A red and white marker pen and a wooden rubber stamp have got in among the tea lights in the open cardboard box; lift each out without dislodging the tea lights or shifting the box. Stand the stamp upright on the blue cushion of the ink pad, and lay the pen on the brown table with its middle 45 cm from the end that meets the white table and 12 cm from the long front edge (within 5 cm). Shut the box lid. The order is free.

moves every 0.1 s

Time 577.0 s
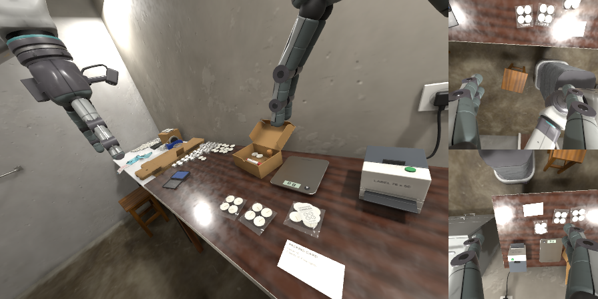C524 R529513287500600500426500567126t500425646i512574647m488574647e569489207 L437511317500600500574500432126t500575645i512426647m488426647e377498259

R500499498 L500498498t500499500i500501500m500501500
L500498499t500494500i500506500m500506500
L499499500t500488500i500512500m500512500
L499499501t500488500i500512500m500512500
Lt500490500i500511500m500511500
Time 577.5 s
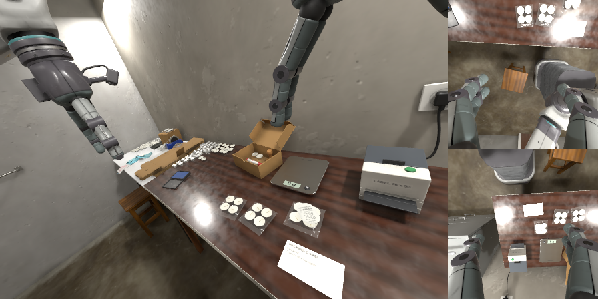C524 R529513287500600500426500567126t500425646i512574647m488574647e569489207 L437511317500600500574500432115t500567646i512435647m488435647e377498259

Lt500493500i500511500m500511500
Lt500495500i500511500m500511500
Lt500495500i500511500m500511500
Lt500494500i500511500m500511500
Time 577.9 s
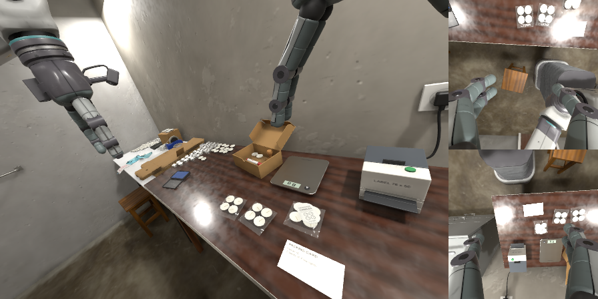C524 R529513287500600500426500567126t500425646i512574647m488574647e569489207 L437511317500600500574500432091t500557646i512449647m488449647e377498259

Lt500493500i500511500m500511500
L500497497t500492500i500511500m500511500
Lt500491500i500512500m500512500
Lt500491500i500512500m500512500
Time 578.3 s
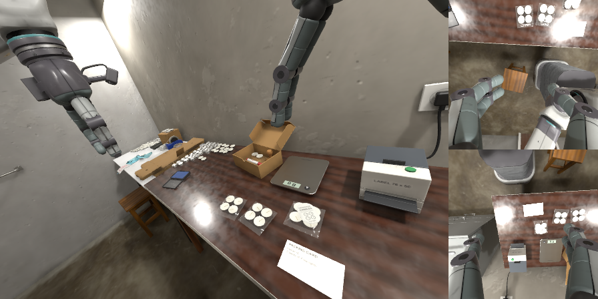C524 R529513287500600500426500567126t500425646i512574647m488574647e569489207 L437511317500600500574500432070t500549646i512462647m488462647e377498259

Lt500491500i500512500m500512500
Lt500492500i500512500m500512500
Lt500490500i500506500m500506500
Lt500488500i500506500m500506500
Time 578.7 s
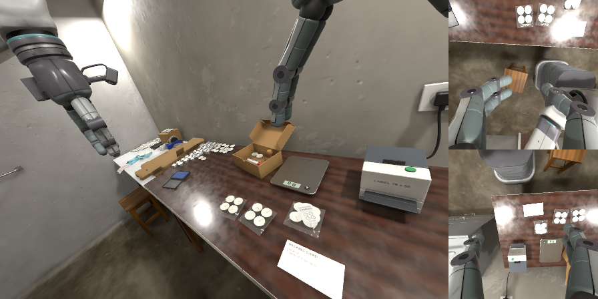C524 R529513287500600500426500567126t500425646i512574647m488574647e569489207 L437511317500600500574500432047t500538646i512474647m488474647e377498259

L499498499t500488500
L497499501500498499500i500501500m500501500
L493500505501496497500t500492498i500507498m500507498
L489501510501495496500t500497500i500501500m500501500
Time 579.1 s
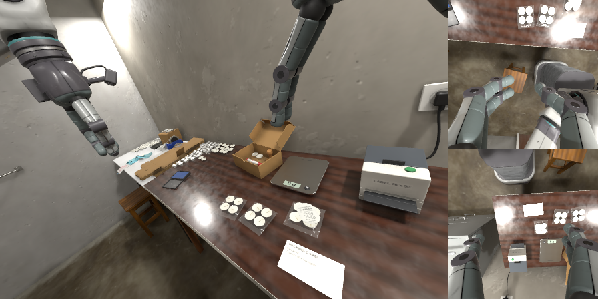C524 R529513287500600500426500567126t500425646i512574647m488574647e569489207 L436511318502600500575499434032t500527646i512477647m488477647e376498259

L486503515501493494500t500495499i500503499m500503499e490513513
L484506520500491493500t500489497i500506498m500506498e488518517
L482509524500489492500t500499500i500498500m500498500e487521519
L480511527499488492500e487523520
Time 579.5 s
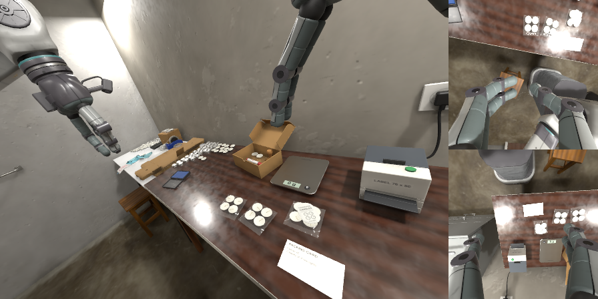C524 R529513287500600500426500567126t500425646i512574647m488574647e569489207 L429514327512599501583491444019t500518644i512482645m488482645e371506264

L479515531498487491500e486527524
R500498498 L479520535498485490500i500498501m500498501e487531527
L482525538497484490500e489534529
L486530542495484490500e492536533
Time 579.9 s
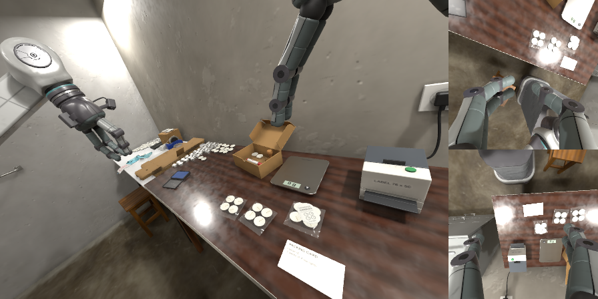C524 R529513287500600500426500567126t500425646i512574647m488574647e570489207 L421523342526597501590476463028t500523645i512478647m488478647e365519274

L491534544494484491500e496537537
L496538545493483493500e501538539
L504542546492484494500e506539540
L513544546492485495500e512537543
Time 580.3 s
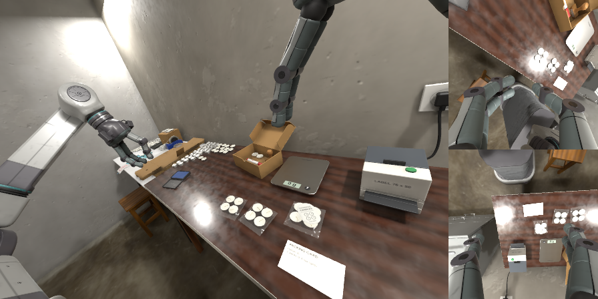C524 R529513287500600500426500567126t500425646i512574647m488574647e570489207 L420539362537593499592463489028t500523645i512478647m488478647e365535289

L521544545491485497500e517535543
L529544543491485499500e523532544
L537542540492487500500e528528543
L545540538493488502500e533524543
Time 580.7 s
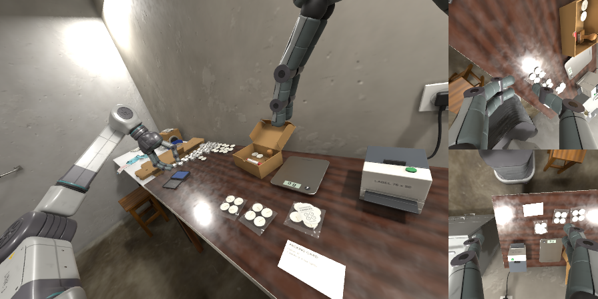C524 R529513287500600500426500567126t500425646i512574647m488574647e570489207 L429556378541591495591460511028t500523645i512478647m488478647e374548307

L550536534494488504500e538520541
L554531530495489506500e541514540
L556525526497490507500e545508536
L557517522499490508500e546503531
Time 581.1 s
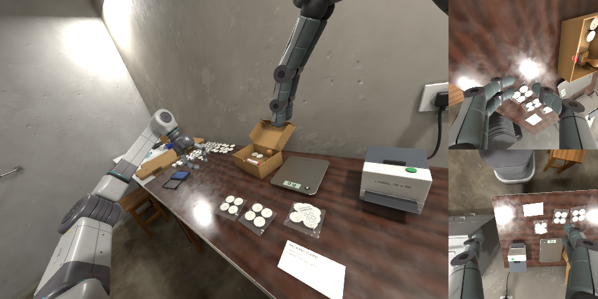C524 R529513287500600500426500567126t500425646i512574647m488574647e570489206 L453573395535593492590469531028t500523645i512478647m488478647e390554323

L557514519500490509500e548499528
L555508516502491509500e548494524
L552502514505491509500e545490519
L547498511506492509500e544488515
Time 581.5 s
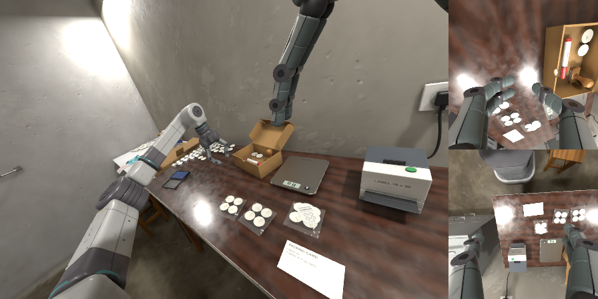C524 R529513287500600500426500567126t500425646i512574647m488574647e569489206 L473578402525597496589479541028t500523645i512478647m488478647e408552332

L543495509507492509500e544488513
L540491507508492508500e541486510
L535489506508493507500e535486505
L531487505508494506500e534487504
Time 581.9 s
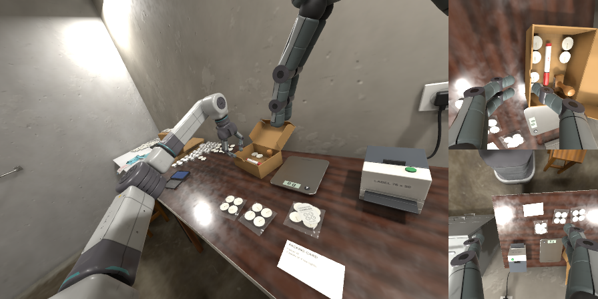C524 R529513287500600500426500567126t500425646i512574647m488574647e569489206 L493575407511599509585486551028t500523645i512478647m488478647e424546337

L525487504507495505500e530488502
L521487502507495504500e524488500
L516489501506496503500
L512490500505497502500
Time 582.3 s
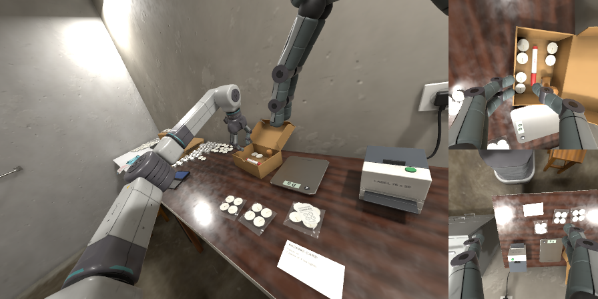C524 R528513287500600500426500567126t500425646i512574647m488574647e569489206 L502571409503598519582486555028t500523645i512478647m488478647e433541337

L507494500503498502500
L503496499
hold
hold
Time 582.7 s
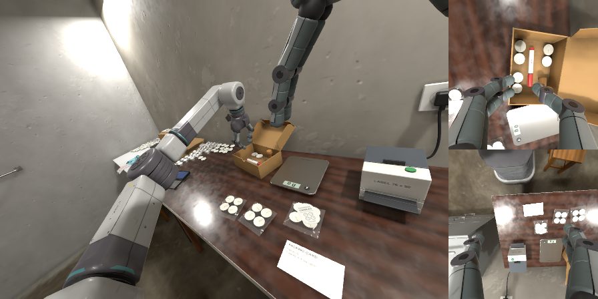C524 R528513287500600500426500567126t500425646i512574647m488574647e569489207 L504570410501598522582487556028t500523645i512478647m488478647e435540337

L504507504500500501500
L509517510500500502500
L513529517500500504500
L515537522501500505500
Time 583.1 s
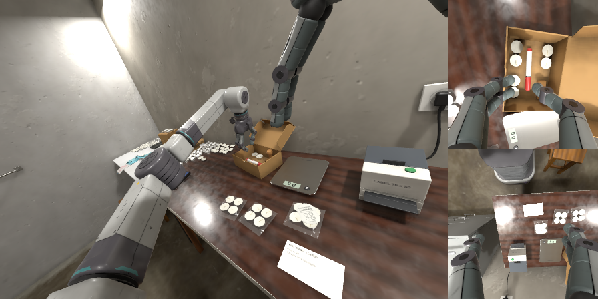C524 R529513287500600500426500567126t500425646i512574647m488574647e569489207 L507577415498598521582489557028t500523645i512478647m488478647e442541337

L515542520501500505500
L512543516501500504500
L507538509
L502532502
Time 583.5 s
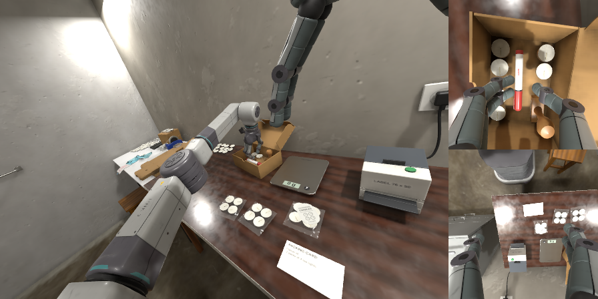C524 R528513287500600500426500567126t500425646i512574647m488574647e569489206 L512595422492597521582494557028t500523645i512478647m488478647e456547336

L499523498
L499516497
L500507497
hold
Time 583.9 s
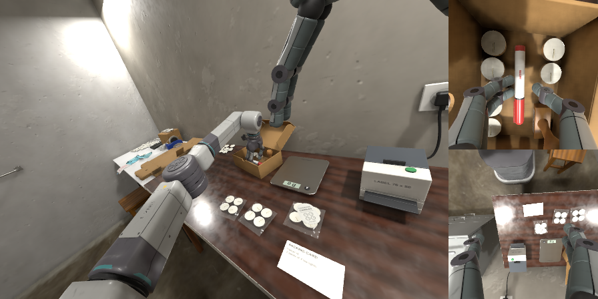C524 R528513287500600500426500567126t500425646i512574647m488574647e569489206 L512603422493597522582494556028t500523645i512478647m488478647e455550337

hold
hold
hold
hold
hold
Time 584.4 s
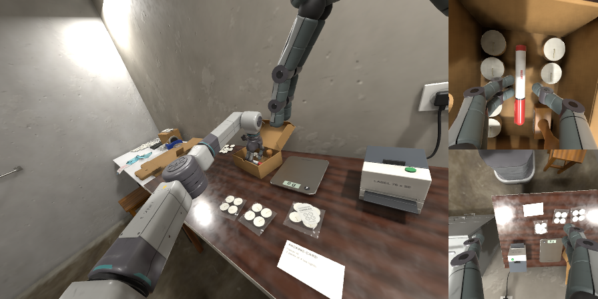C524 R528513287500600500426500567126t500425646i512574647m488574647e569489206 L512604422493597522582494556028t500523645i512478647m488478647e455551337

L499497497
hold
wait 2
Lt500497500i500503500m500503500
Lt500495500i500505500m500505500
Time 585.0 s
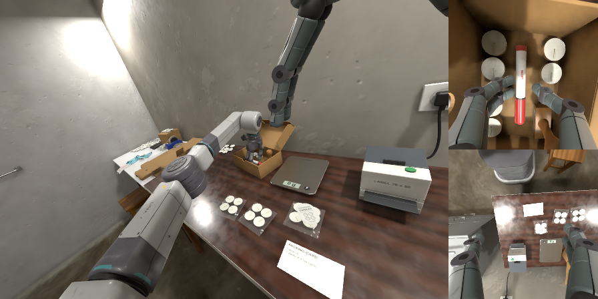C524 R528513287500600500426500567126t500425646i512574647m488574647e569489206 L512603422493597522582493556027t500523645i512478647m488478647e454550337

Li500505500m500505500
Lt500495500i500505500m500505500
Lt500495500i500505500m500505500
Lt500495500i500505500m500505500
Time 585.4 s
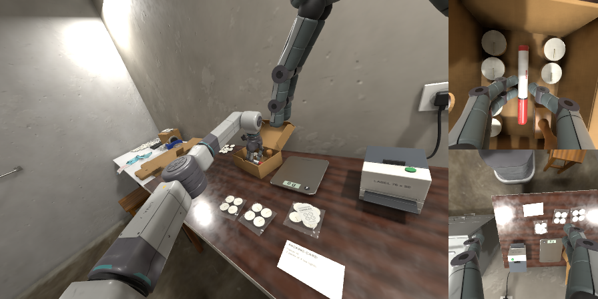C524 R528513287500600500426500567126t500425646i512574647m488574647e569489206 L512603422493597522582494556014t500516645i512485647m488485647e454550337

Lt500495500i500505500m500505500
L499498498t500495500i500505500m500506500
Lt500501500i500505500m500500499
Lt500497499i500502499m500503499
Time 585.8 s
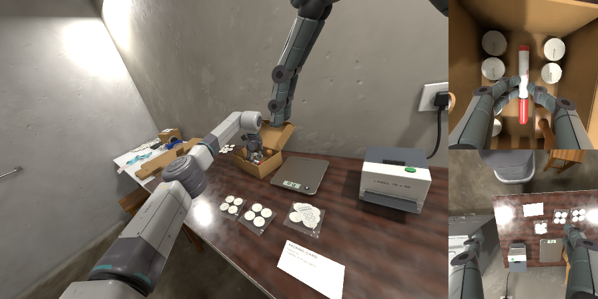C524 R528513287500600500426500567126t500425646i512574647m488574647e569489207 L512603422493597522582493556010t500515646i512489647m488487647e454550337

Lt500493497i500504498m500506498
Li500502498m500505498
L499496498i500503498
L499487498i500503499
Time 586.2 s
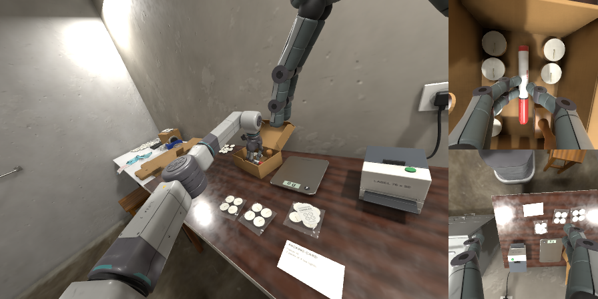C524 R528513287500600500426500567126t500425646i512574647m488574647e569489207 L511603422493597522582494556006t500512645i512490646m488488647e454550337

L499475497m500505498
L499460497i500502500
L496452496t500498499i500503499m500503499
L483457490500503500500t500502502i500500501m500499502
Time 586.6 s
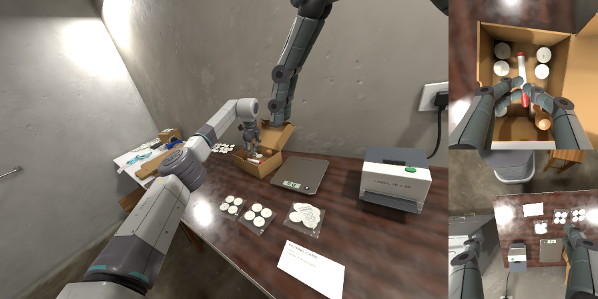C524 R528513287500600500426500567126t500425646i512574647m488574647e569489206 L510587422493597522583493556000t500507643i512493645m488492645e455544336

L481476489500504501500t500500502i500502501m500501502
Lm500501501
Lt500497501i500504501m500504501
Lt500497499i500502499m500503499
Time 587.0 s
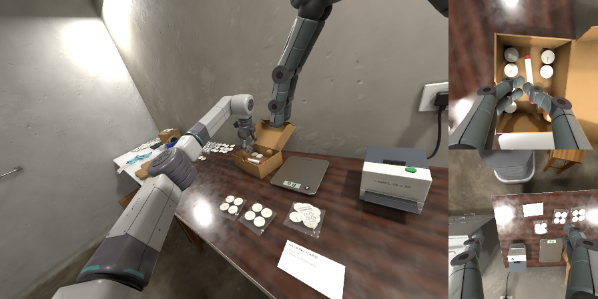C524 R529513287500600500426500567126t500425646i512574647m488574647e569489206 L507584420493597522584494553000t500507645i512495647m488493647e448542337

Lt500492496i500506497m500506497
Lt500488494i500510495m500510495
hold
Lt500497499i500503499m500503499
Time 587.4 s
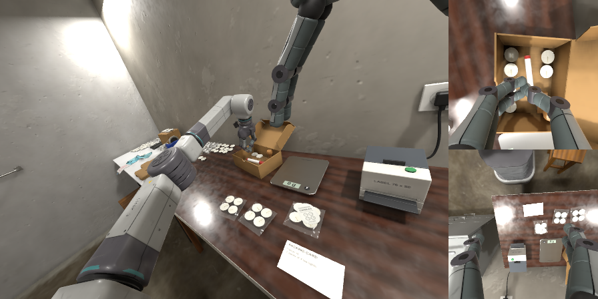C524 R528513287500600500426500567126t500425646i512574647m488574647e569489206 L506584420493597522584494553000t500503644i512497645m488497645e448542337

Lt500500501i500500501m500500501
R501501499e506511510 L500501498
R501509500e521538530 L500510498t500499500i500501500m500501500e507513503
R503519502499500501500e524550534 L501521499499500501500t500498499i500502499e505525507
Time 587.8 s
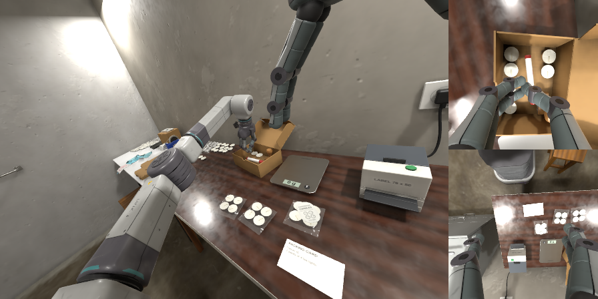C524 R528513287500600500426500567126t500425646i512574647m488574647e573494211 L506584420493597522584494554000t500505645i512496647m488496646e448543337

R505525503e515543523 L501527500e502533510
R502522500e506530511 L501522499e498535512
R497512494e501521505 L498508497501500499500m500502499e495530511
R494501491501500499500e498511502 L497496495e498520507
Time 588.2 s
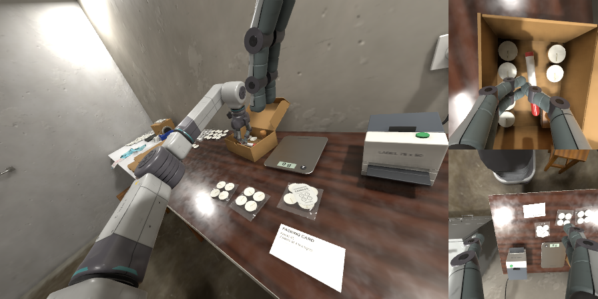C527 R521506280499600499425500566126t500425646i512574647m488574647e570490209 L495578411492597521583495555000t500505645i512496646m488496646e435540332

R495495493e497502501 L498490496501500499500
hold
hold
R502502500500500500500
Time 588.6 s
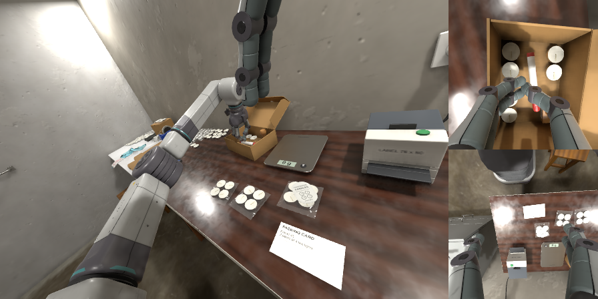C527 R520505279500600500425500566126t500425646i512574647m488574647e570490209 L495576412492597522583494555000t500505645i512496646m488496646e435541333

R502501501 L501502500
L502500500499499499500t500501500i500500499m500499500
L504500500498497497500t500508501i500492501m500492501
L506502502497495496500t500516501i500484501m500485501
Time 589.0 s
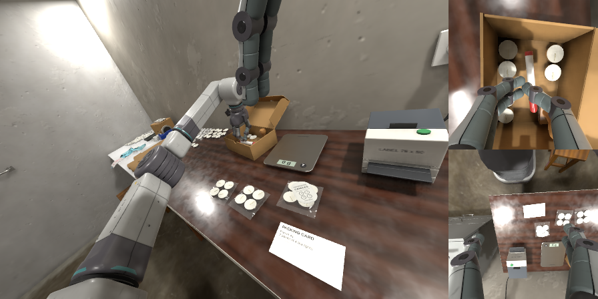C527 R520505279500600500425500566126t500425646i512574647m488574647e570490209 L496577412494598519581493558000t500508645i512493646m488493646e436541333

L507504503496494496500t500517501i500483501m500484501
L509504503496494495500t500512500m500488500
L509504503496494495500
L507506502496495496500
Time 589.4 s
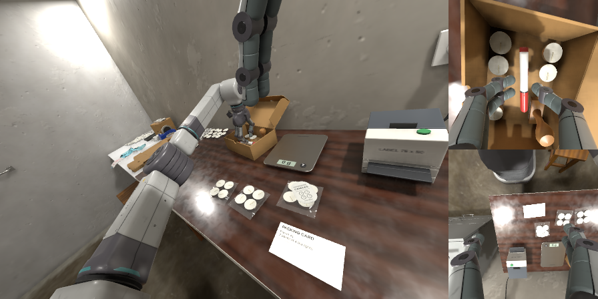C527 R520505279500600500425500566126t500425646i512574647m488574647e570490209 L499579414499599514576492565026t500522646i512479647m488479647e443541332

L506509501496495496500
L504511500
L501512499499498498500
L500511498
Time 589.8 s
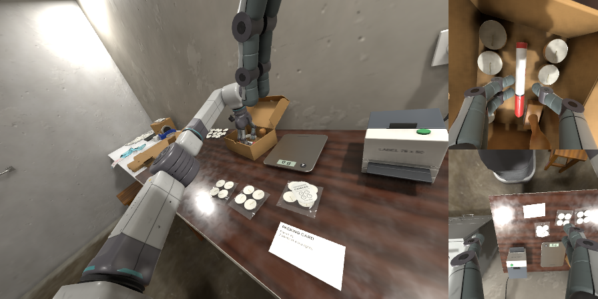C527 R520505279500600500425500566126t500425646i512574647m488574647e570490209 L501585415503600509572492569028t500523646i512478647m488478647e447542332

L499510497500500500500
L500506497
hold
Li500499500m500498501
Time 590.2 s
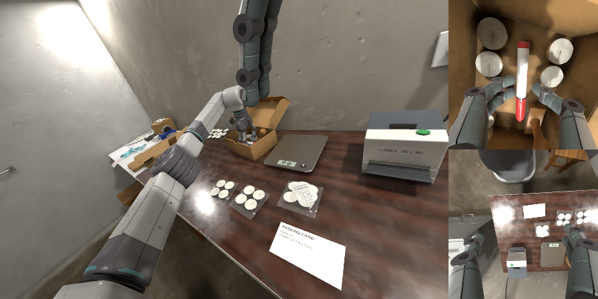C527 R520506279500600500425500566126t500425646i512574647m488574647e570491210 L502587415503600509572492569027t500523646i512479647m488480646e447544333

hold
Lt500499500i500499500
L500502498t500495500i500504500m500502501
L500500498
Lt500495500m500503501
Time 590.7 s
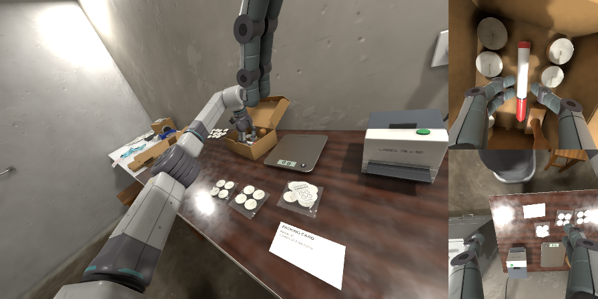C527 R520506279500600500425500566126t500425646i512574647m488574647e570491210 L502587415502600509572492569022t500520646i512481646m488480646e447544333

L501499498t500495500i500504500m500503501
Lt500495500i500504500
Lt500495500i500504500m500504500
Lt500499500i500502500m500504500
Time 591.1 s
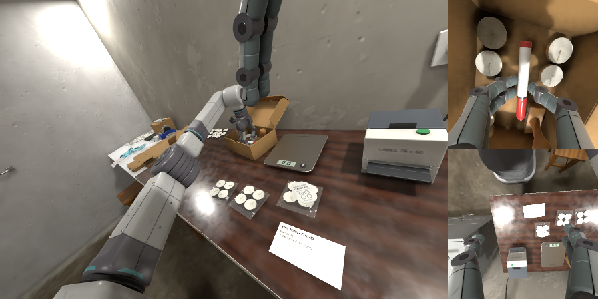C527 R520505279500600500425500566126t500425646i512574647m488574647e570490209 L502586415502600509572492569015t500515646i512484647m488482646e447544332

Li500499500
Lt500497499i500502499m500500501
Lt500493497i500505498m500502499
Lt500489495i500508497m500505498
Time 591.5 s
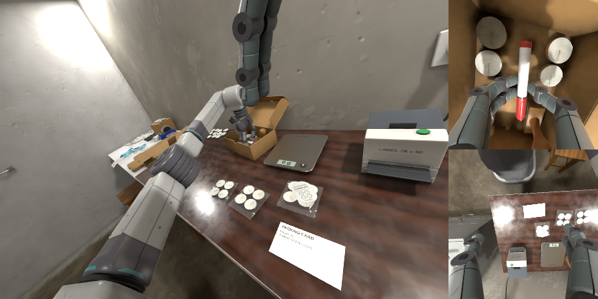C527 R520505279500600500425500566126t500425646i512574647m488574647e570490209 L502586415503600509572492569014t500514646i512484647m488483646e447544332

L499497498t500488495i500509497m500507497
L499493498i500509497
L499488498501501500500m500508498
L498483496502503499500t500491497i500510497
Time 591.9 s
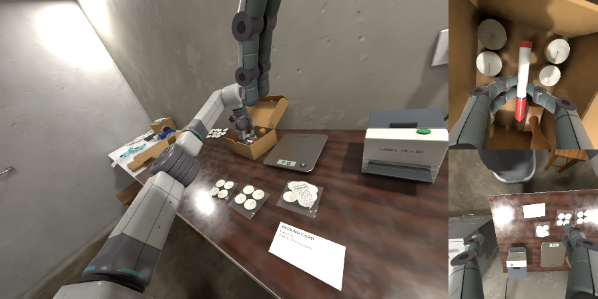C527 R520505279500600500425500566126t500425646i512574647m488574647e570490209 L501584415503600509573492568012t500513645i512484646m488483646e447542332

L495477494502506498500
L492471493503509497500
L487464490503511497500
L480457486503513496500
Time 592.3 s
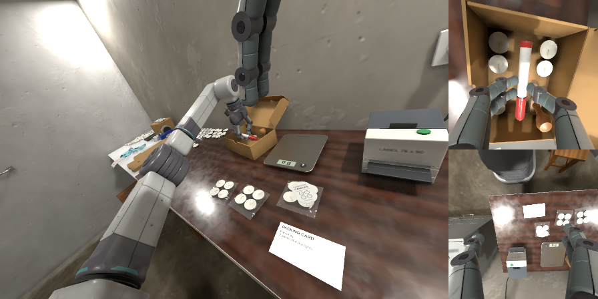C527 R520505279500600500425500566126t500425646i512574647m488574647e570490209 L498573413507599513580487559012t500513645i512485647m488484646e439540332

L469463482501513498500
L457480478500512501500
L450494476499512503500
L448499476499512504500
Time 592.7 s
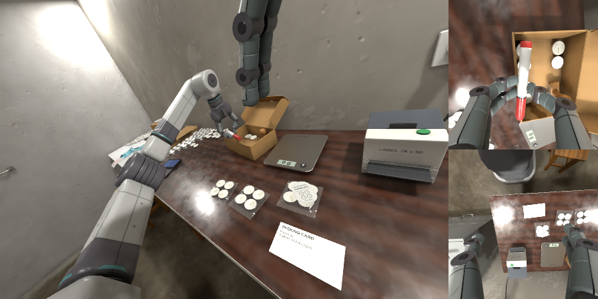C527 R520505279500600500425500566126t500425646i512574647m488574647e570490209 L482564405510599513589486543012t500513645i512485647m488484646e419541331

L449500475498511504500
L448501475498511504500
L448501475498511504500
L447501475498511504500
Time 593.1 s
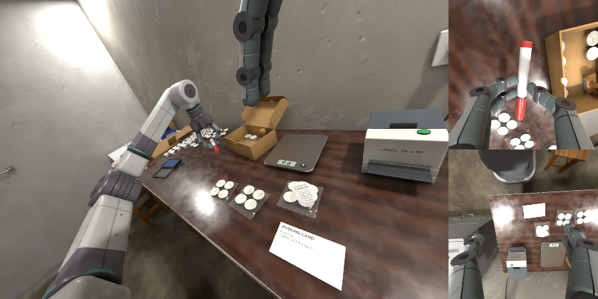C527 R520505279500600500425500566126t500425646i512574647m488574647e570490209 L460565394506599510596492528012t500513645i512485647m488484646e399545325

L448501475498511504500
L449501476498511504500
L449506476498510504500
L451513477499509504500
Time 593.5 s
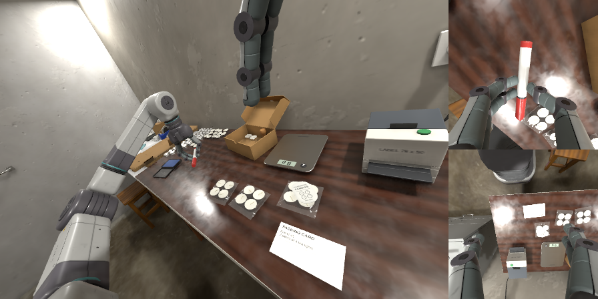C527 R520505279500600500425500566126t500425646i512574647m488574647e570490209 L438567384502600507599497512012t500513645i512485647m488484646e382548314

L457523480499506502500
L465532484499503501500
L477535489
L489530494e489505488
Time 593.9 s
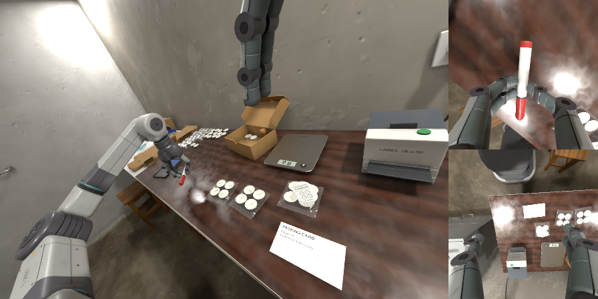C527 R520505279500600500425500566126t500425646i512574647m488574647e571491209 L423580378500600506600500506012t500513645i512485647m488484646e370549302

L496522496
L499514498
L500508499
hold
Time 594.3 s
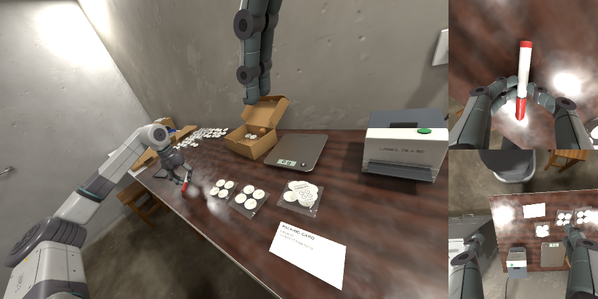C527 R520505279500600500425500566126t500425646i512574647m488574647e570490209 L422587377500600506600500507012t500513645i512485647m488484646e368550299

hold
hold
Lt500493497i500506498m500505498
L500498499t500498499i500502499m500502499
Lt500501500i500499500m500499500
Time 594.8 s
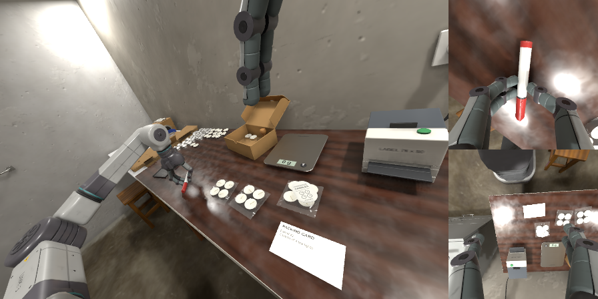C527 R520505279500600500425500566126t500425646i512574647m488574647e570491209 L422587377500600506600500507013t500514645i512485647m488484646e368550299

Lt500501500i500499500m500498500
L500492499t500502500i500498500m500498500
L500483499t500502500i500497500m500497500
L500471499501502499500t500508500i500494500m500494500
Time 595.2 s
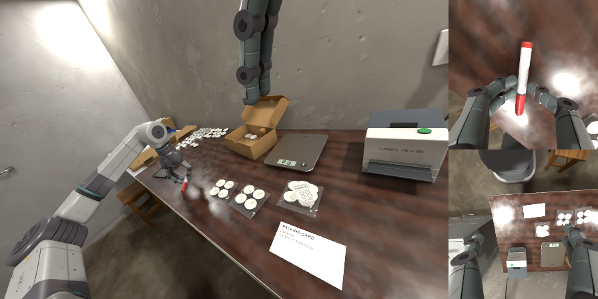C527 R520505279500600500425500566126t500425646i512574647m488574647e570490209 L422584377500600506600500507017t500516646i512483647m488481646e368550300

L502461499503505498500t500511500i500491500m500491500
L509455500504508496500m500493500
L518457503505510495500m500497500
L532466507506511494500i500498500
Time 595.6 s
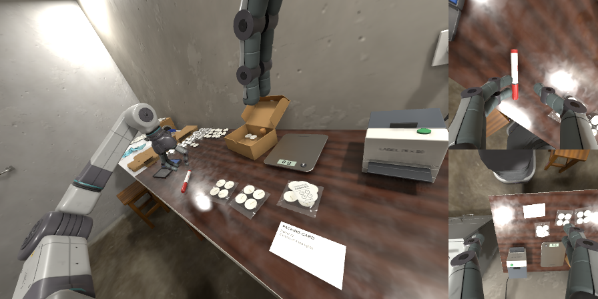C527 R520505279500600500425500566126t500425646i512574647m488574647e570490209 L426568378506599511600494496035t500526646i512474647m488474646e371549303

L543479510506511494500t500501500
L549487512505510494500
L550490513505510495500
L551490513505510495500
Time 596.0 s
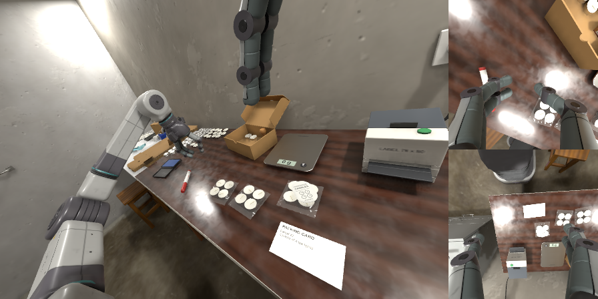C527 R520505279500600500425500566126t500425646i512574647m488574647e570490209 L448561385517597517597487478036t500527646i512474647m488474646e380548312

L551490512505510494500e527495522
L549491511506509494500e525493518
L550490512506509494500e528495518
L550491513505509494500
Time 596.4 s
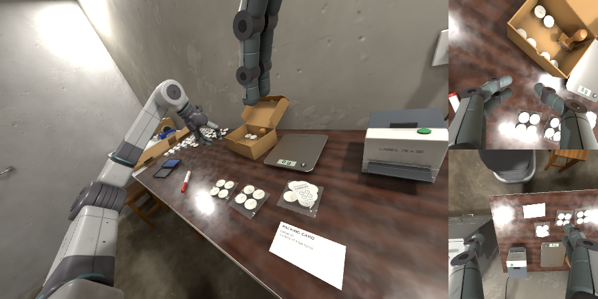C527 R520505279500600500425500566126t500425646i512574647m488574647e570490209 L469557391528594521591481464036t500527646i512474647m488474646e390546320

L551491513505510494500
L550490512506510494500
L550491512506510495500
L550492513506509495500
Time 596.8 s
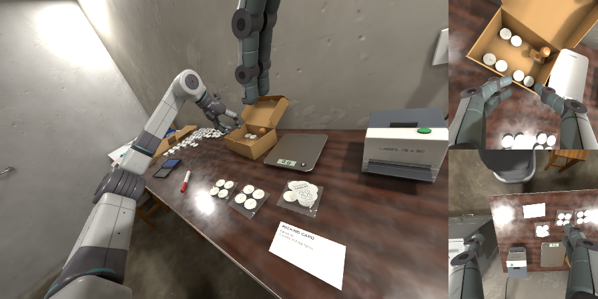C527 R520505279500600500425500566126t500425646i512574647m488574647e570490209 L491554397538590523583478450036t500527646i512474647m488474646e404544327

L549495513505509494500
L544504512504507495500
L536514510504505497500
L524518507503503498500
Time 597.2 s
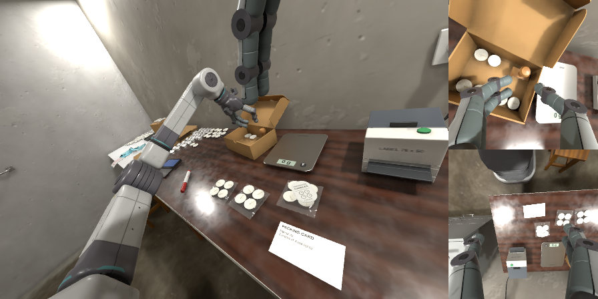C527 R520505279500600500425500566126t500425646i512574647m488574647e570490209 L507557402544586523577476441036t500527646i512474647m488474646e416545331

L513516504
L505509501
hold
hold
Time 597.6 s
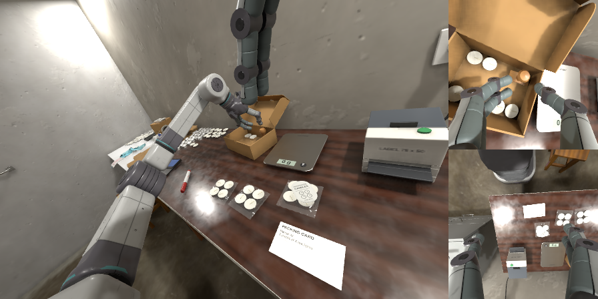C527 R520505279500600500425500566126t500425646i512574647m488574647e570490209 L510562403546586524576476440036t500527646i512474647m488474646e418547331

hold
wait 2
L500498499
L501498499
hold
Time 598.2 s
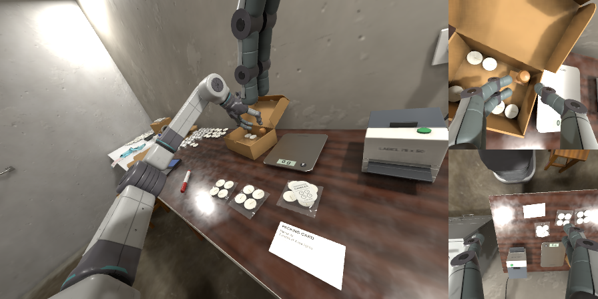C527 R520505279500600500425500566126t500425646i512574647m488574647e570490209 L511562403546586524576476440036t500527646i512474647m488474646e418547331

hold
hold
L505505500
L510513502
L513519503
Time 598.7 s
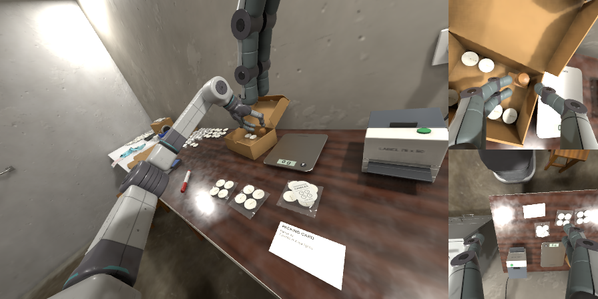C527 R520505279500600500425500566126t500425646i512574647m488574647e570490209 L513565404546586524576476440036t500527646i512474647m488474646e420548332

L512519504
L510516503
L507511502
L504504500
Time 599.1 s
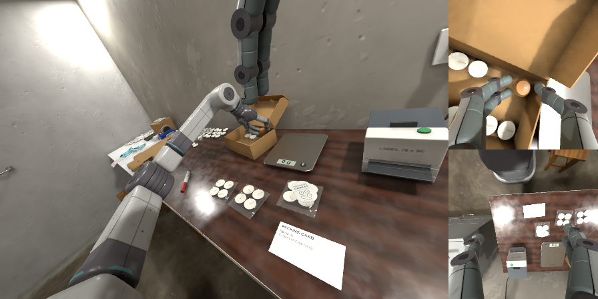C527 R520505279500600500425500566126t500425646i512574647m488574647e570490209 L517572406546586524576476440036t500527646i512474647m488474646e422550332

L501500499
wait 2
L500498499t500497500i500503500m500502500
Lt500495500i500505500m500504500
Lt500495500i500505500m500504500
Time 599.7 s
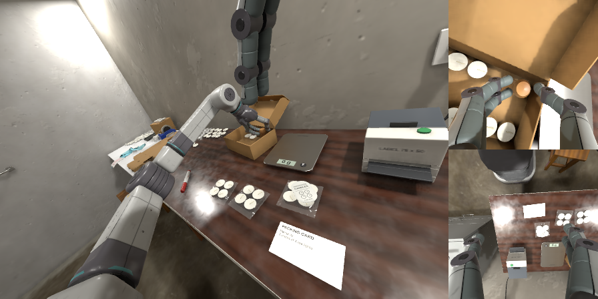C527 R520505279500600500425500566126t500425646i512574647m488574647e570490209 L517573406546586524576476440034t500526646i512475647m488475646e423550332

Lt500495500i500505500m500504500
Lt500495500i500505500m500504500
Lt500495500i500505500m500504500
Lt500499500i500505500m500504500
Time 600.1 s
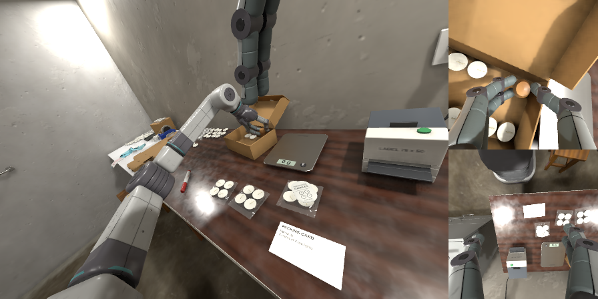C527 R520505279500600500425500566126t500425646i512574647m488574647e570490209 L517573406546586524576476440023t500520646i512481647m488480647e423550332

Lt500498499i500502499m500501500
Lt500494498i500504498m500503499
Lt500490496i500505497m500505498
L500497499i500506498
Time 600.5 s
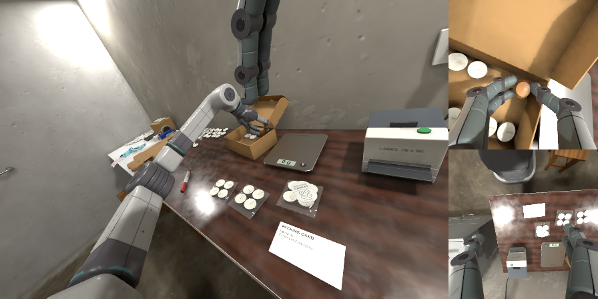C527 R520505279500600500425500566126t500425646i512574647m488574647e570490209 L517573406546586524576476440021t500519645i512482646m488480646e423550332

L499488499t500491497i500507498m500506498
L497476499m500507498
L494463500e509484500
L490456501
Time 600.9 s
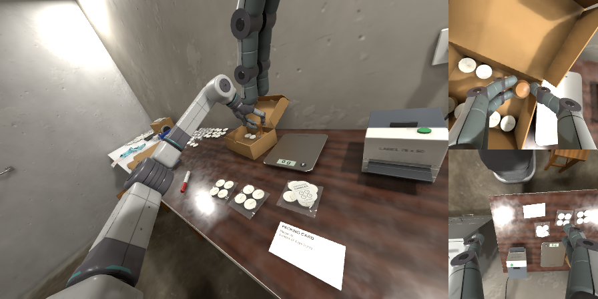C527 R520505279500600500425500566126t500425646i512574647m488574647e570490209 L516565407546586524576476440020t500519645i512482646m488480646e424546332

L482454503
L472459505500498500500
L459473507500496500500
L451489507500495501500
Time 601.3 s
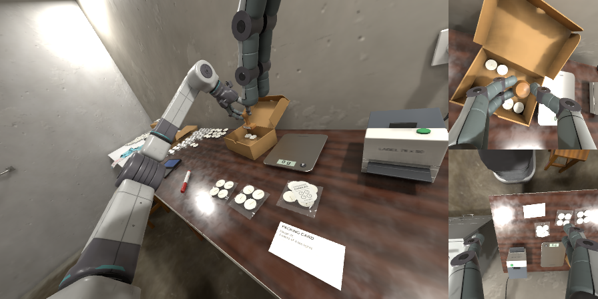C527 R520505279500600500425500566126t500425646i512574647m488574647e570490209 L502549410545586525578476443020t500519645i512482646m488480646e421540331

L447498507500494501500
L447499507500494500500
L446499508500494500500
L447499508500494501500
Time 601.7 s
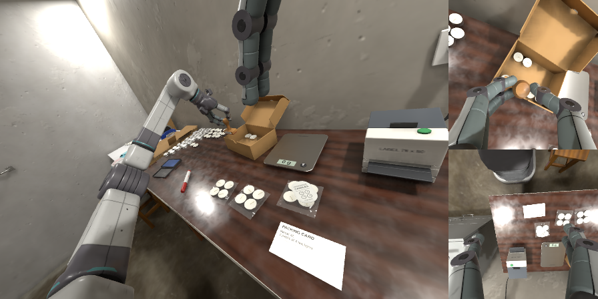C527 R520505279500600500425500566126t500425646i512574647m488574647e570490209 L480550414542586529583476450020t500519645i512482646m488480646e408542328

L447500507500494501500
L447499507501494501500
L446499508501494501500
L447499508500494501500
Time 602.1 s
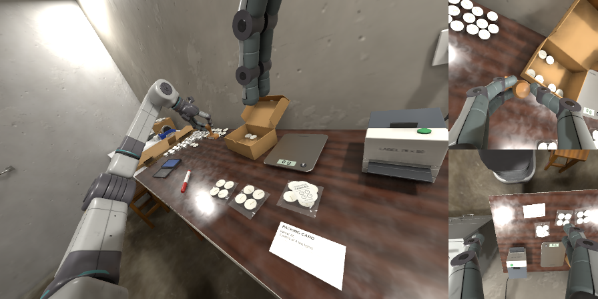C527 R520505279500600500425500566126t500425646i512574647m488574647e570490209 L457550417538586533588478457020t500519645i512482646m488480646e398544324

L447500507500494501500
L448500507500494500500
L447499508500494500500
L447499508501494501500
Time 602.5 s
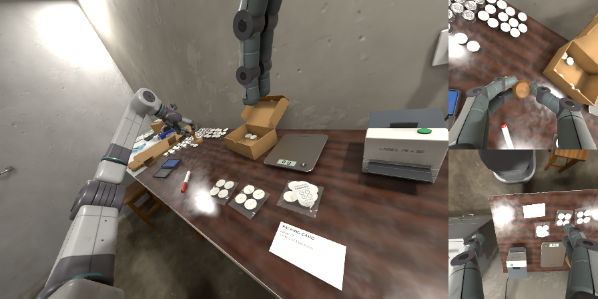C527 R520505279500600500425500566126t500425646i512574647m488574647e570490209 L435551421535586536591478465020t500519645i512482646m488480646e391545320

L448499507501494501500
L448500507500494501500
L448501507500494501500
L449503507501494501500
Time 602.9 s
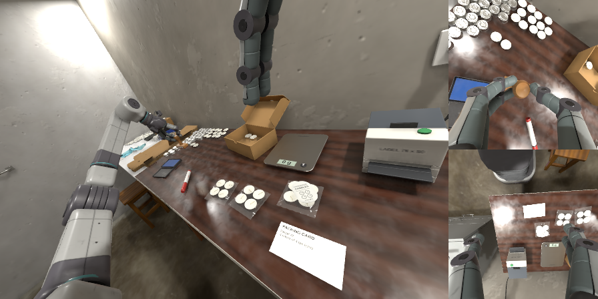C527 R520505279500600500425500566126t500425646i512574647m488574647e570490209 L413552425531586539594479473020t500519645i512482646m488480646e388544318

L449508507501495501500
L450513507500495501500
L455517507500496500500
L462518506501497500500
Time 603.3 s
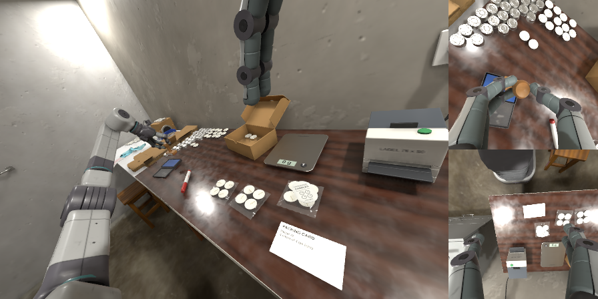C527 R520505279500600500425500566126t500425646i512574647m488574647e570490209 L392559428529586541595479479020t500519645i512482646m488480646e387544317

L471516503
L480512501
L490505500500499501500
L497500499
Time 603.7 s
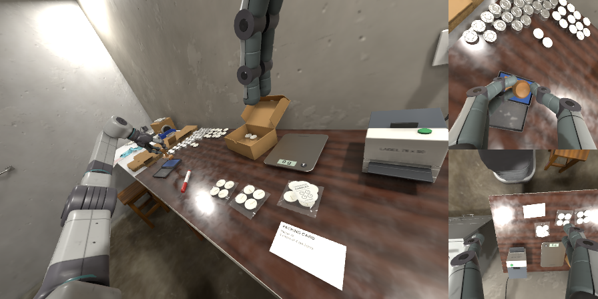C527 R520505279500600500425500566126t500425646i512574647m488574647e571490209 L385564430527587542596479480020t500519645i512482646m488480646e387544317

hold
hold
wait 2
L501498497
hold
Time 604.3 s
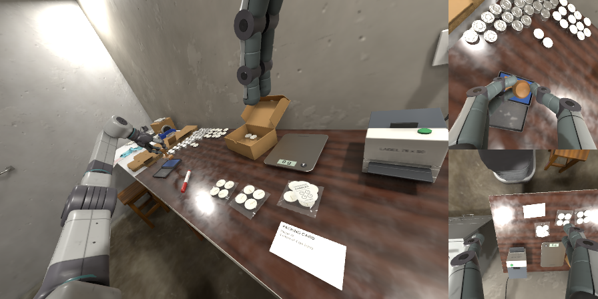C527 R520505279500600500425500566126t500425646i512574647m488574647e570490209 L385564430527587542596480480020t500519645i512482646m488480646e387544317

hold
L501497498
hold
hold
L501504495
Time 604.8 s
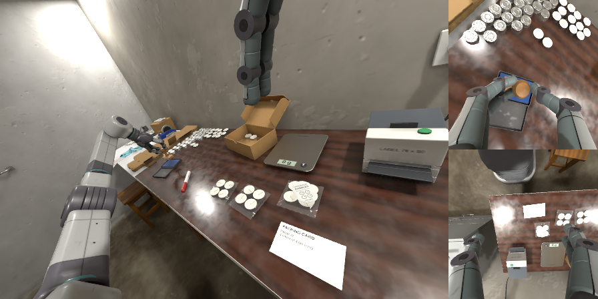C527 R520505279500600500425500566126t500425646i512574647m488574647e570490209 L385564429527587542596480480020t500519645i512482646m488480646e387544317

L502510493
L500512494
L501508496
L501506497
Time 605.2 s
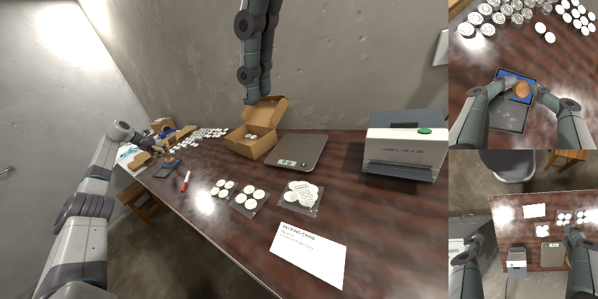C527 R520505279500600500425500566126t500425646i512574647m488574647e570490209 L385569428527587542596480480020t500519645i512482646m488480646e383547314

L501505497500500499500
L500502498
hold
hold
Lt500494498i500504499m500506498
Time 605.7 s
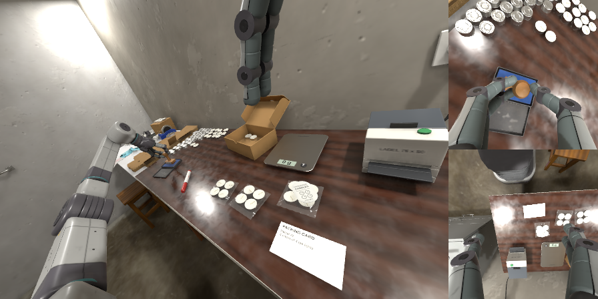C527 R520505279500600500425500566126t500425646i512574647m488574647e570491209 L385570428528586542596479480020t500519645i512482646m488480646e382548314

Lt500498500i500501500m500502500
L500498498t500501500i500499500m500499500
L500497498t500501500i500499500m500498500
L499491496t500502500i500498500m500498500
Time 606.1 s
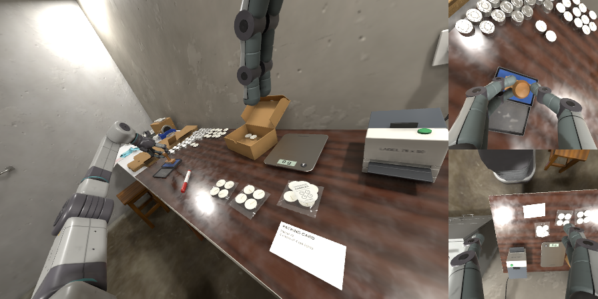C527 R520505279500600500425500566126t500425646i512574647m488574647e570490209 L385570428527587542596479480024t500520645i512480647m488478646e382548314

L497483492t500502500i500498500m500497500
L495471486t500506500i500494500m500494500
L497463482501500501500t500512500i500489500m500489500
L514465479503500503500t500516500i500484500m500485500
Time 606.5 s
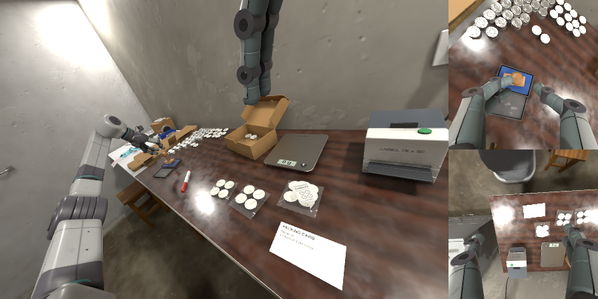C527 R520505279500600500425500566126t500425646i512574647m488574647e571490209 L384558423527586543596480480039t500528646i512473647m488471647e381546312

L533473477505500506500t500518500i500482500m500482500
L548485476506499507500t500519500i500481500m500481500
L554492477507499507500t500519500i500480500m500481500
L556495478507500507500t500518500i500482500m500483500e492504493
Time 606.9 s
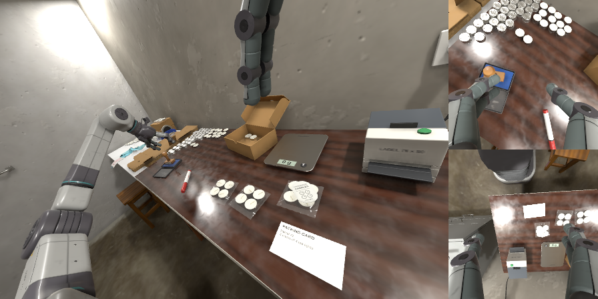C527 R520505279500600500425500566126t500425646i512574647m488574647e570490209 L404553414517584551598493480083t500550646i512451647m488450647e372548304

L555494479506500507500m500490500e499503500
L554494480506500507500e503501505
R500498498 L556493479507500507500e507499508
L554494479507499507500i500499499
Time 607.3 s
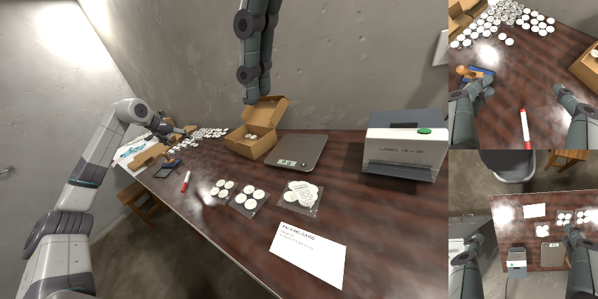C527 R520505279500600500425500566126t500425646i512574647m488574647e570490209 L424551407509581558598503481099t500559646i512443647m488443647e372549304

L554495480507499507500
L555495480507500507500
L554494479506500507500
L554495479506499507500e527494524
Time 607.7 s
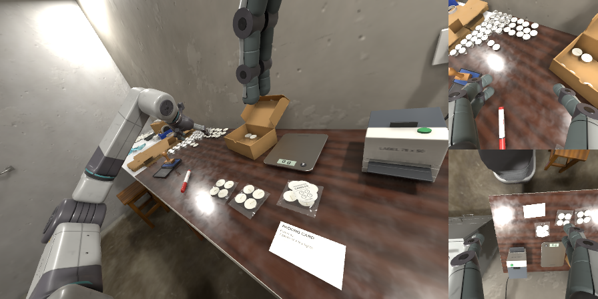C527 R520505279500600500425500566126t500425646i512574647m488574647e570490209 L449549398499574567597517483100t500559646i512442646m488443647e378548311

L555494479507499507500e531492526
L554494479507499507500e535491525
L555495479507499508500
L555495480507499507500
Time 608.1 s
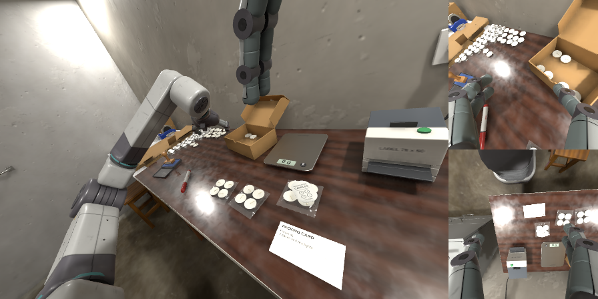C527 R520505279500600500425500566126t500425646i512574647m488574647e570490209 L469548391491568573595528486100t500559646i512442646m488443647e392544321

L554494480507499507500
L553495479507500507500
L554495480507500508500
L556496482507499508500e556480512
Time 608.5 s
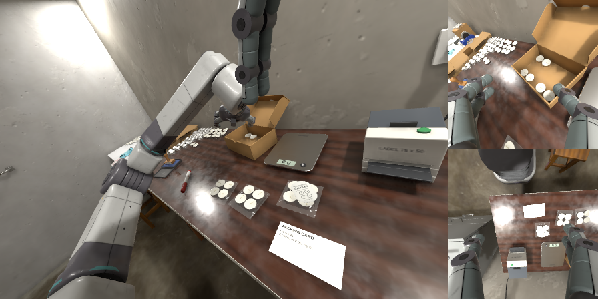C527 R520505279500600500425500566126t500425646i512574647m488574647e570490209 L492546384484559579592539490100t500559646i512442646m488443647e412540329

L557496485507499507500e558469505
L556496490507499507500e558465499
L555499497507500508500e558468495
L554503509507500508500e561472490
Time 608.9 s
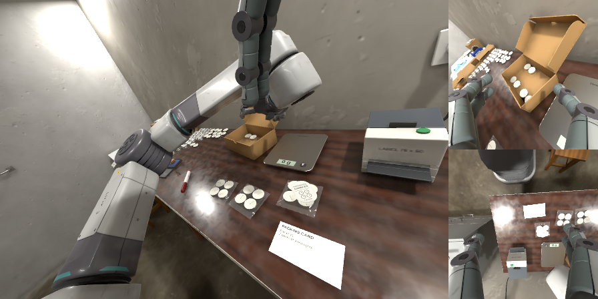C527 R520505279500600500425500566126t500425646i512574647m488574647e570490210 L518546381475547585586551497100t500559646i512442646m488443647e435527330

L552503520507500506500e560477486
L544504530506500505500e555491487
L537506537505500505500
L533510541504500504500
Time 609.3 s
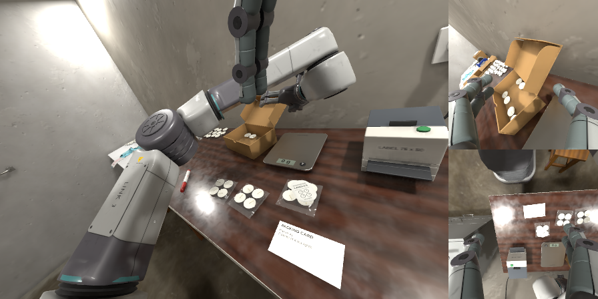C527 R519504279500600500425500566126t500425646i512574647m488574647e569490209 L536548395470537588581558503100t500559646i512442646m488443647e458520324

L527509538503500503500
L516507531502501502500
L506506523
L500504513501501500500
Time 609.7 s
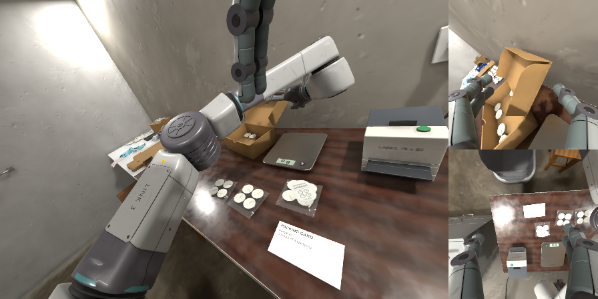C528 R519504279500600500425500566126t500425646i512574647m488574647e569490209 L542551407469534589580560504100t500559646i512442646m488443647e470525321

hold
hold
hold
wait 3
L499498499
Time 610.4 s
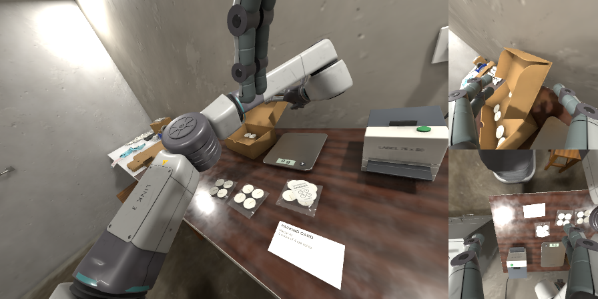C528 R519504279500600500425500566126t500425646i512574647m488574647e569490209 L542552408470534589580560504100t500559646i512442646m488443647e471526321

hold
hold
hold
L496502508
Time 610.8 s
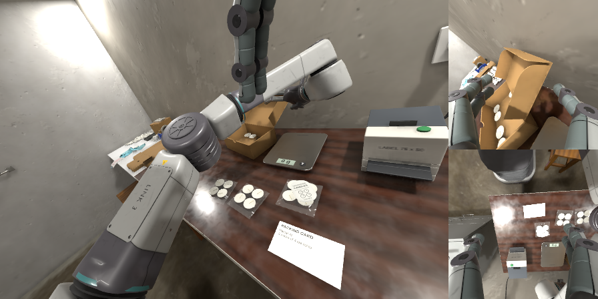C528 R519504279500600500425500566126t500425646i512574647m488574647e569490209 L542552408470534589580560504100t500559646i512442646m488443647e471526321

L493505519
L490506526
L490503525
L488493513
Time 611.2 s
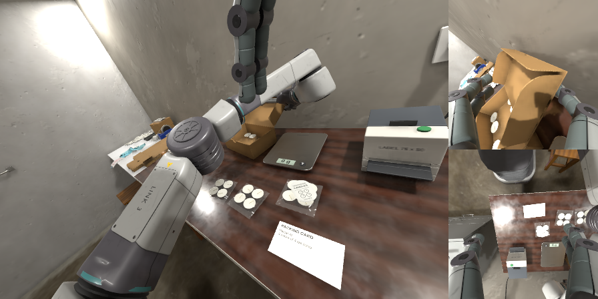C528 R519504279500600500425500566126t500425646i512574647m488574647e569490209 L538555419469534589580560504100t500559646i512442646m488443647e471529322

L488482499500501500500
L486475490
L484475487
L479476484
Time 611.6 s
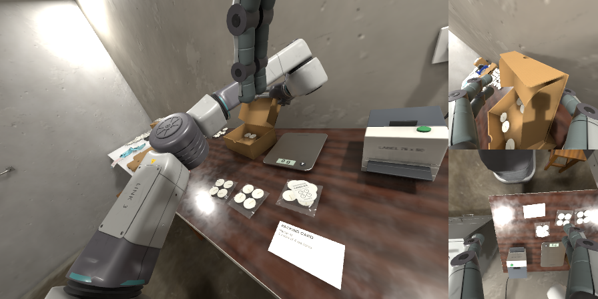C527 R519504279500600500425500566126t500425646i512574647m488574647e569490209 L532545415470534589580560503100t500559646i512442646m488443647e463524324

L475476480
L470479477
L468483476
L466491475
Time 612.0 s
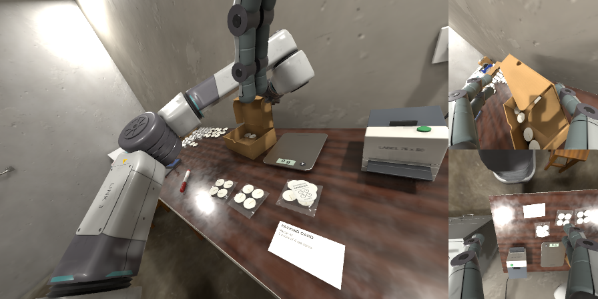C528 R519504279500600500425500566126t500425646i512574647m488574647e569490209 L519538406471534589580560503100t500559646i512442646m488443647e447519326

L466497476
L466505478
L465510480
L467516481
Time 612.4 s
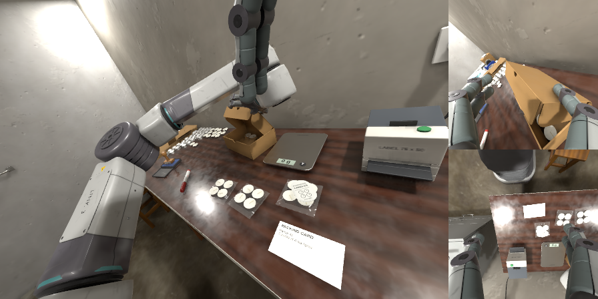C528 R520504279500600500425500566126t500425646i512574647m488574647e569490209 L505542397471534589580560503100t500559646i512442646m488443647e431519327

L469521482
L473526483
L477528486
L483525489
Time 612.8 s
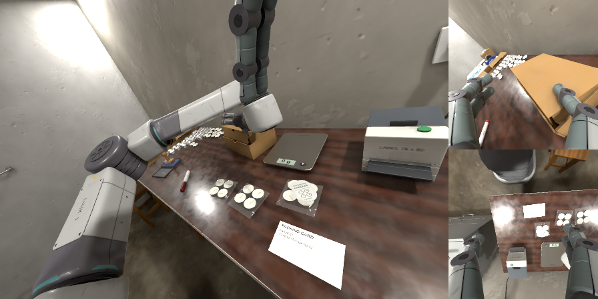C528 R520504279500600500425500566126t500425646i512574647m488574647e569490209 L494553391470534589580560503100t500559646i512442646m488443647e419524327

L487520492
L493512495
L497507497
L500503498
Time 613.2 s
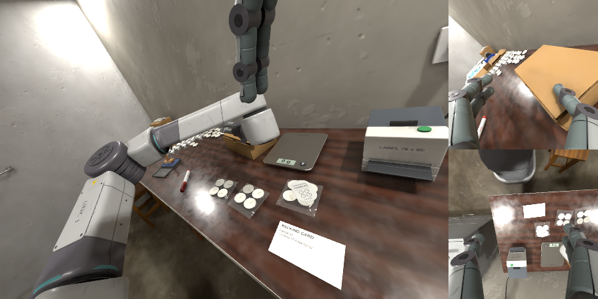C528 R520504279500600500425500566126t500425646i512574647m488574647e569490209 L492559390470534589580560503100t500559646i512442646m488443647e415527327

L500503499
L500502499
L500502499
hold
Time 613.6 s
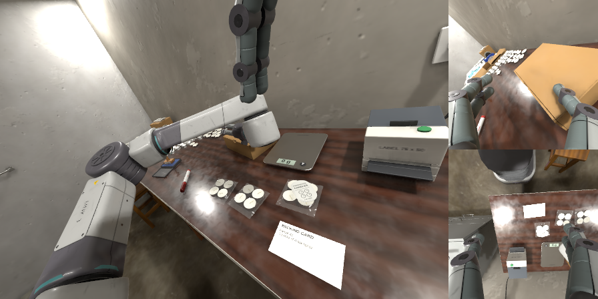C528 R520504279500600500425500566126t500425646i512574647m488574647e569490209 L492560390470534589580560504099t500559646i512442646m488443647e416528327

hold
hold
L501491495
L502483492t500501499
L504472488e507488498
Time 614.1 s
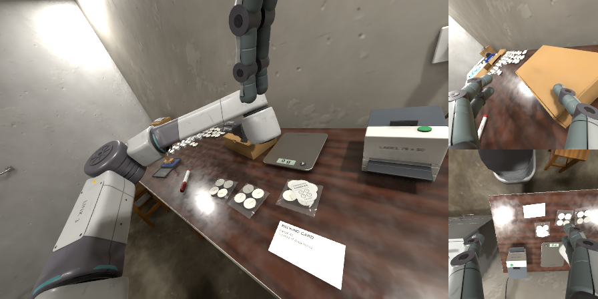C528 R520505279500600500425500566126t500425646i512574647m488574647e569490209 L492557388470534589580560503100t500559646i512442646m488443647e416527327

L504467485
L505463484
L505468485
L504474489
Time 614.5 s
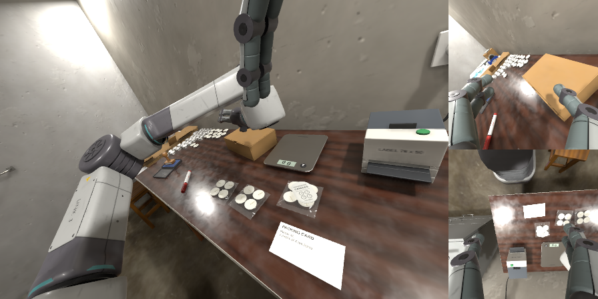C527 R520506279500600500425500566126t500425646i512574647m488574647e570491210 L495544383470534589580560503100t500560645i512442646m488443647e418522326

L502481492
L501488495
hold
hold
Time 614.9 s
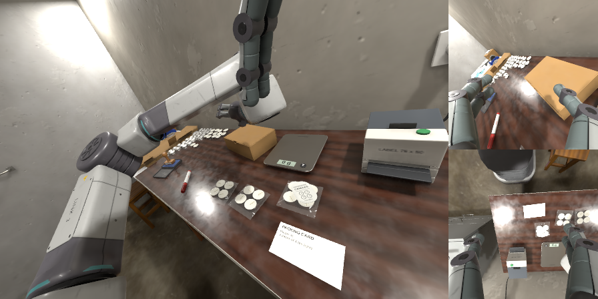C527 R520505279500600500425500566126t500425646i512574647m488574647e570491210 L495541381470534589580560503100t500560645i512442646m488443647e418520326

hold
hold
hold
hold
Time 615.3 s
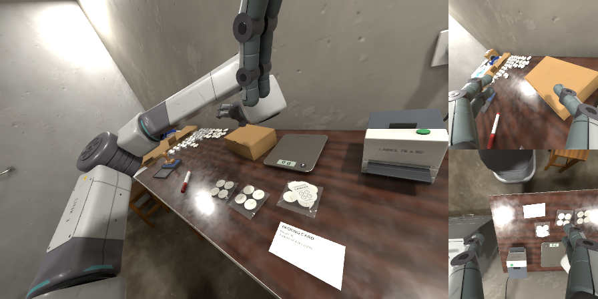C527 R520505279500600500425500566126t500425646i512574647m488574647e570490209 L495541381470534589580560503100t500560645i512442646m488443647e418520326

hold
hold
hold
hold
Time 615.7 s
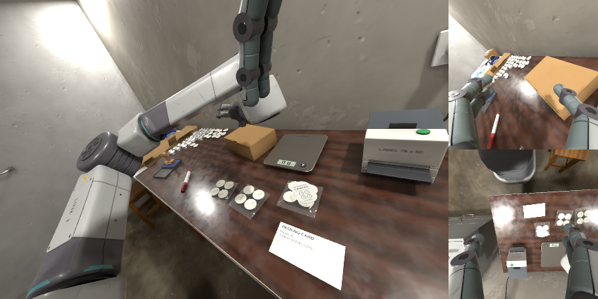C527 R520505279500600500425500566126t500425646i512574647m488574647e570490209 L495541381470534589580560503100t500560645i512442646m488443647e418520326

done
